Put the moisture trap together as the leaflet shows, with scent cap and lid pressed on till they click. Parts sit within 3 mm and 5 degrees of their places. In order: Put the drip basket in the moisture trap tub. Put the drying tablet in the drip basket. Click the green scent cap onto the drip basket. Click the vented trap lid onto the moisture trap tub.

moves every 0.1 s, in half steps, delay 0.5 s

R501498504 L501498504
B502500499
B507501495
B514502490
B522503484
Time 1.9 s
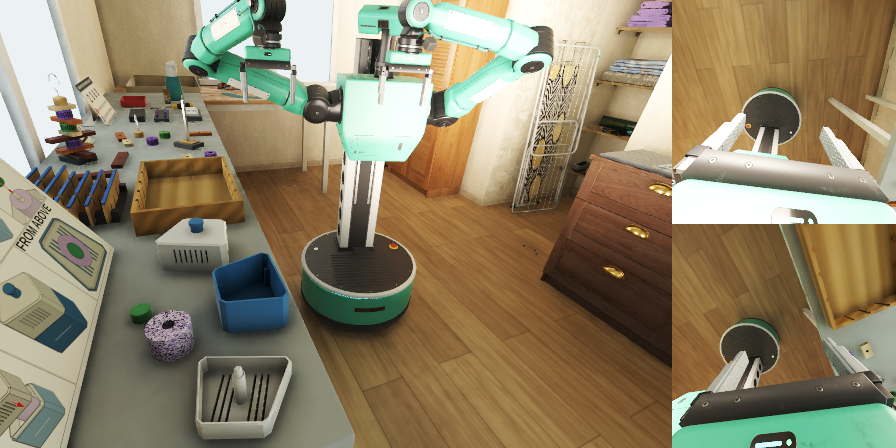C529 R460538490501600499401500484110e398518550 L550538500500600500401500484110e639497521

B529503479
R502498499 L502500499 B535504474
B541504470
B547505466
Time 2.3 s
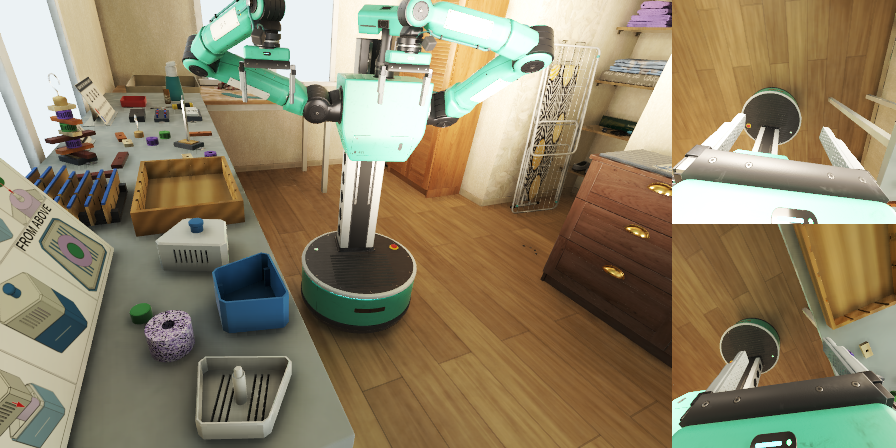C529 R460538489501600499401501485110e398518549 L549537499500600500401500485110e639497519

B552505463
R502500499 B556506460
B561506456
B563506454
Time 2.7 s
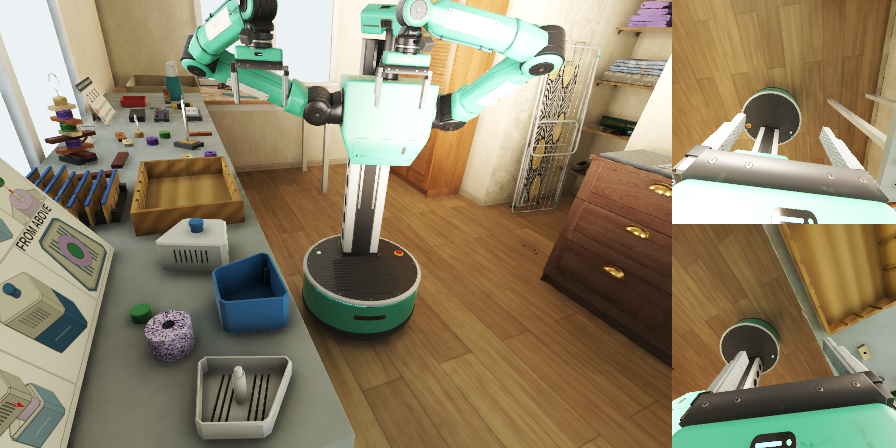C529 R456538482501600499400501492110e398518547 L546538485500600500400500491110e637497503

B566506452
B567506452
B568506451
B567506451
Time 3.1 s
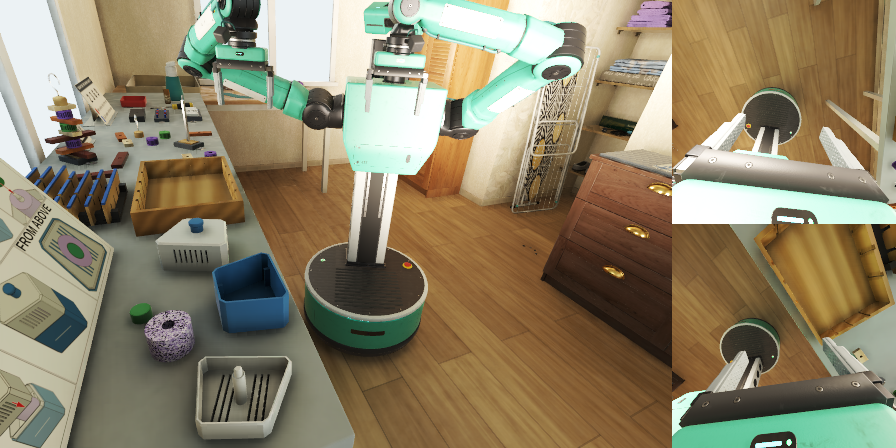C529 R449538473501600499400501501110e397518542 L539538467500600500400500501110e630497473

B567506451
B564505454
B562505456
B558506458
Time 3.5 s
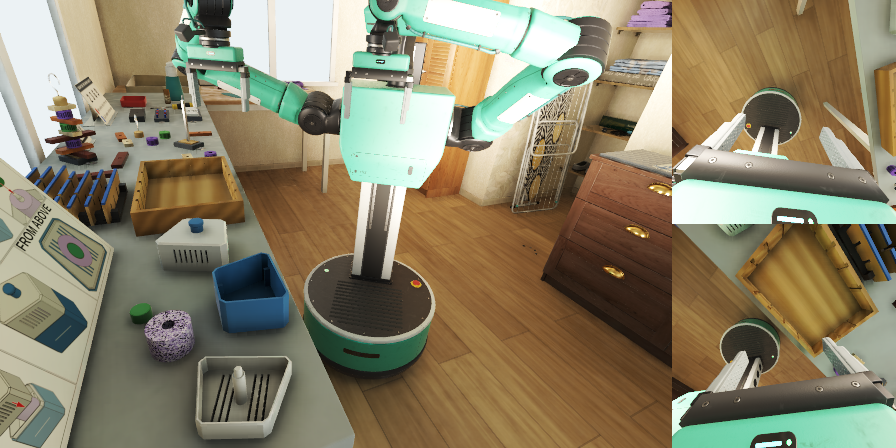C529 R436538459500600499401501517110e396518537 L524538440500600500401500517110e617497435

B554506461
B549505464
B545504468
B538504472
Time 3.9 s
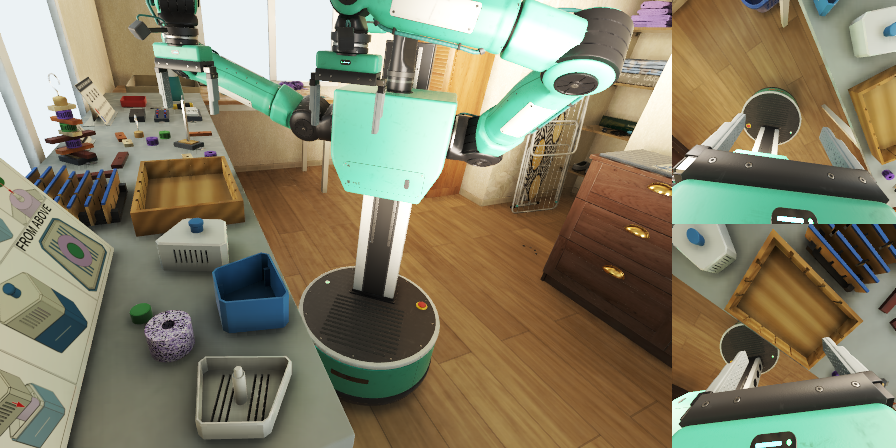C529 R422538449500600499405501530110e393518531 L506538417500600500405500530110e598497400

B531504477
B525503482
B518502487
B511501492
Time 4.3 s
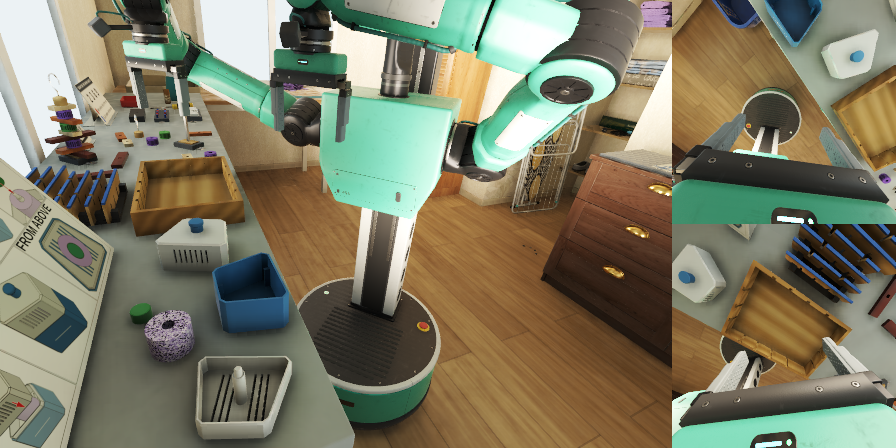C529 R410538442500600499409501541110e391518527 L491538401500600500409500541110e579497372

hold
hold
hold
hold
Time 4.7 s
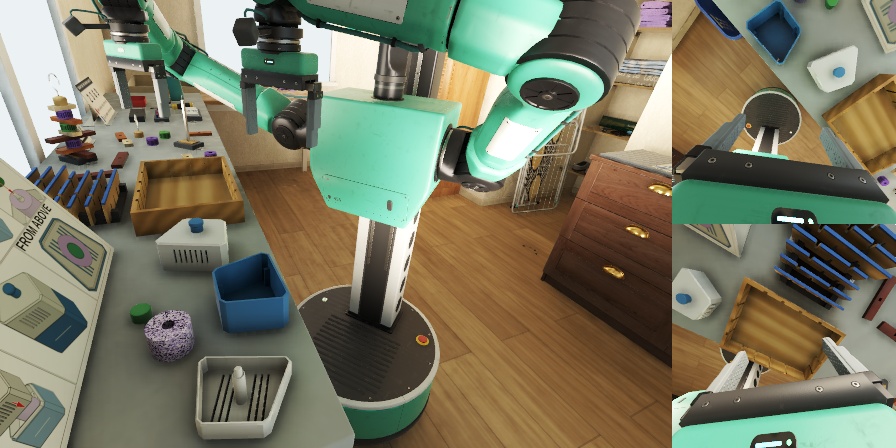C529 R404538438500600499412501547110e389518524 L481537393500600500411500546110e566497357

hold
L503512464500490500460
L506524429500478500460
L506532403500470500460
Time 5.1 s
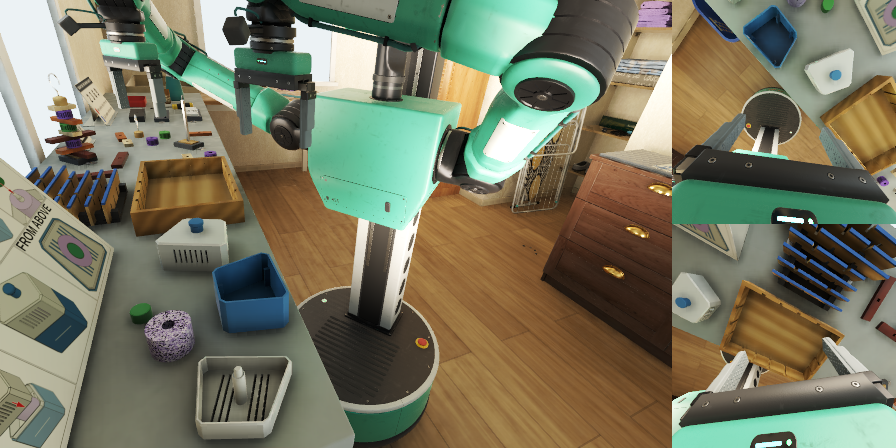C529 R402538438500600499412501547110e389518524 L480537392500600500412500547110e563497354

L507534394500468500460e529528475
L506536392500468500474e528526478
L504536393499468503500e522526480
L504536393498468501500
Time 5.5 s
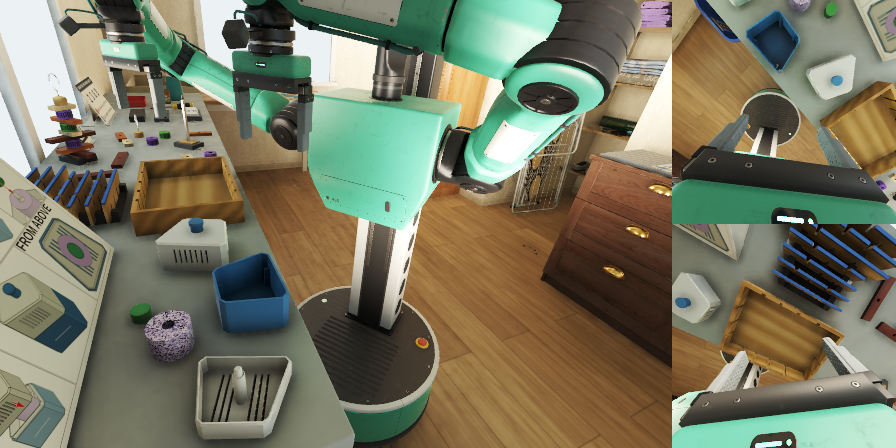C529 R402538438500600499412501547110e389518524 L480539387500600500410500543091e564498353

L504536393498468501500
L506536392498468501500
L506536392498468501500
L505542395500468500500
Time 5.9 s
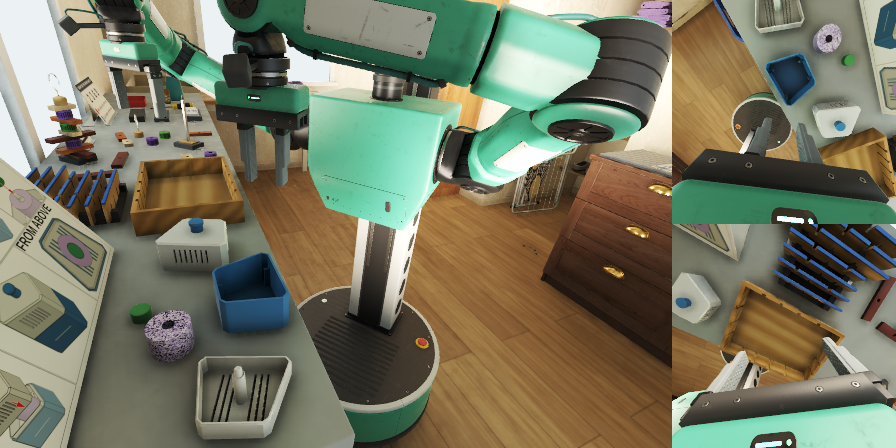C529 R402538438500600499412501547110e389518524 L480547365500600501402500521036e570504348

L505550401500468500500e494528490
L504560414498470501500
L504564429498472501500
L502558452498478501500
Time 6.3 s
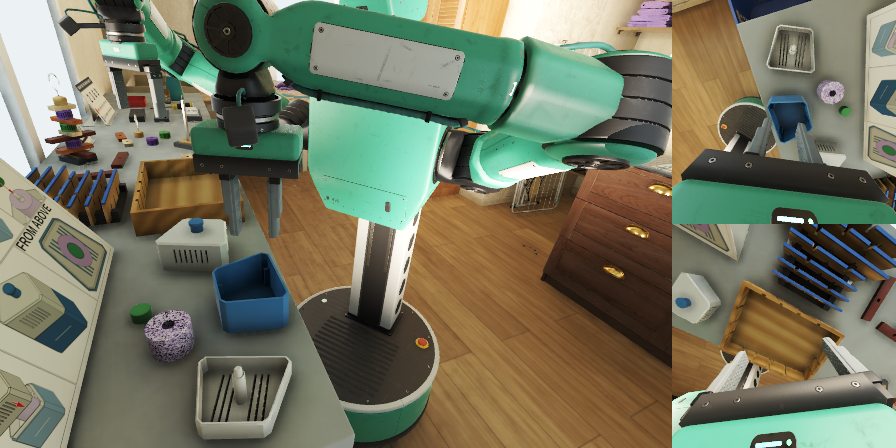C529 R402538438500600499412501547110e389518524 L481555342500600500400500498036e574510344

L503542471498486501500
L502520488
hold
L503498501
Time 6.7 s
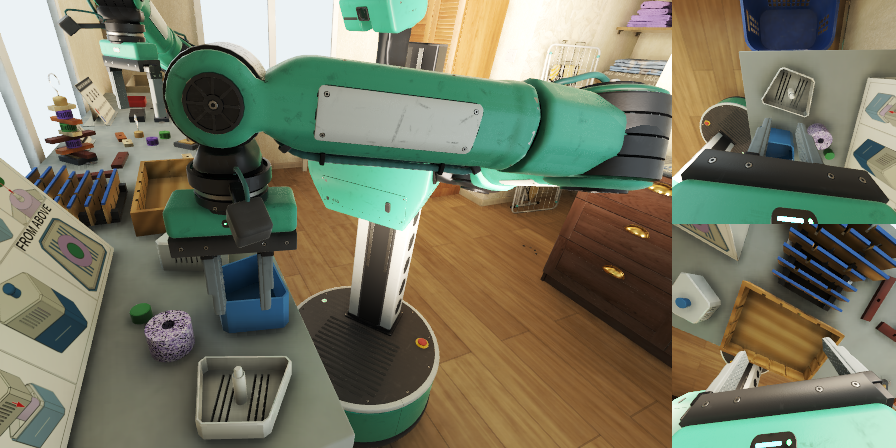C529 R402538438500600499412501547110e389518524 L482567322500600501403501475036e573516341

L503498501500498500500
hold
hold
hold
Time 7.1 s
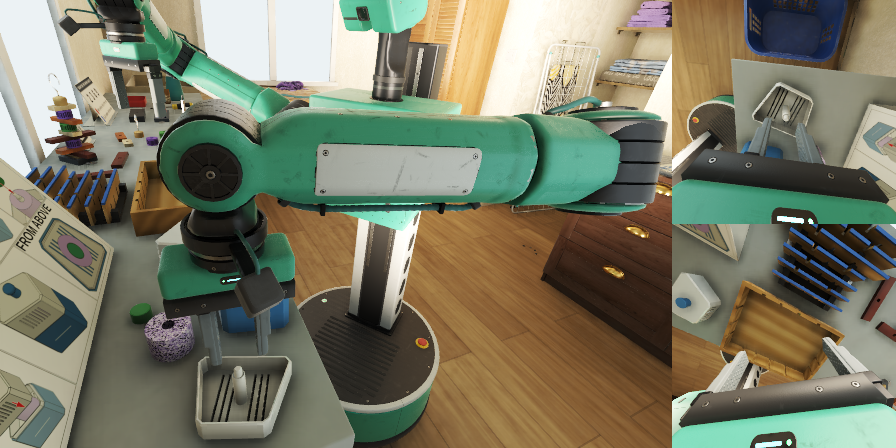C529 R402538438500600499412501547110e389518524 L482575316500600500406500467036e572521340

hold
hold
L505496502
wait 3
L500528500
L497556499
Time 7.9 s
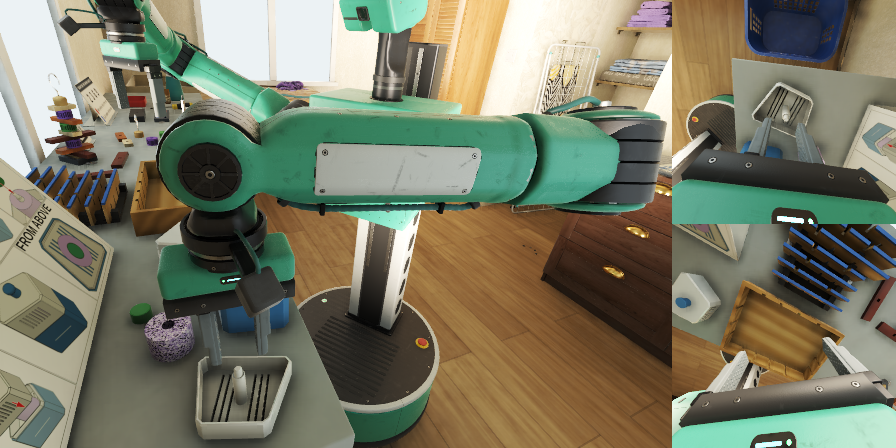C529 R402538438500600499412501547110e389518524 L482575316501600500406501466036e572521340

L497562499
L500548500
L503526501
hold
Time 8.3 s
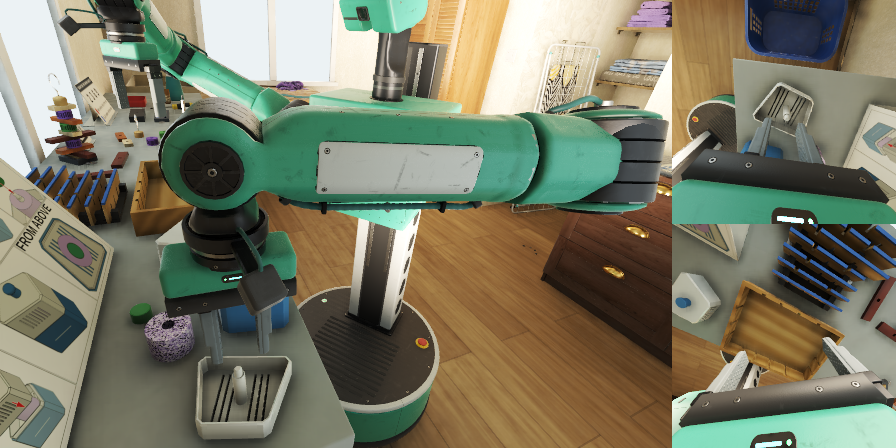C529 R402538438500600499412501547110e389518524 L482575316500600500406500466036e573521340

L503500501
hold
hold
hold
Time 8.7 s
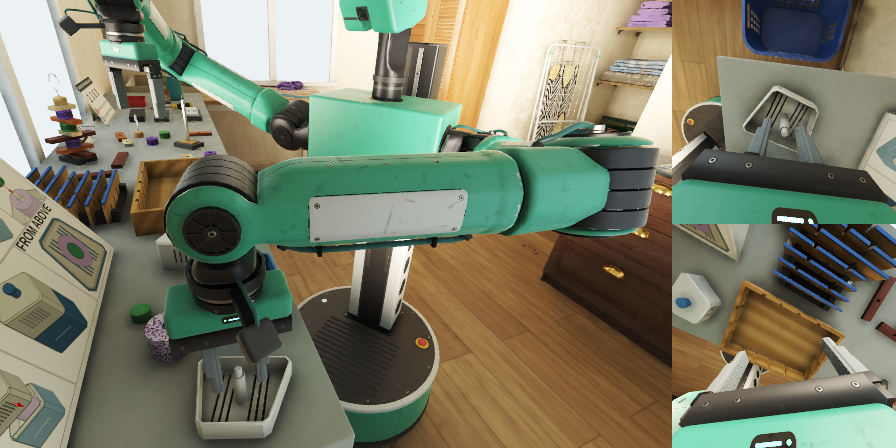C529 R402538438500600499412501547110e389518524 L481587316501600500406501466036e572527338

L503496501501500502464
hold
L503498501
hold
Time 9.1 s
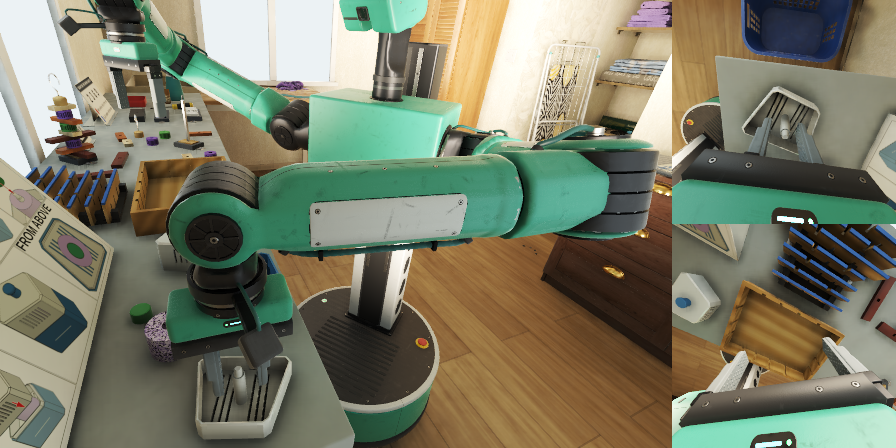C529 R402538438500600499412501547110e389518524 L482587316501600500406501466036e572527338

L503494501
L503464501
L503430501498502501500e496466510
L503412503498514501500e493458514
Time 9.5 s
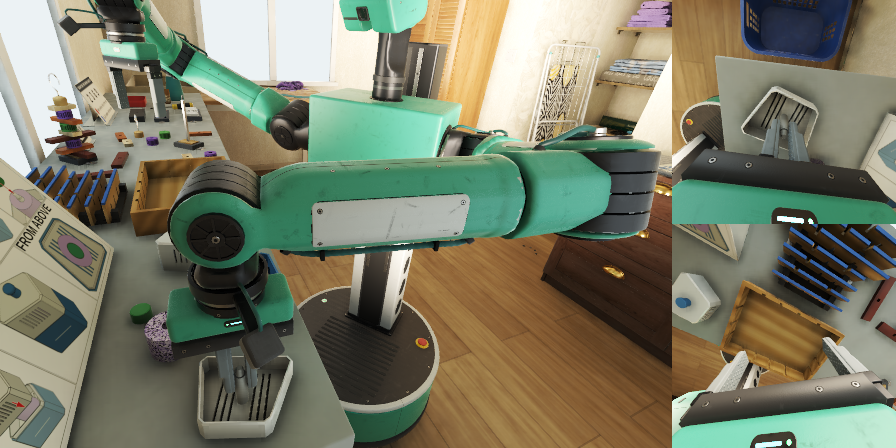C529 R402538438500600499412501547110e389518524 L482587316500600501406500466012e572527338

L502410506500528500500
L501418513500544500500
L499432524500556500500
L495458547499564498500
L490486566499564498500
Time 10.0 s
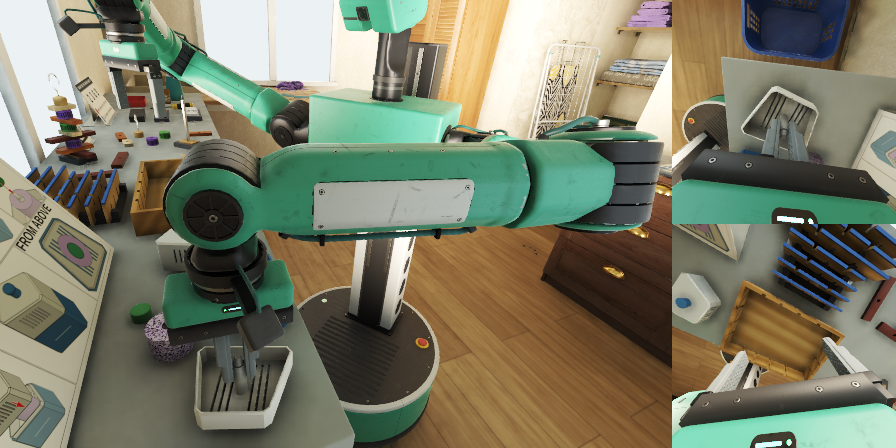C529 R402538438500600499412501547110e389518524 L482580316500600500406500466012e572524339

L486500577500564500500
L487502574500564500500e490500502
L489502574500562500500e488500503
L488502572502560499500e486504502
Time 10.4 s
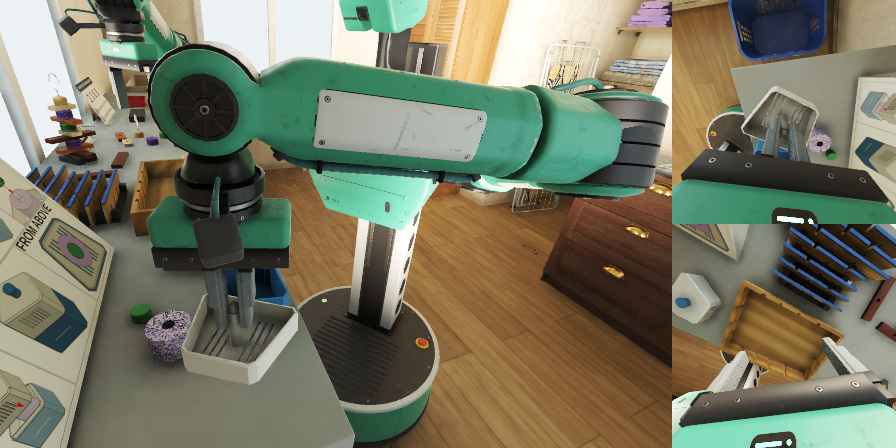C529 R402538438500600499412501547110e389518524 L481563318499600500400499495012e572517341

L492502559502550499500e485508500
L494502543500536500500e487504501
L499500524500520500500e492502501
L501498508
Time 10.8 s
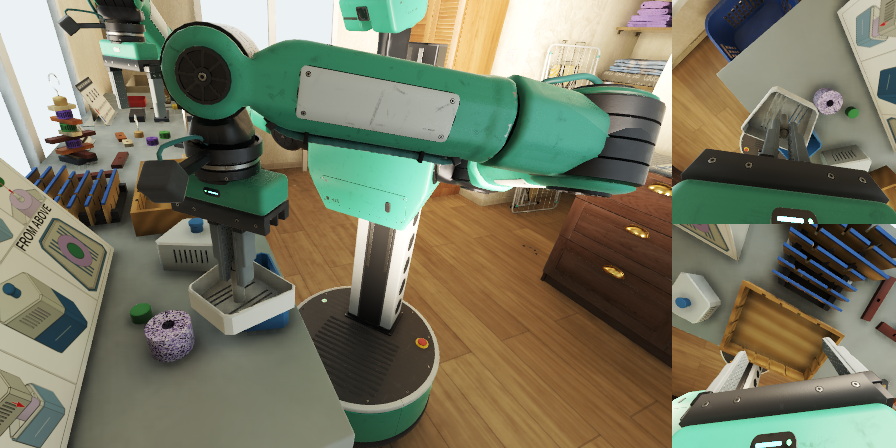C529 R402538438500600499412501547110e389518524 L478562333500600499409500542012e570517342

L503498501
hold
hold
hold
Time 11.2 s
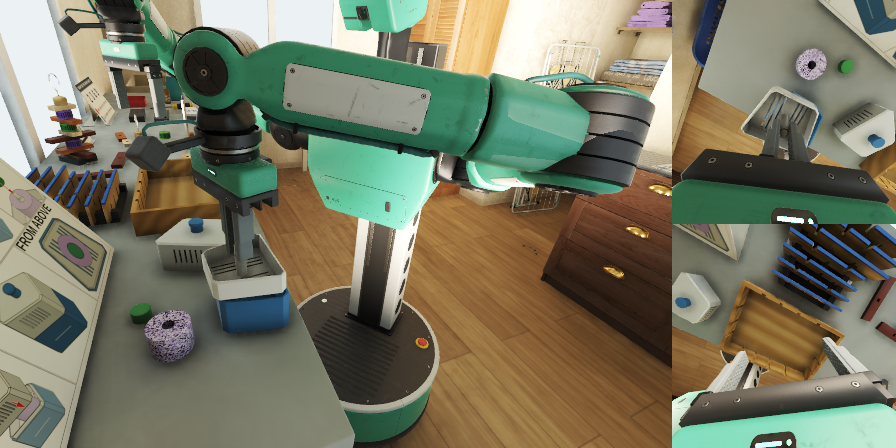C529 R402538438500600499412501547110e389518524 L475563345500600500430500572012e568517342

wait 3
L502514525501500502500
L500532548
L499540546
L500538526
L503534512
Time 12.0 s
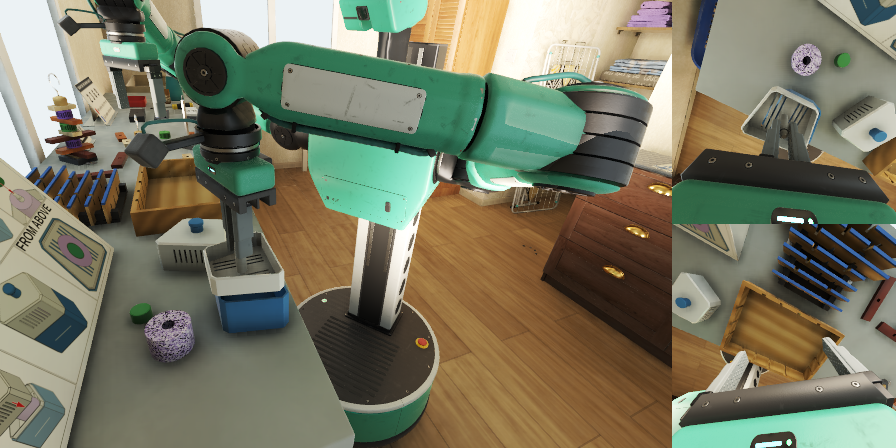C529 R402538438500600499412501547110e389518524 L475563346500600500432500574012e568517342

L503528503
L503526501
L503526501
L503516501
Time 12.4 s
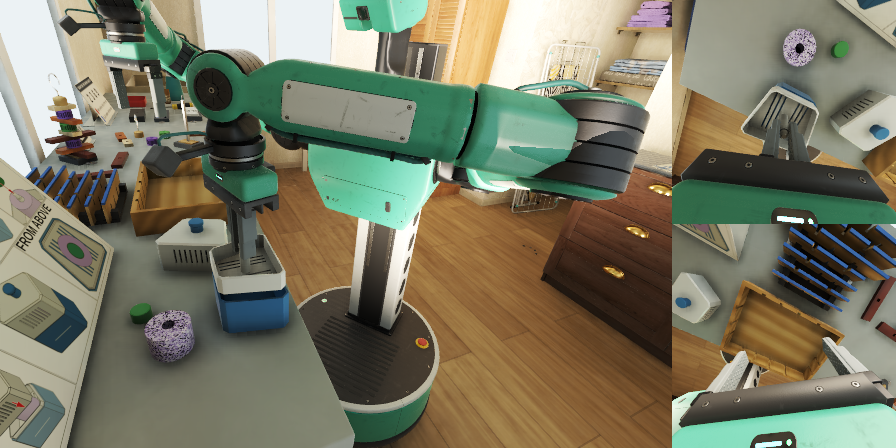C529 R402538438500600499412501547110e389518524 L475568353500600500432500574012e567519341

hold
hold
L502504499500502500519
hold
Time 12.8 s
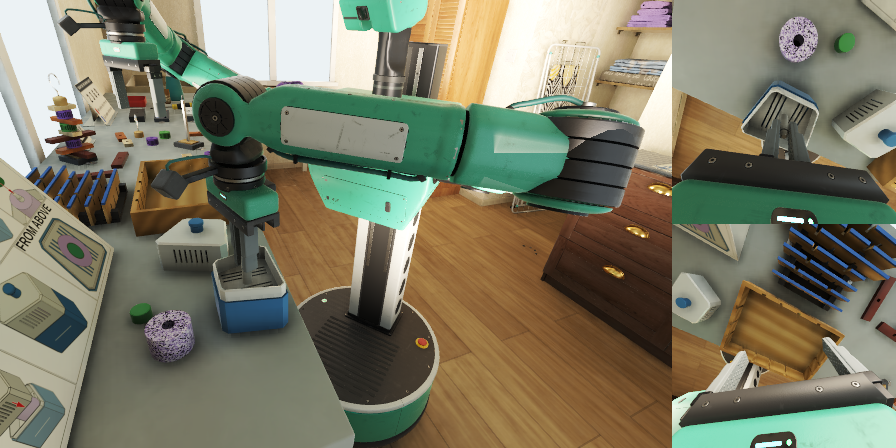C529 R402538438500600499412501547110e389518524 L475575355500600500432500574012e567522340

hold
L503496501
L503476501
L500442500e498468512
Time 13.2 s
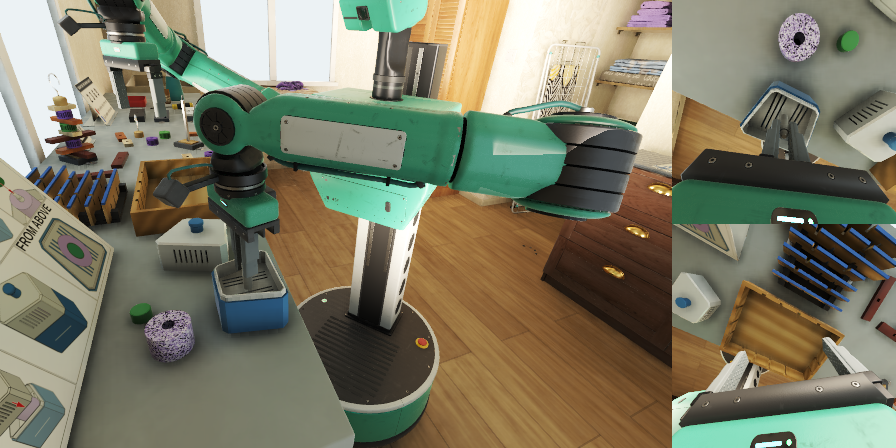C529 R402538438500600499412501547110e389518524 L475577355500600500433500574012e567523340

L486422486501498502540
L462426464500494500540
L443458443500492500536
L429496431500490500500
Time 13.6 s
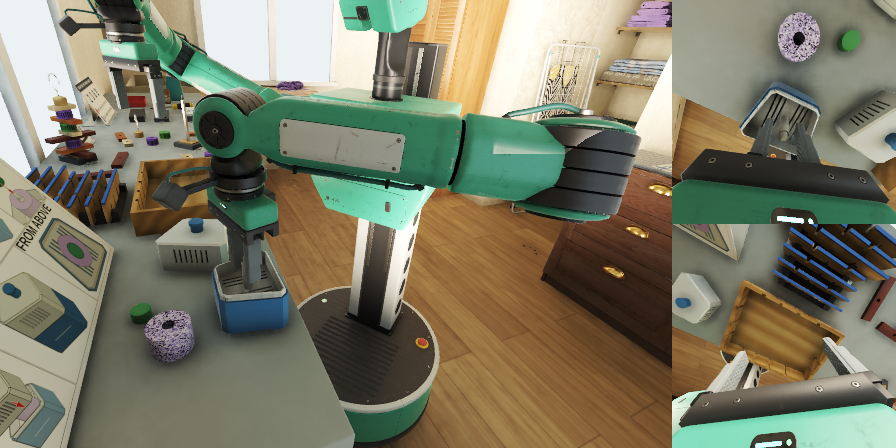C529 R402538438500600499412501547110e389518524 L475577355500600500433500574031e567524340

L435534434500488500500
L449562447498488501500
L466568464498490501500
L480556478498492501500
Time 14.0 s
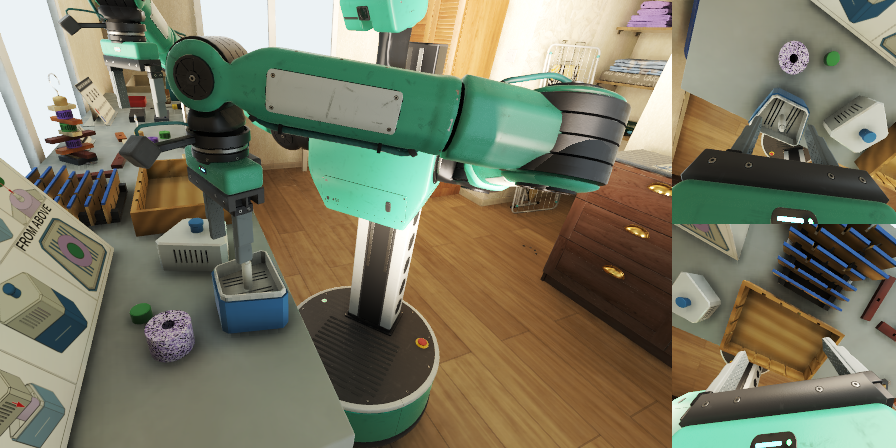C529 R403538438500600499412500547110e389518524 L469563349500600500431499573072e563517343

L489534489
L499514496498498501500
hold
hold
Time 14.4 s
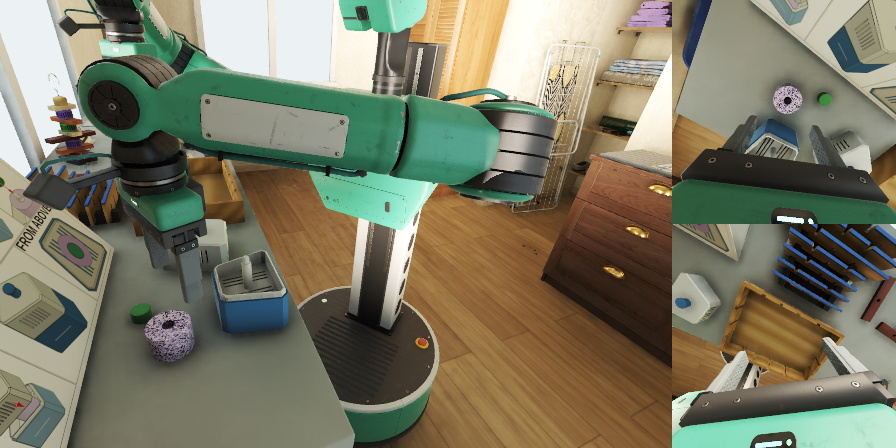C529 R402538438500600499412501547110e389518524 L456572337500600501426500567078e550522346

hold
hold
L498526501
L496550501e488522498
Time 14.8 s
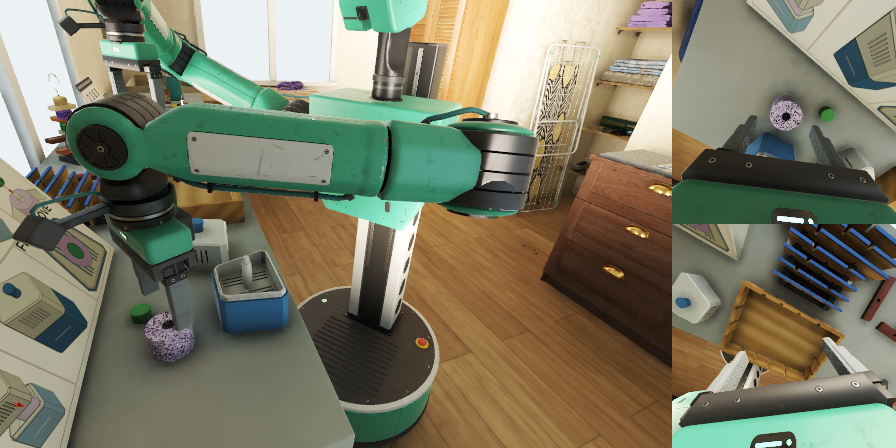C529 R402538438500600499412501547110e389518524 L454578335500600500424500565078e546527346

L498554501
L501536502
L503520501
hold
hold
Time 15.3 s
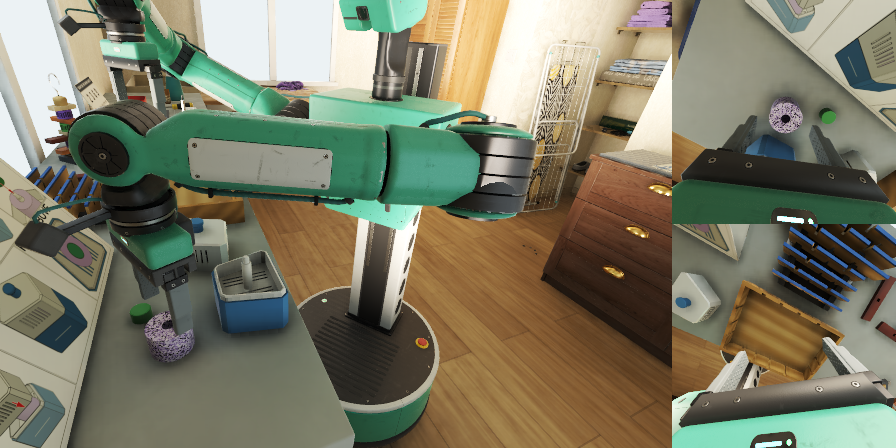C529 R402538438500600499412501547110e389518524 L453582335500600500424500565078e546528346

hold
L503498501500500500471
hold
hold
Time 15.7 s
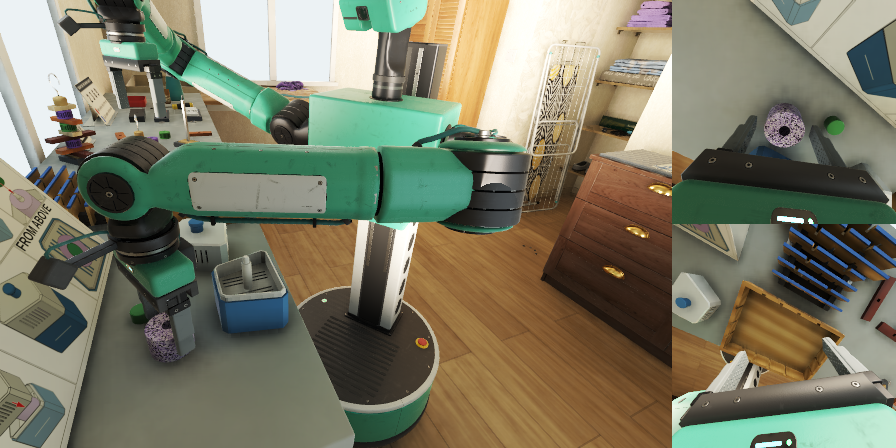C529 R402538438500600499412501547110e389518524 L453589335500600500424500565078e546531345

hold
L503478501
L503444503500500500494
L503410503
L503392503
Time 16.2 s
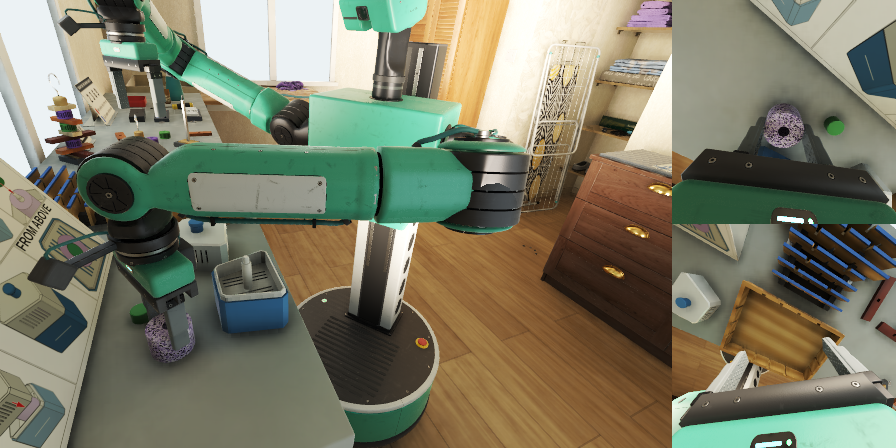C529 R402538438500600499412501547110e389518524 L453589335500600500424500565052e546531345

L509392507
L517400517500498500500
L537422533
L562462553500496500500e559468487
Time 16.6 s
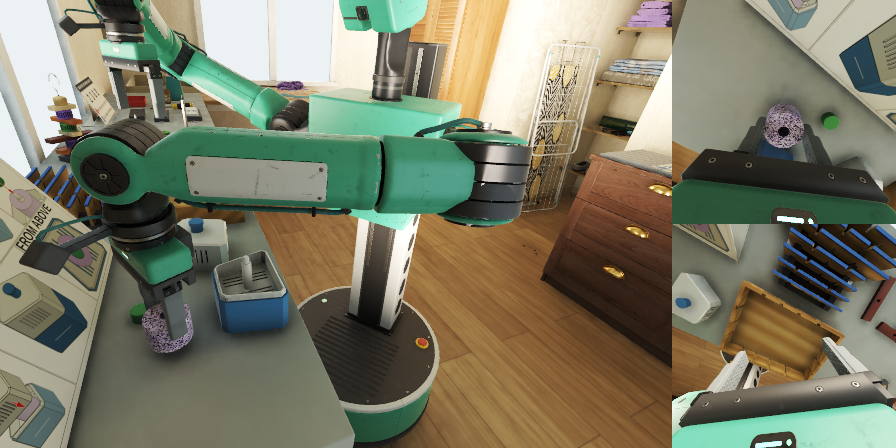C529 R402538438500600499412501547110e389518524 L453582335500600500424500565052e546529345

L575492565
L579502568502496499500
R503498501 L567504559
L551504546
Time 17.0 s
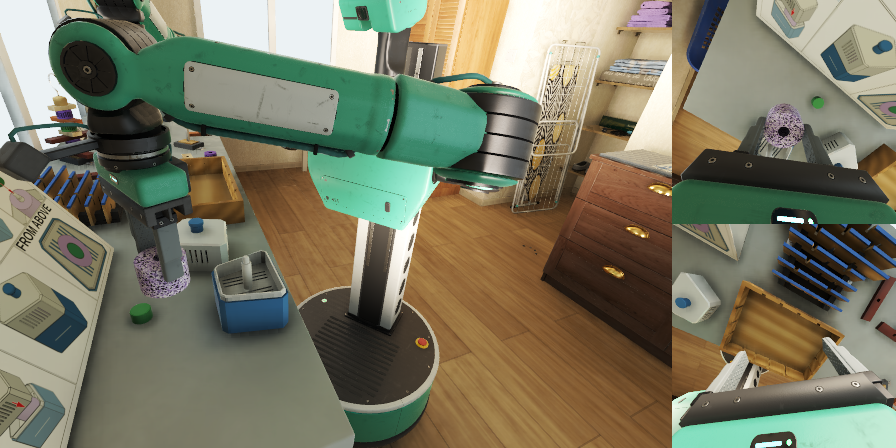C529 R402538438500600499412501547110e389518524 L455560337500600500423500564052e546519349

L531502529
L516500513500498500500
L506500504
hold
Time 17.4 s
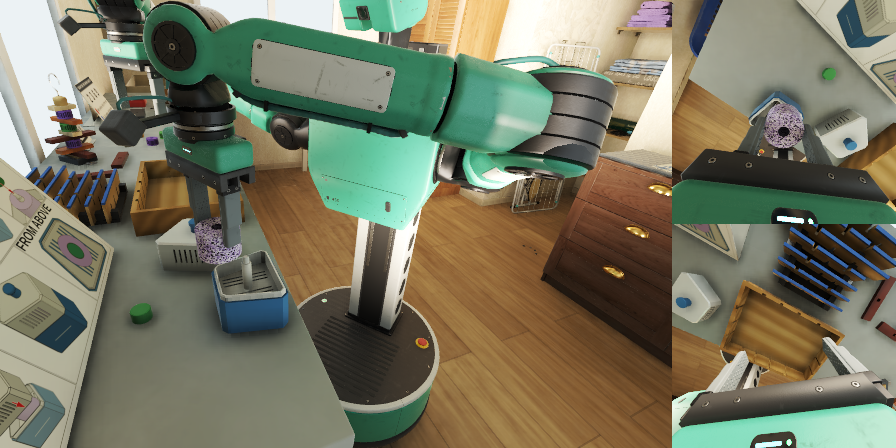C529 R403538438500600499412501547110e389518524 L470558350500600500421500562052e560514345

hold
hold
L502512499
L499526498
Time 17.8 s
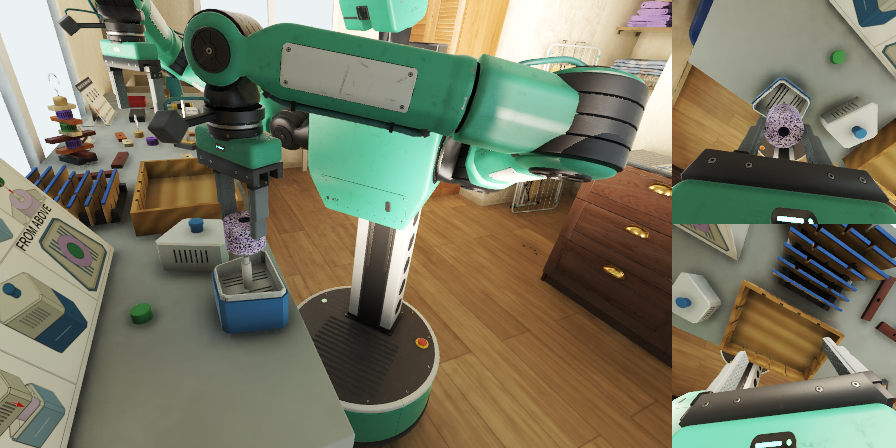C529 R402538438500600499412501547110e389518524 L475559355500600500421500561052e566514344

L500528500
L503524501e499506498
L504528500
L502534499
L502542499
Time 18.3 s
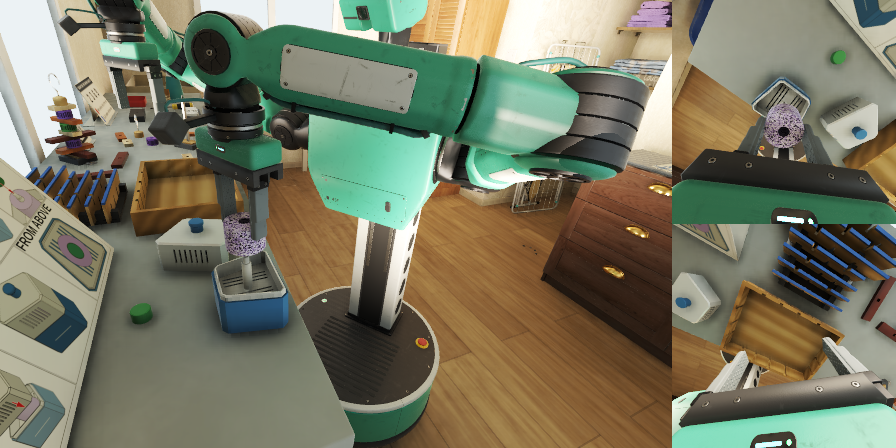C529 R402538438500600499412501547110e389518524 L475560355500600500421500561052e566514343

L503544501
L503540501
L503532501
L503518501
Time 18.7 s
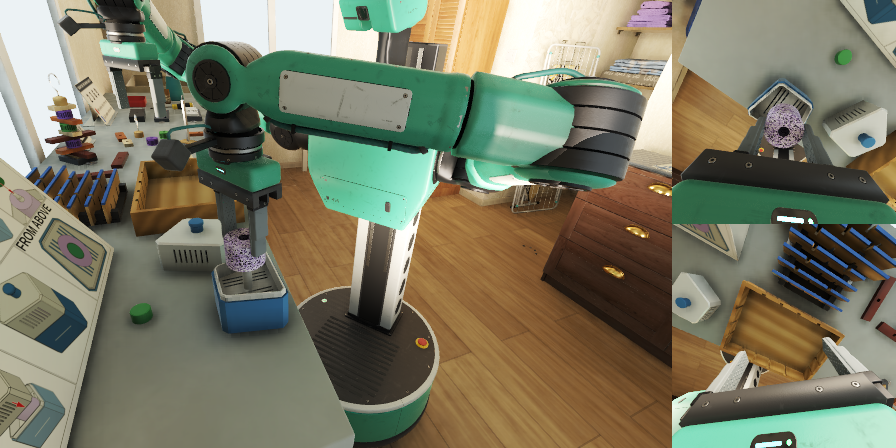C529 R402538438500600499412501547110e389518524 L474566355500600500421500561052e567516343

hold
hold
L503504501502500499515
hold
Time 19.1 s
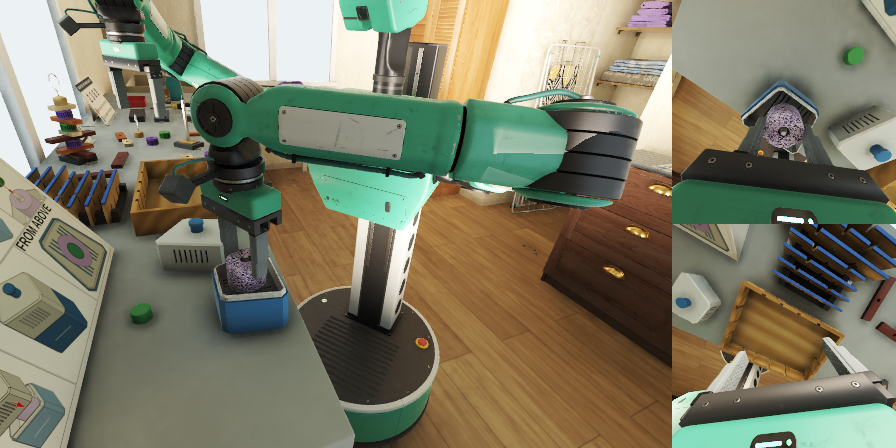C529 R402538438500600499412501547110e389518524 L474576355500600500421500561052e566521341

hold
hold
L503478501
L500444500
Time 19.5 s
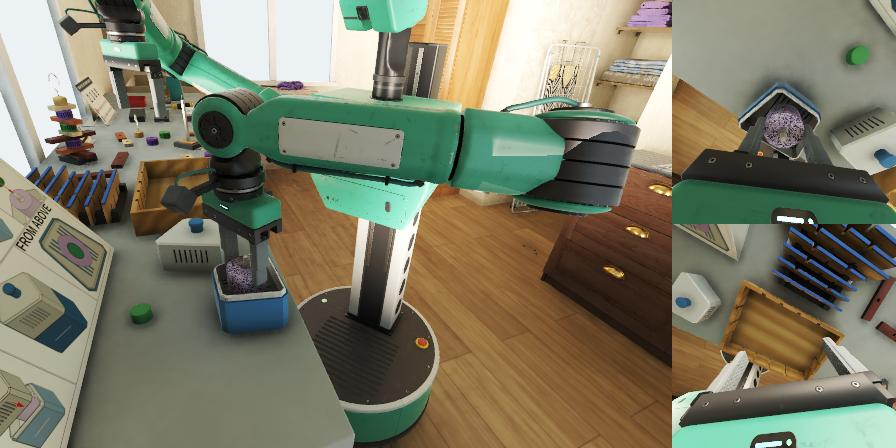C529 R402538438500600499412501547110e389518524 L474578355500600500421500561052e566522340

L482422499499500503480
L454422493e452466526
L425444485500498500500e423476533
L404472480e402494539
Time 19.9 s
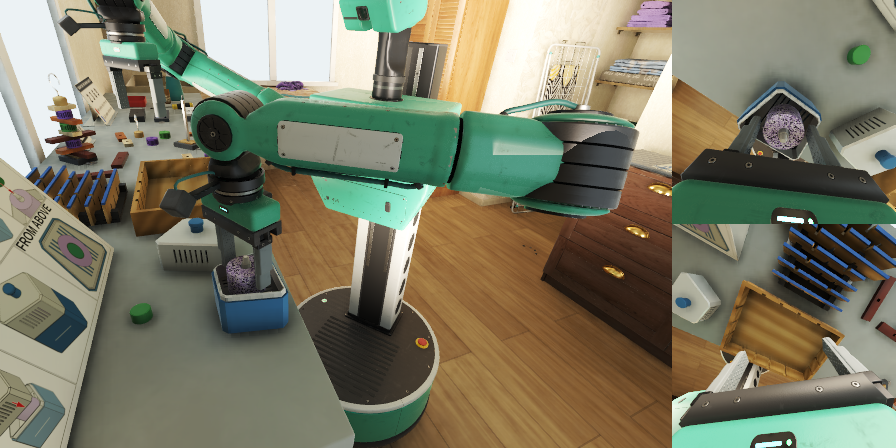C529 R402538438500600499412501547110e389518524 L474578355501600501421500561067e566523340

L399504478500496500500
L403530479
L417552482498496501500
L436570487
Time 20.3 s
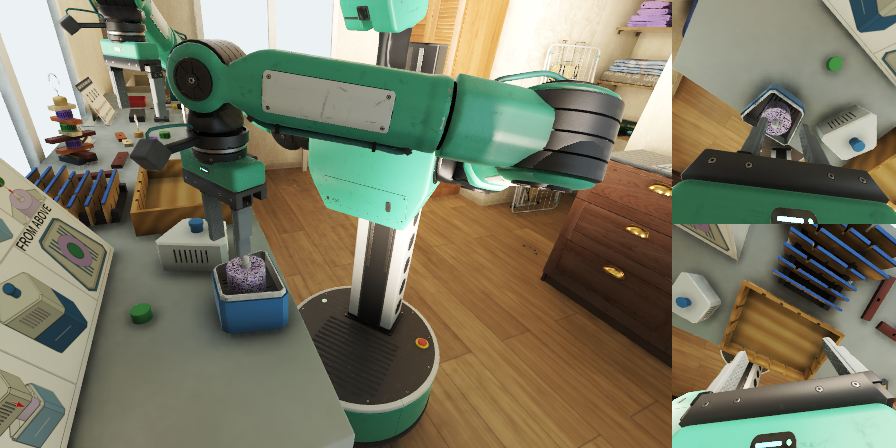C529 R403538438500600499412500547110e389518524 L468564353500600500421500561047e562517343

L458570491499496503500
L475558493
L488534496
L496514500
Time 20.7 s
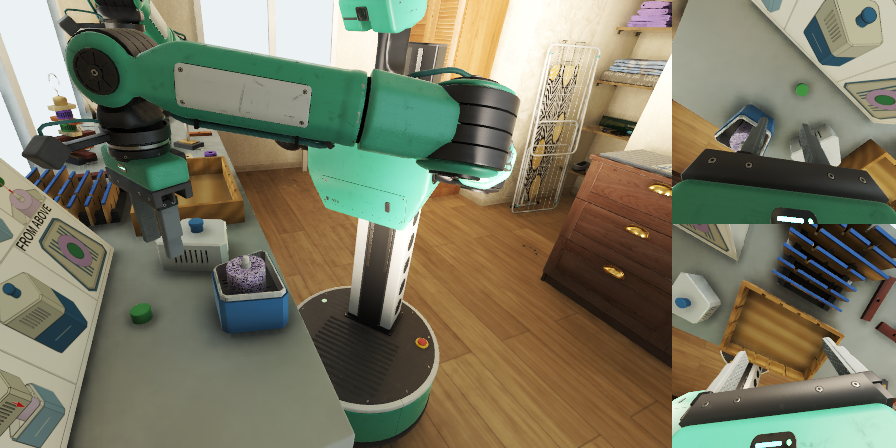C529 R402538438500600499412501547110e389518524 L446566349501600501419500559047e541518352

L503500501498500501500
L504498500
hold
hold
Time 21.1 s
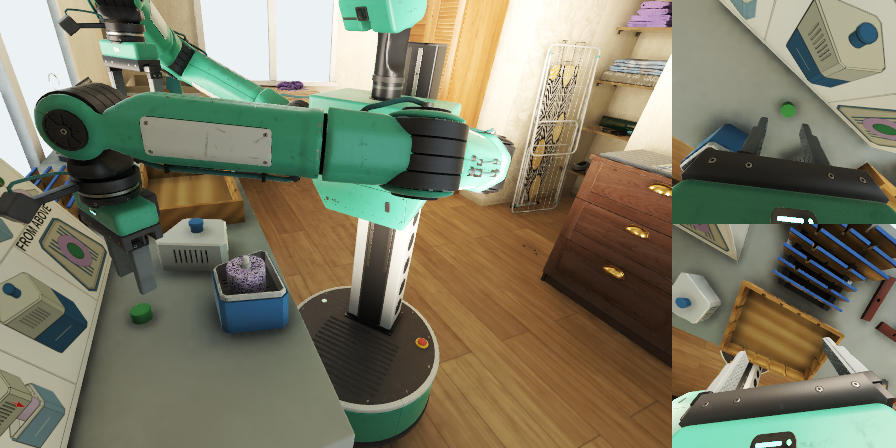C529 R402538438500600499412501547110e389518524 L438579347500600501418500557047e531527355

hold
L499520503
L497544503
L497556503
L498550501
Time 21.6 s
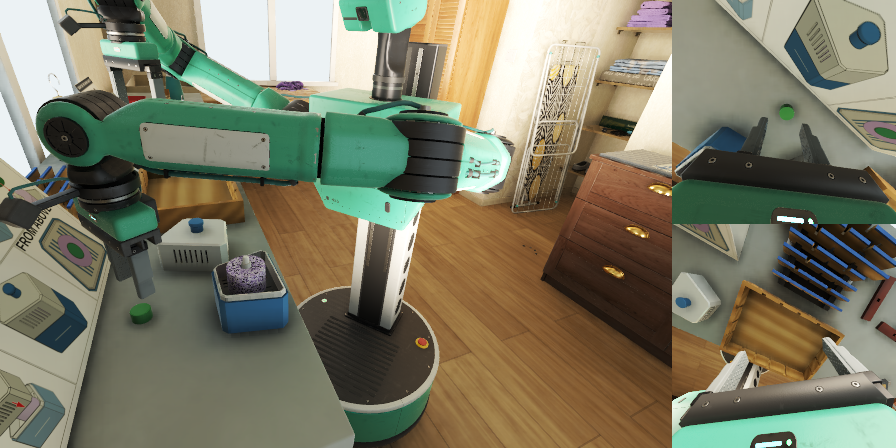C529 R402538438500600499412501547110e389518524 L438580346500600500418500557047e531528355

L503540501
L503526501
L503514501
hold
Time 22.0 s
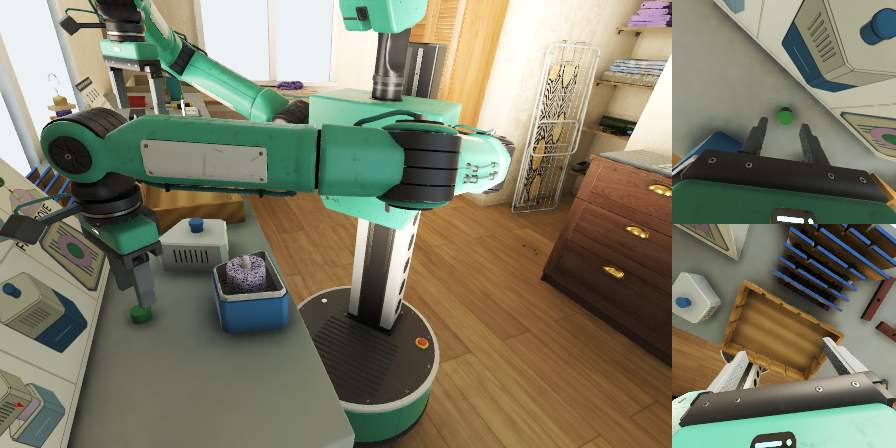C529 R402538438500600499412501547110e389518524 L437586347500600500418500558047e530530355

L503498501
hold
hold
L503498501500500500460
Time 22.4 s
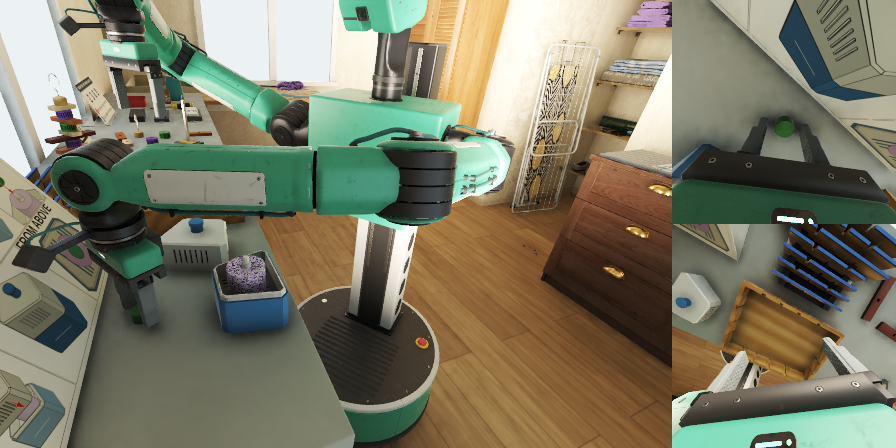C529 R402538438500600499412501547110e389518524 L436594347500600500418500558047e530535354

L503498501500500500460
L503498501500500500460
hold
hold
L503498501500500500463
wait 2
L504478500
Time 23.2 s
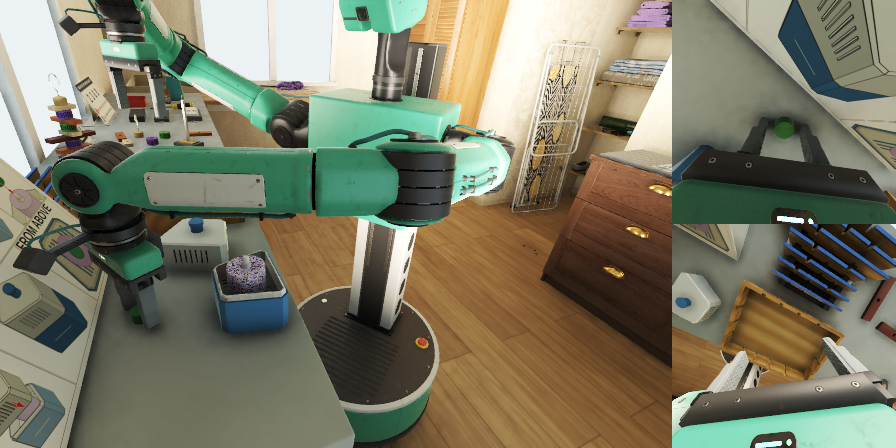C529 R402538438500600499412501547110e389518524 L436594347500600500418500558047e530535354

L504446500
L503416501
L501402504501498502500
L509398505500490500500e499448520
L519400505500480500500e508446514
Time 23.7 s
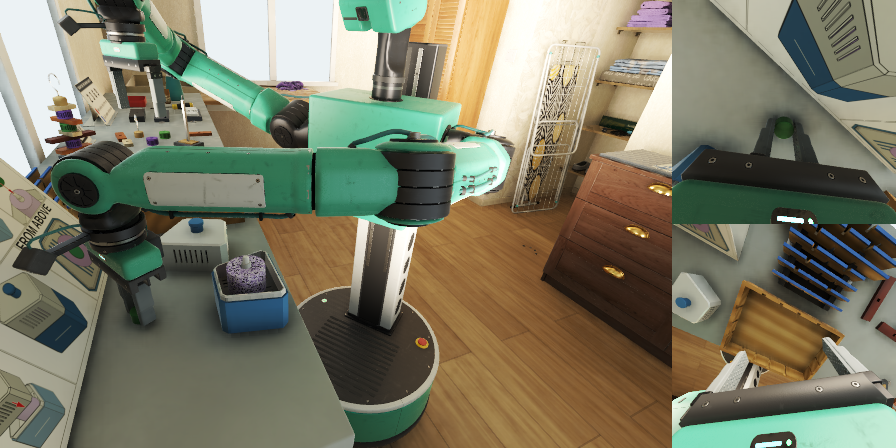C529 R402538438500600499412501547110e389518524 L436594347500600500418500558026e529535354

L545424510500474500500e536454492
L577462514500472500500
L600490518500472500500
L607502520502472499500
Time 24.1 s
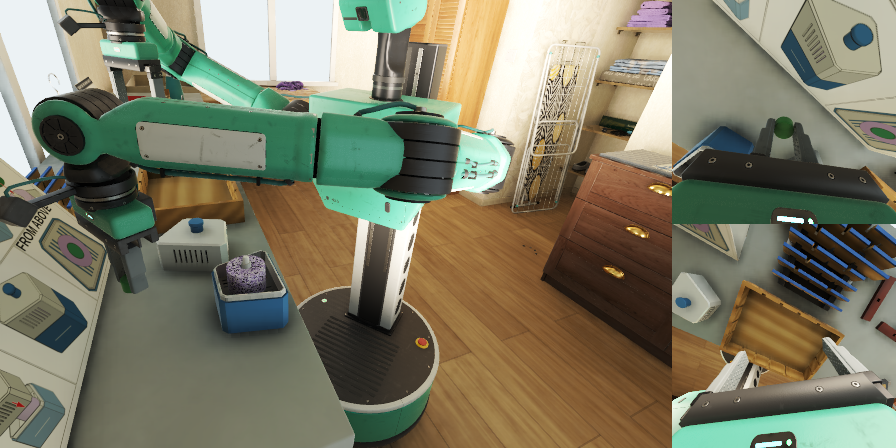C529 R402538438500600499412501547110e389518524 L436577347500600500417500556026e529528356

L603504519502472499500
L596504520502474499500
L580504517500478500500
L562502514500484500500e554490489
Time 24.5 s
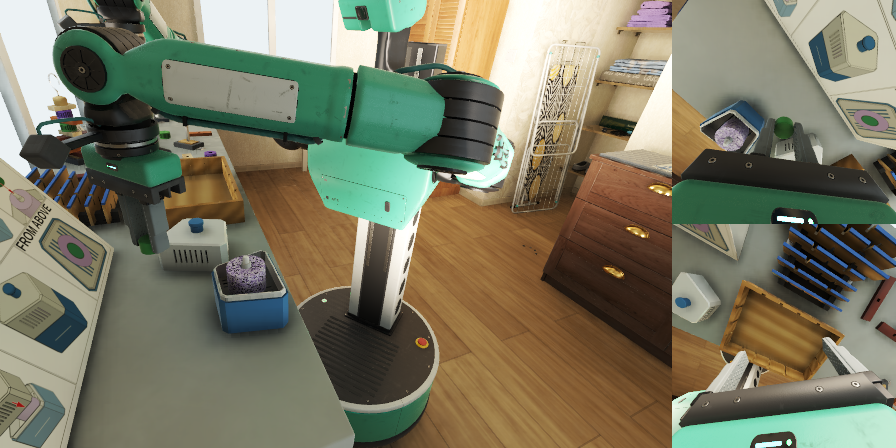C529 R402538438500600499412501547110e389518524 L448564349500600499408500540026e538518354

L540502510502490499500
hold
hold
hold
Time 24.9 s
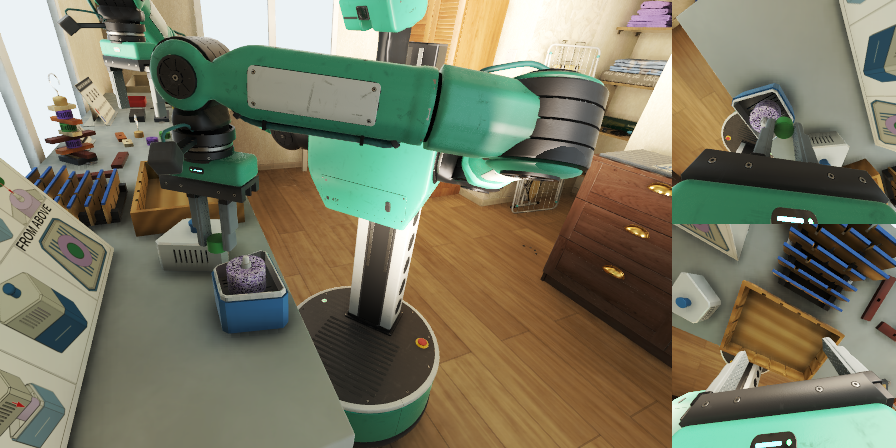C529 R402538438500600499412501547110e389518524 L468565353499600500402500521026e559515345

hold
hold
hold
hold
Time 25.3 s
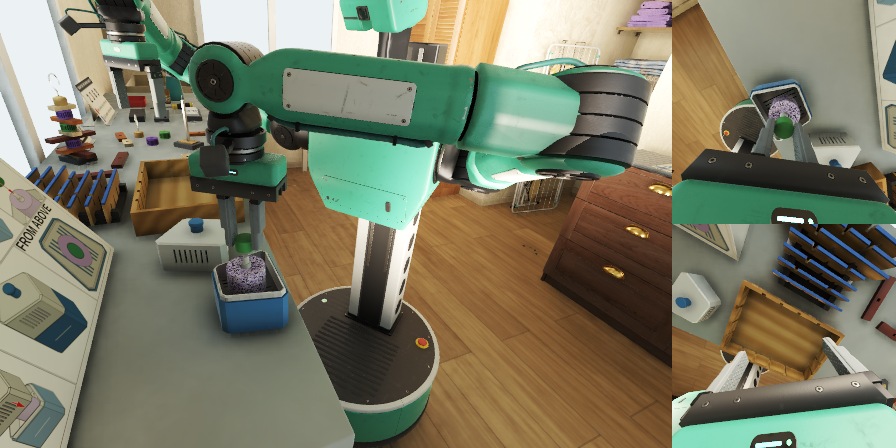C529 R402538438500600499412501547110e389518524 L475566355500600500401500515026e567513344

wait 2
L504512499
L504526499
L504530499
L503524501
L503512501
hold
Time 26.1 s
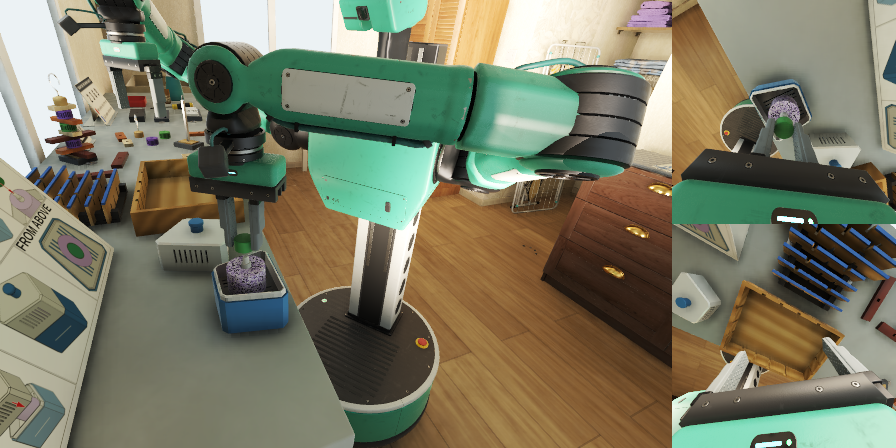C529 R402538438500600499412501547110e389518524 L474566355500600500401500515026e567513344

hold
hold
L503508501
L503516501
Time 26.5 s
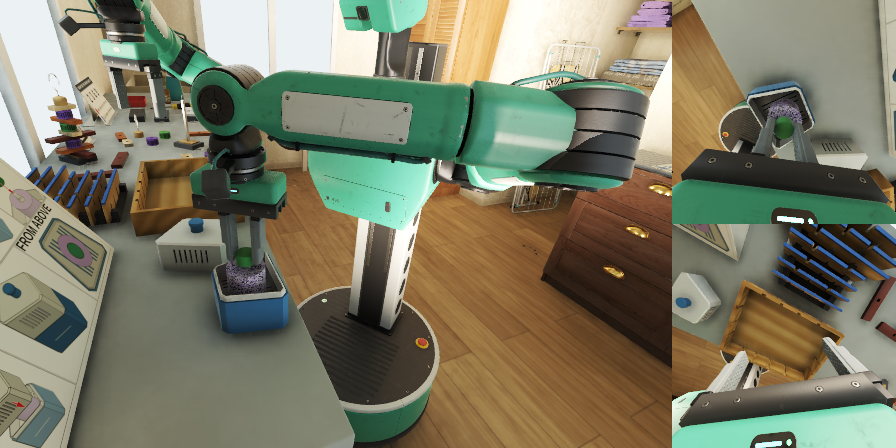C529 R402538438500600499412501547110e389518524 L475571355500600500401500515026e567516342

L503522501
L503528501
hold
L502524499
L503512501
L503502501
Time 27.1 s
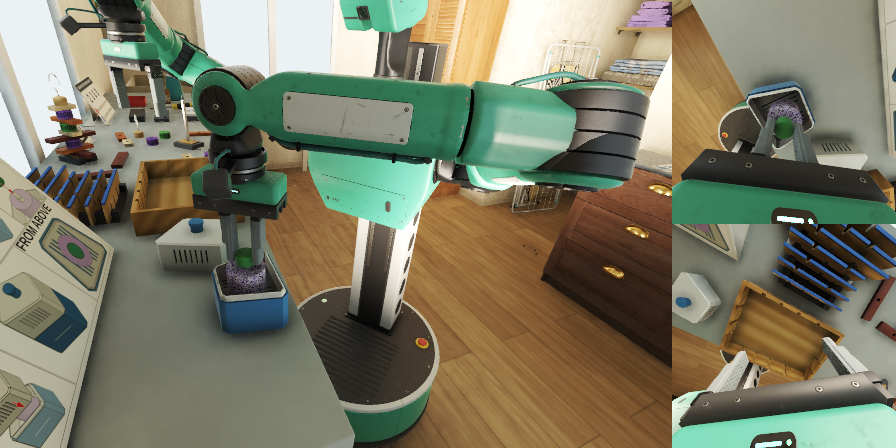C529 R403538438500600499412501547110e389518524 L475571355499600500401499515026e567516342

L503494501
L503488501
L503486501
hold
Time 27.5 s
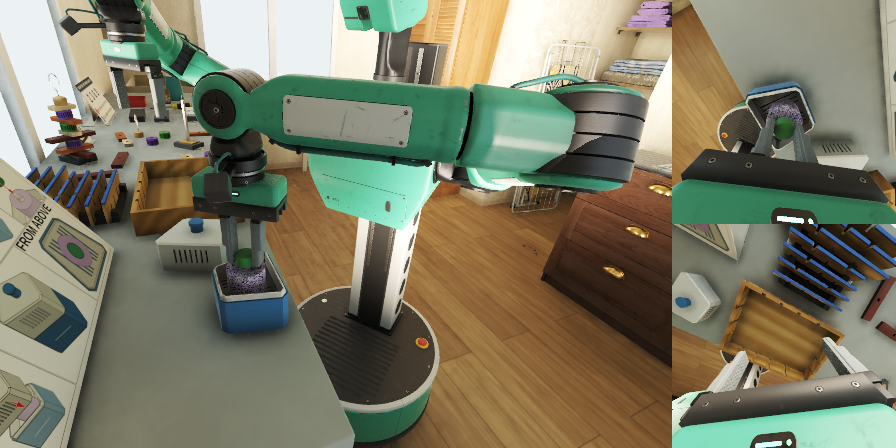C529 R403538438500600499412501547110e389518524 L475572355499600500401499515027e567517342

hold
hold
hold
L503504501
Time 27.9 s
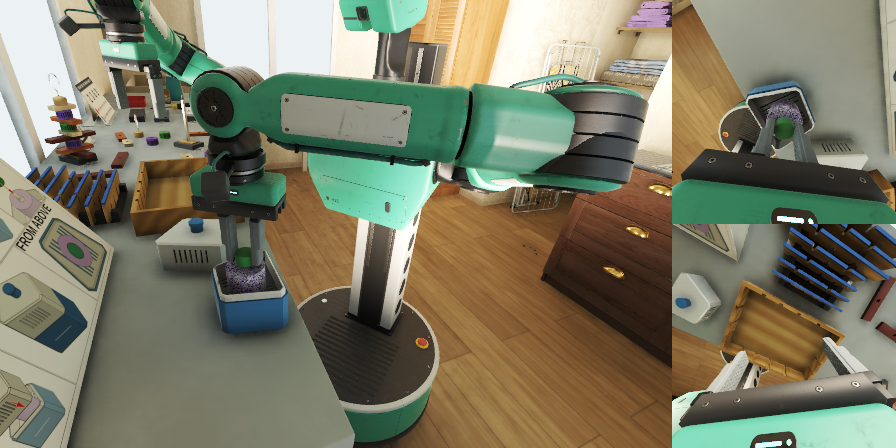C529 R402538438500600499412501547110e389518524 L474571354500600501401500515026e567517342

L503510501
hold
L503500501500500500519
hold
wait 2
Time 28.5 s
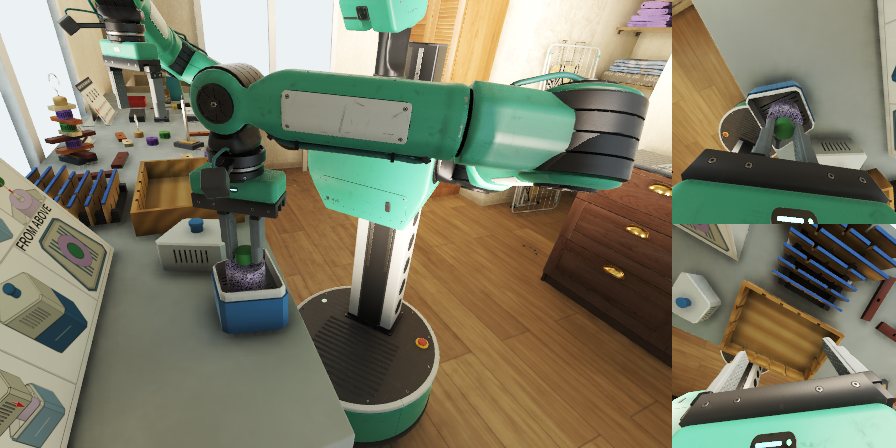C529 R402538438500600499412501547110e389518524 L474571355500600500401500515026e567517342

L503494501
L500466504
L491438514500496500500e483466517
L469442541498478501500
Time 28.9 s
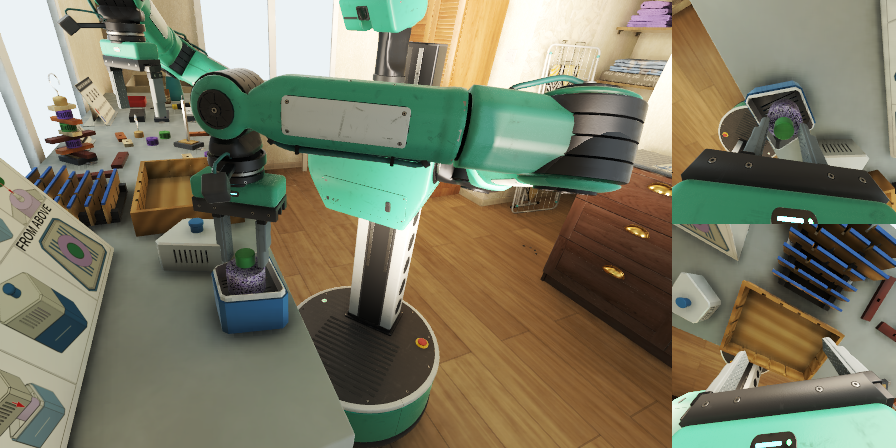C529 R402538438500600499412501547110e389518524 L474572355500600500401500515045e567517342

L445466563498460501500
L434488576500450500500
L430496578500446500500
L432502577500446500500e421480549
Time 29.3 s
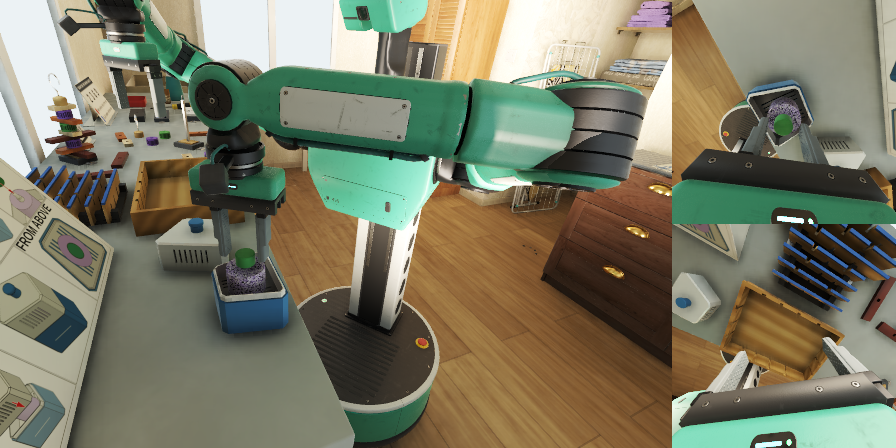C529 R402538438500600499412501547110e389518524 L474568355500600501401500515045e567516343

L432508577501446502500e422482553
L440522570501450502500
L450536559500456500500
L465538542500466500500
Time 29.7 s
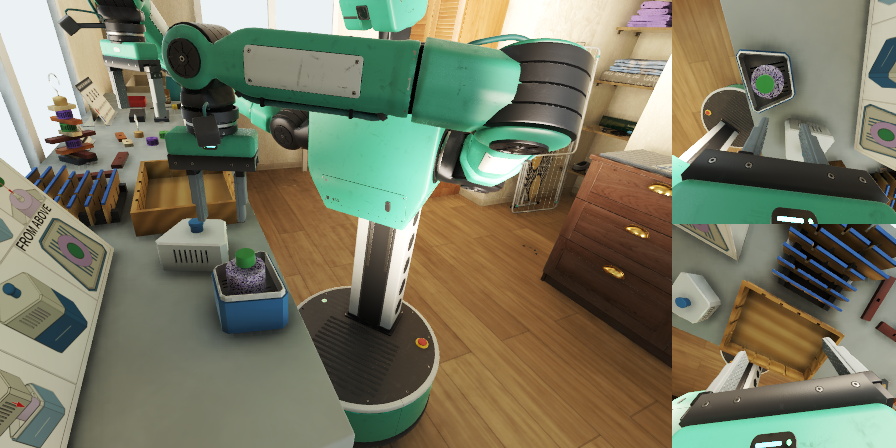C529 R402538438500600499412501547110e389518524 L462562368500600500401500486045e555509349

L480530525499476503500
L492514512499486503500
hold
hold
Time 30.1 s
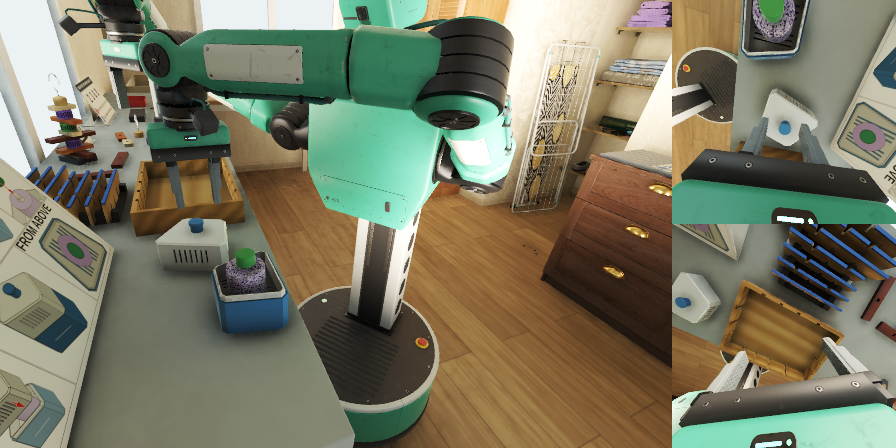C529 R402538438500600499412501547110e389518524 L448565383500600500413500450045e540505359

hold
hold
L503522501
L503544503
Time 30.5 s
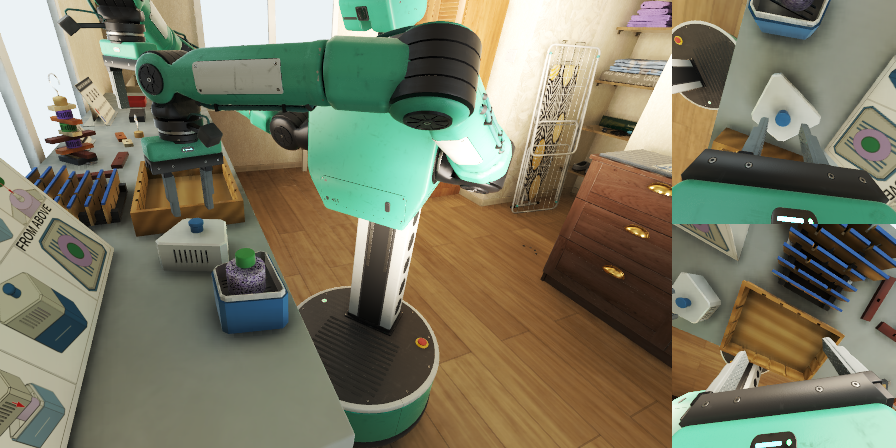C529 R402538438500600499412501547110e389518524 L443571388500600500422500437045e533506363

L503548503
L504536500
L503518501
hold
L503498501
hold
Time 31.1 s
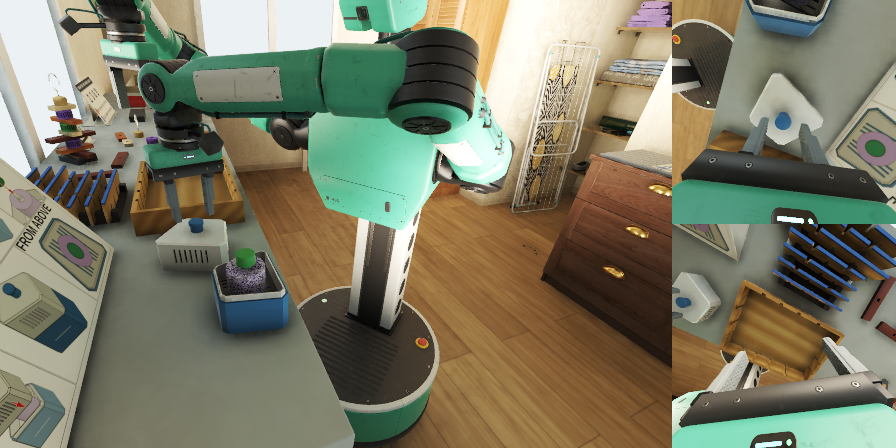C529 R402538438500600499412501547110e389518524 L443575388500600500422500438045e532508363

hold
hold
L503498501500500500460
L503498501500500500460
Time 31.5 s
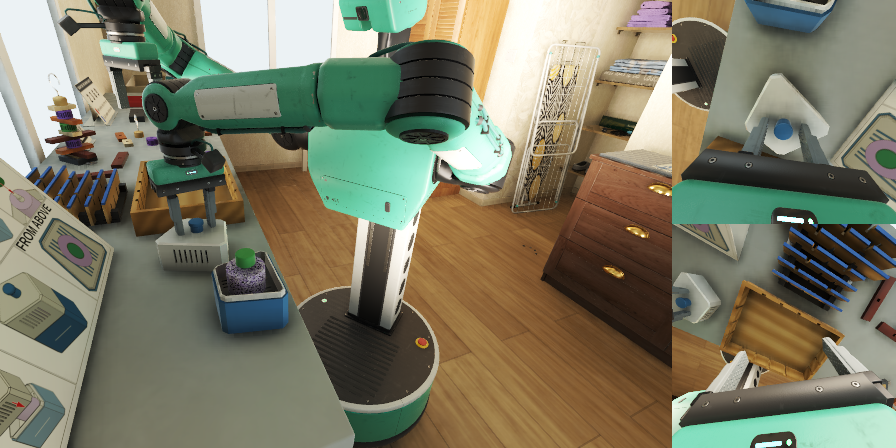C529 R402538438500600499412501547110e389518524 L443580388500600500422500438045e532511362

L503498501500500500460
L503498501500500500475
L503492501
L503460501
L504422500
L505400502501496502500
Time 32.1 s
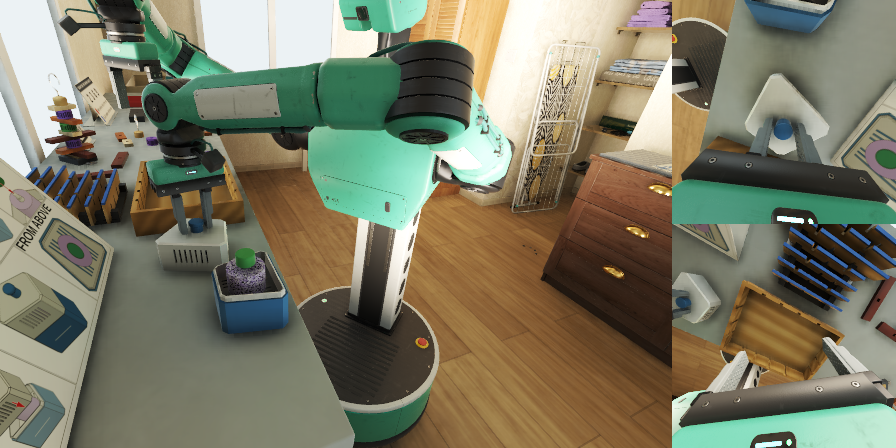C529 R402538438500600499412501547110e389518524 L443580388500600500422500438025e532511362

L503400503501486502500e508456525
L503414501500464500500
L504432500500444500500
L512448493500434500500
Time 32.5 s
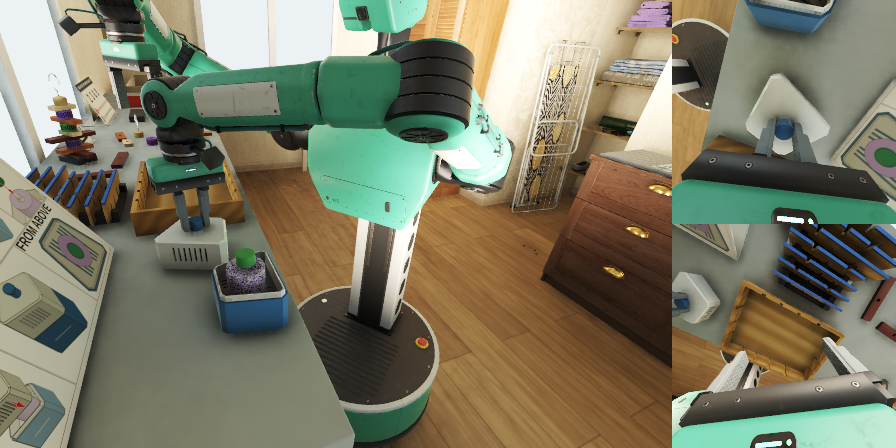C529 R402538438500600499412501547110e389518524 L443577388501600500422500438024e532510362

L525456481500432500500
L536474471500430500500
L542488464500430500500e539472495
L545498461500430500500
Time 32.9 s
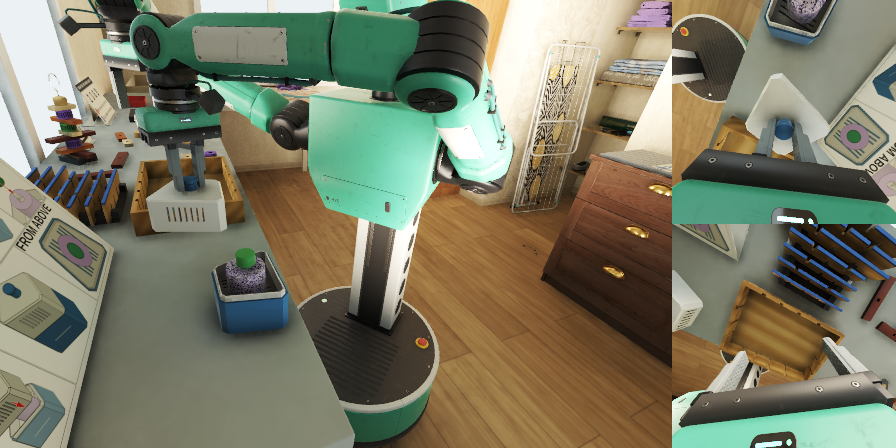C529 R402538438500600499412501547110e389518524 L444558388500600500430500428024e535500367

L545500462500432500500
L545500462500430500500
L543500463500430500500
L545500461498430501500e539478501
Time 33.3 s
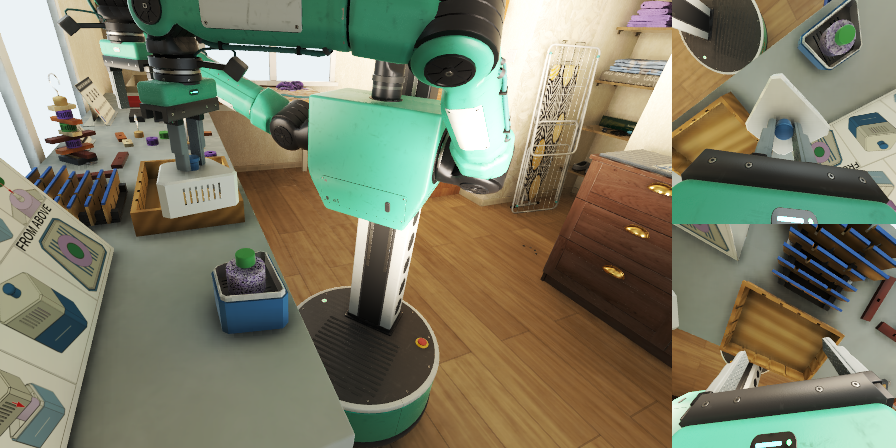C529 R402538438500600499412501547110e389518524 L448549385500600500473500404024e540494369

L545500461500432500500e539476506
L545498462500432500500e536478505
L543500463500434500500e534482504
L537500468500444500500
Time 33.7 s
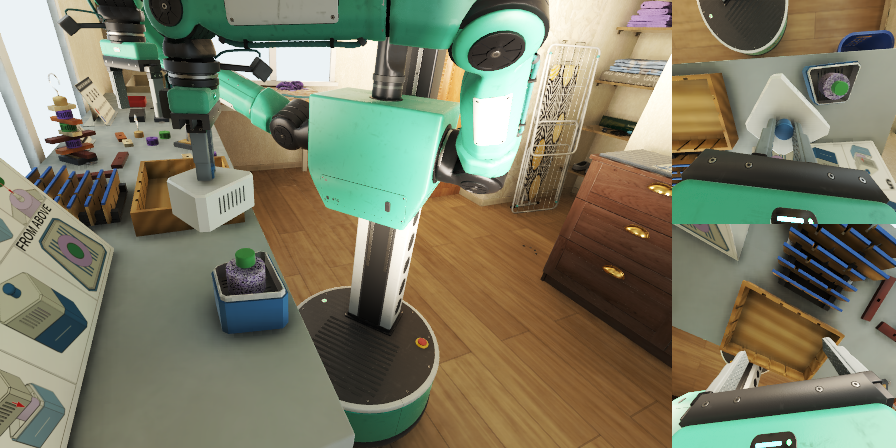C529 R402538438500600499412501547110e389518524 L456549376500600500523500403024e549488367

L527498476500458500500
L515498490500476500500
L507498497
hold
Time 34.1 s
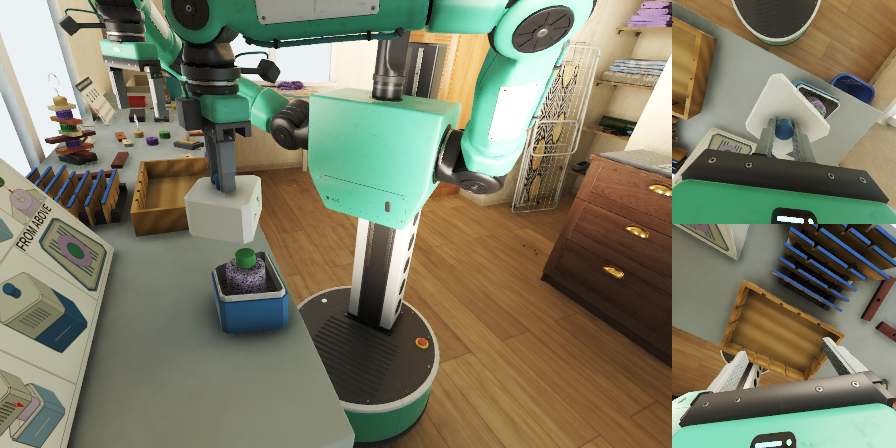C529 R402538438500600499412501547110e389518524 L465550368500600500568500427024e559483367

hold
hold
hold
hold
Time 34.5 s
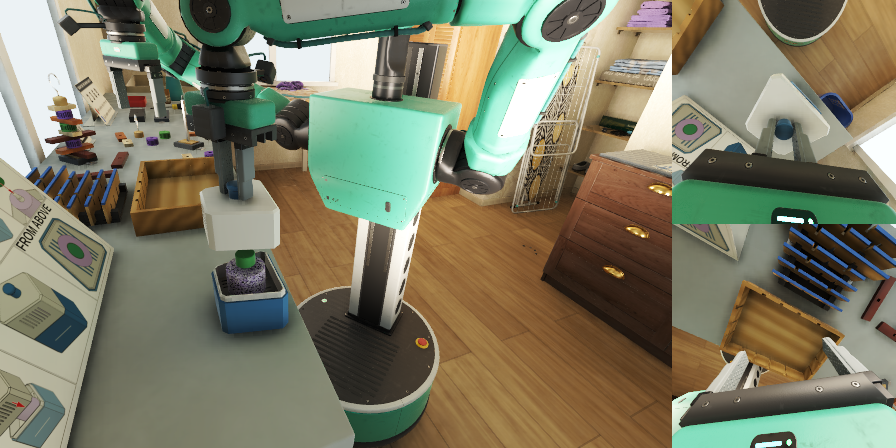C529 R402538438500600499412501547110e389518524 L471550363500600500588500452024e564481368

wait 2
L514504475
L524512452
L524532452502500499500
L514548471
L504552490
L502546499
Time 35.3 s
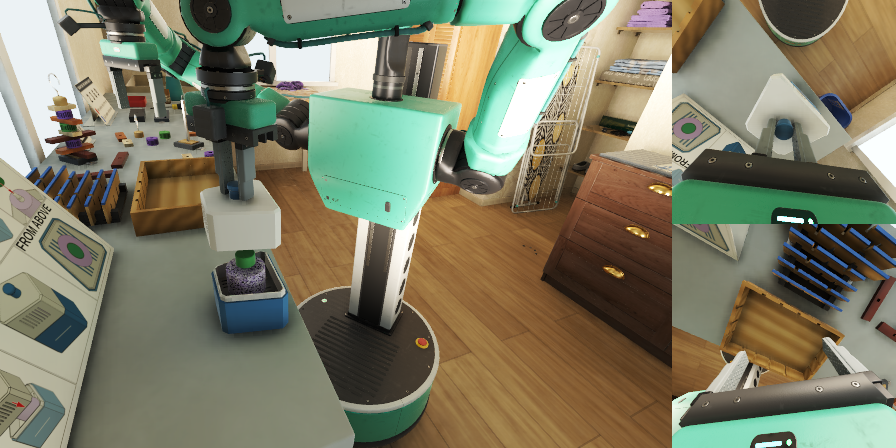C529 R402538438500600499412501547110e389518524 L471550363500600500588500452024e564481368

L503536501
L504526500
L504512500
L503502501
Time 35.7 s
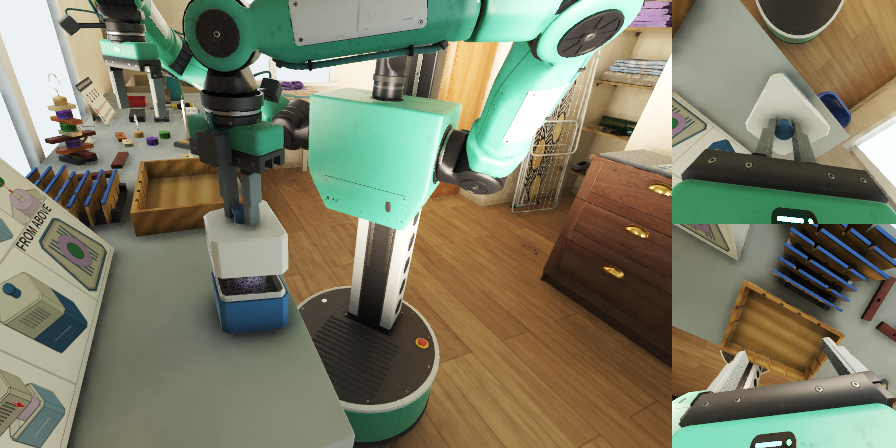C529 R403538438500600499412500547110e389518524 L475557354500600501588500452024e566485363

hold
hold
L503510501
L503520501
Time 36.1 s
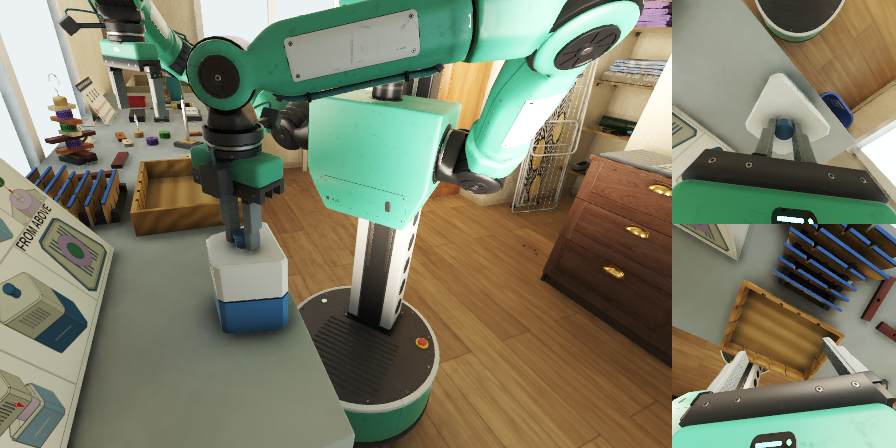C529 R402538438500600499412501547110e389518524 L475565354501600501588500452024e565487361

L502526499
L502532499e492508497
L502534499
L504530499
L502516499
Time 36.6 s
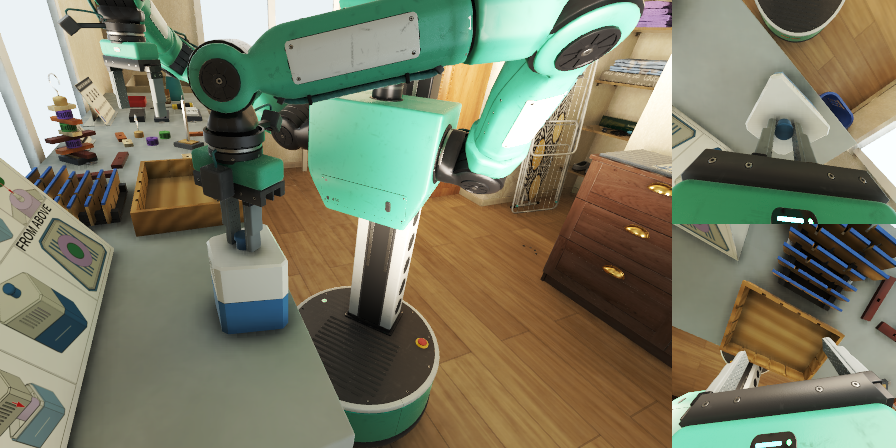C529 R402538438500600499412501547110e389518524 L475565354500600501588500452024e565487361

L502504499
L502494499
L504484500
hold
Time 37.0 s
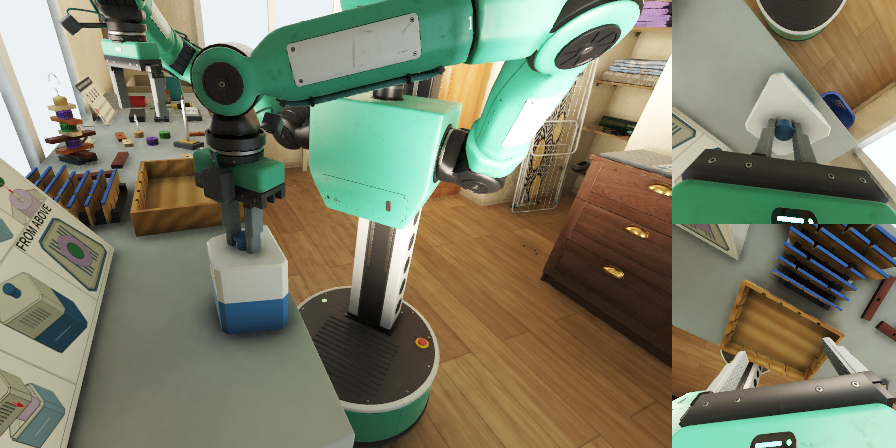C529 R403538438500600499412501547110e389518524 L475566354500600500588500452024e565487361

L504486505
hold
hold
hold
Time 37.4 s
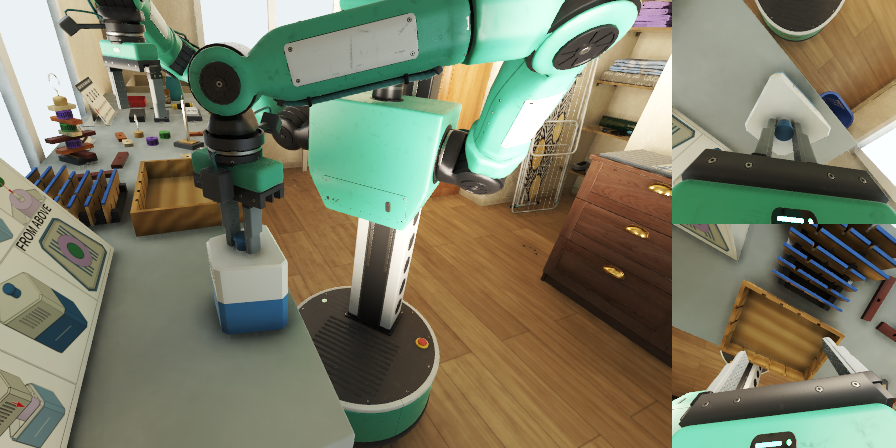C529 R402538438500600499412501547110e389518524 L474566354501600501588500452024e565487361

hold
hold
L503504501
L502510499
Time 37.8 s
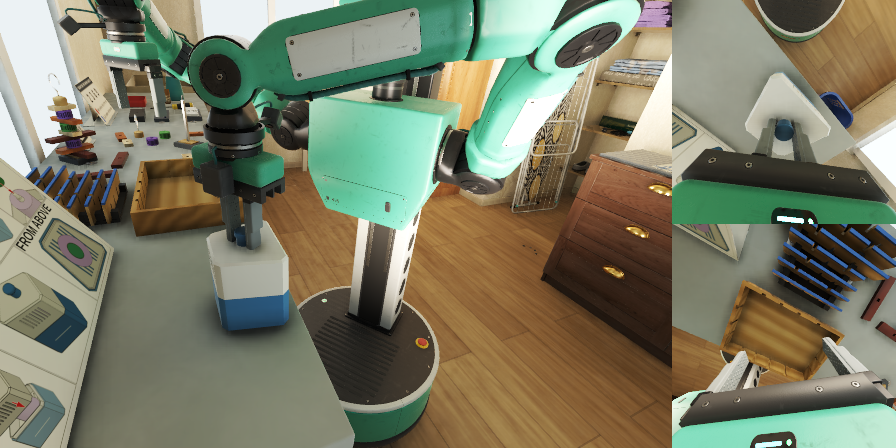C529 R402538438500600499412501547110e389518524 L475564354500600501588500452024e565487362

L502510499
L503502501500500500522
hold
hold
hold
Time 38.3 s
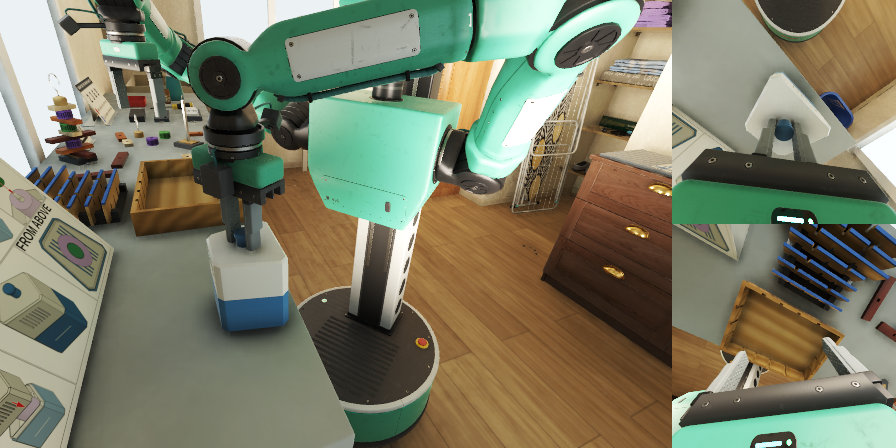C529 R402538438500600499412501547110e389518524 L475565354500600501588500452024e565487362

L504492500
L504462500
L506426504
L519404516
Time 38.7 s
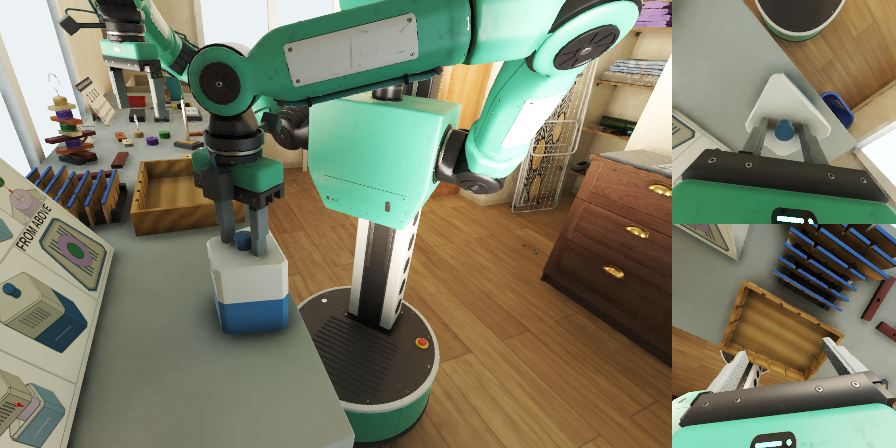C529 R402538438500600499412501547110e389518524 L475566354501600501588500452046e565487361

L536400524e539462527
L554410537e552460529
L562430542e560466526
L555452536e551478519
L540468525e535486512
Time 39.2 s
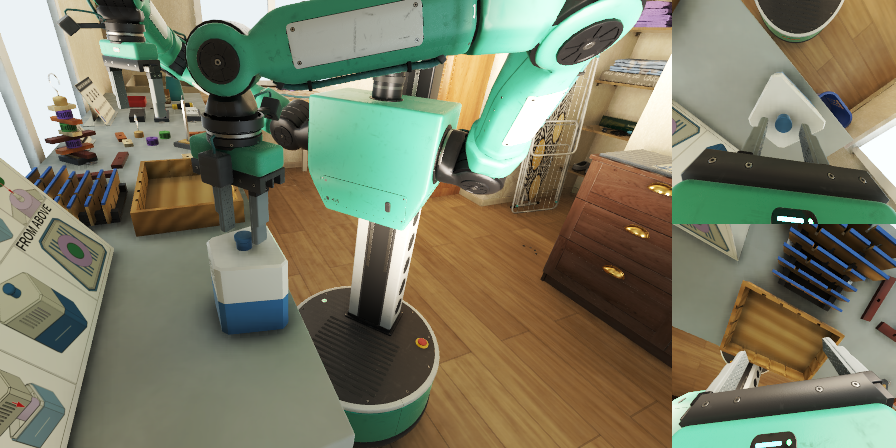C529 R402538438500600499412501547110e389518524 L475558354501600501588500452046e566485363

L520484513
hold
L503498501
hold
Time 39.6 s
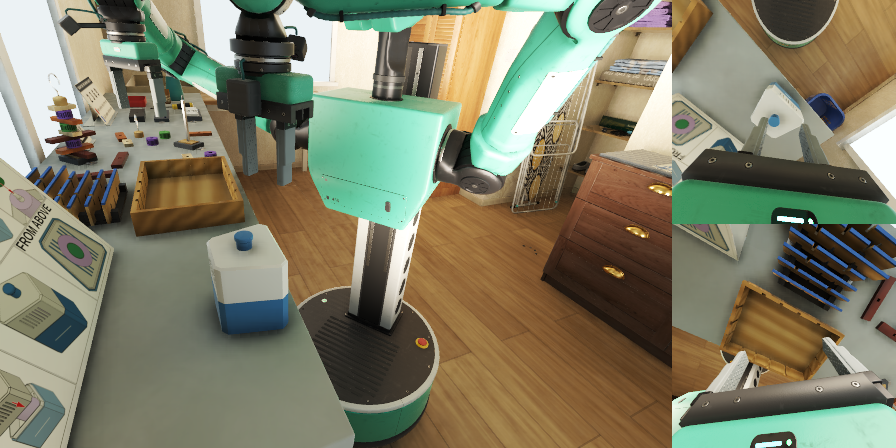C529 R402538438500600499412501547110e389518524 L484540361500600501588500452046e577477369

hold
hold
hold
hold
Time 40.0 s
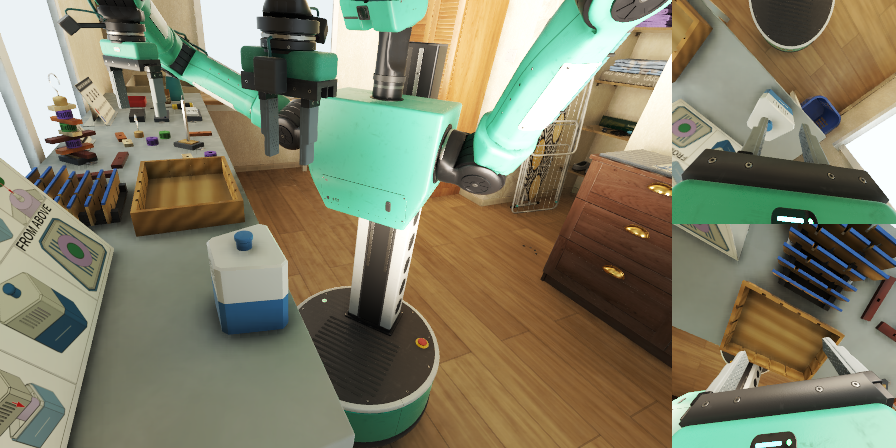C529 R402538438500600499412501547110e389518524 L489536364500600501588500452046e582475370

hold
hold
hold
hold
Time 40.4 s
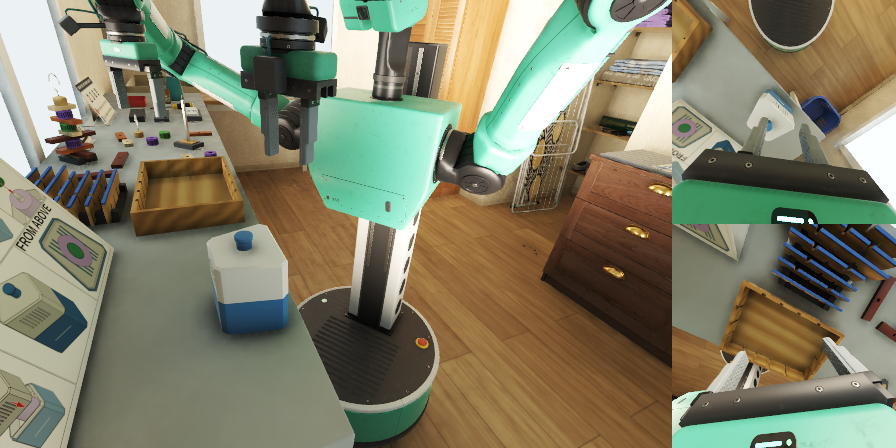C529 R402538438500600499412501547110e389518524 L489536364501600501588500452046e582475370

hold
hold
hold
hold
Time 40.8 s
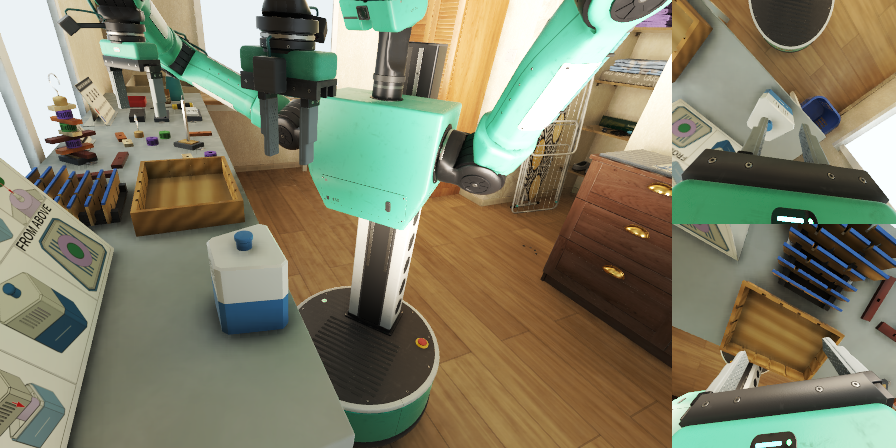C529 R402538438500600499412501547110e389518524 L489536364501600501588500452046e582475370

done
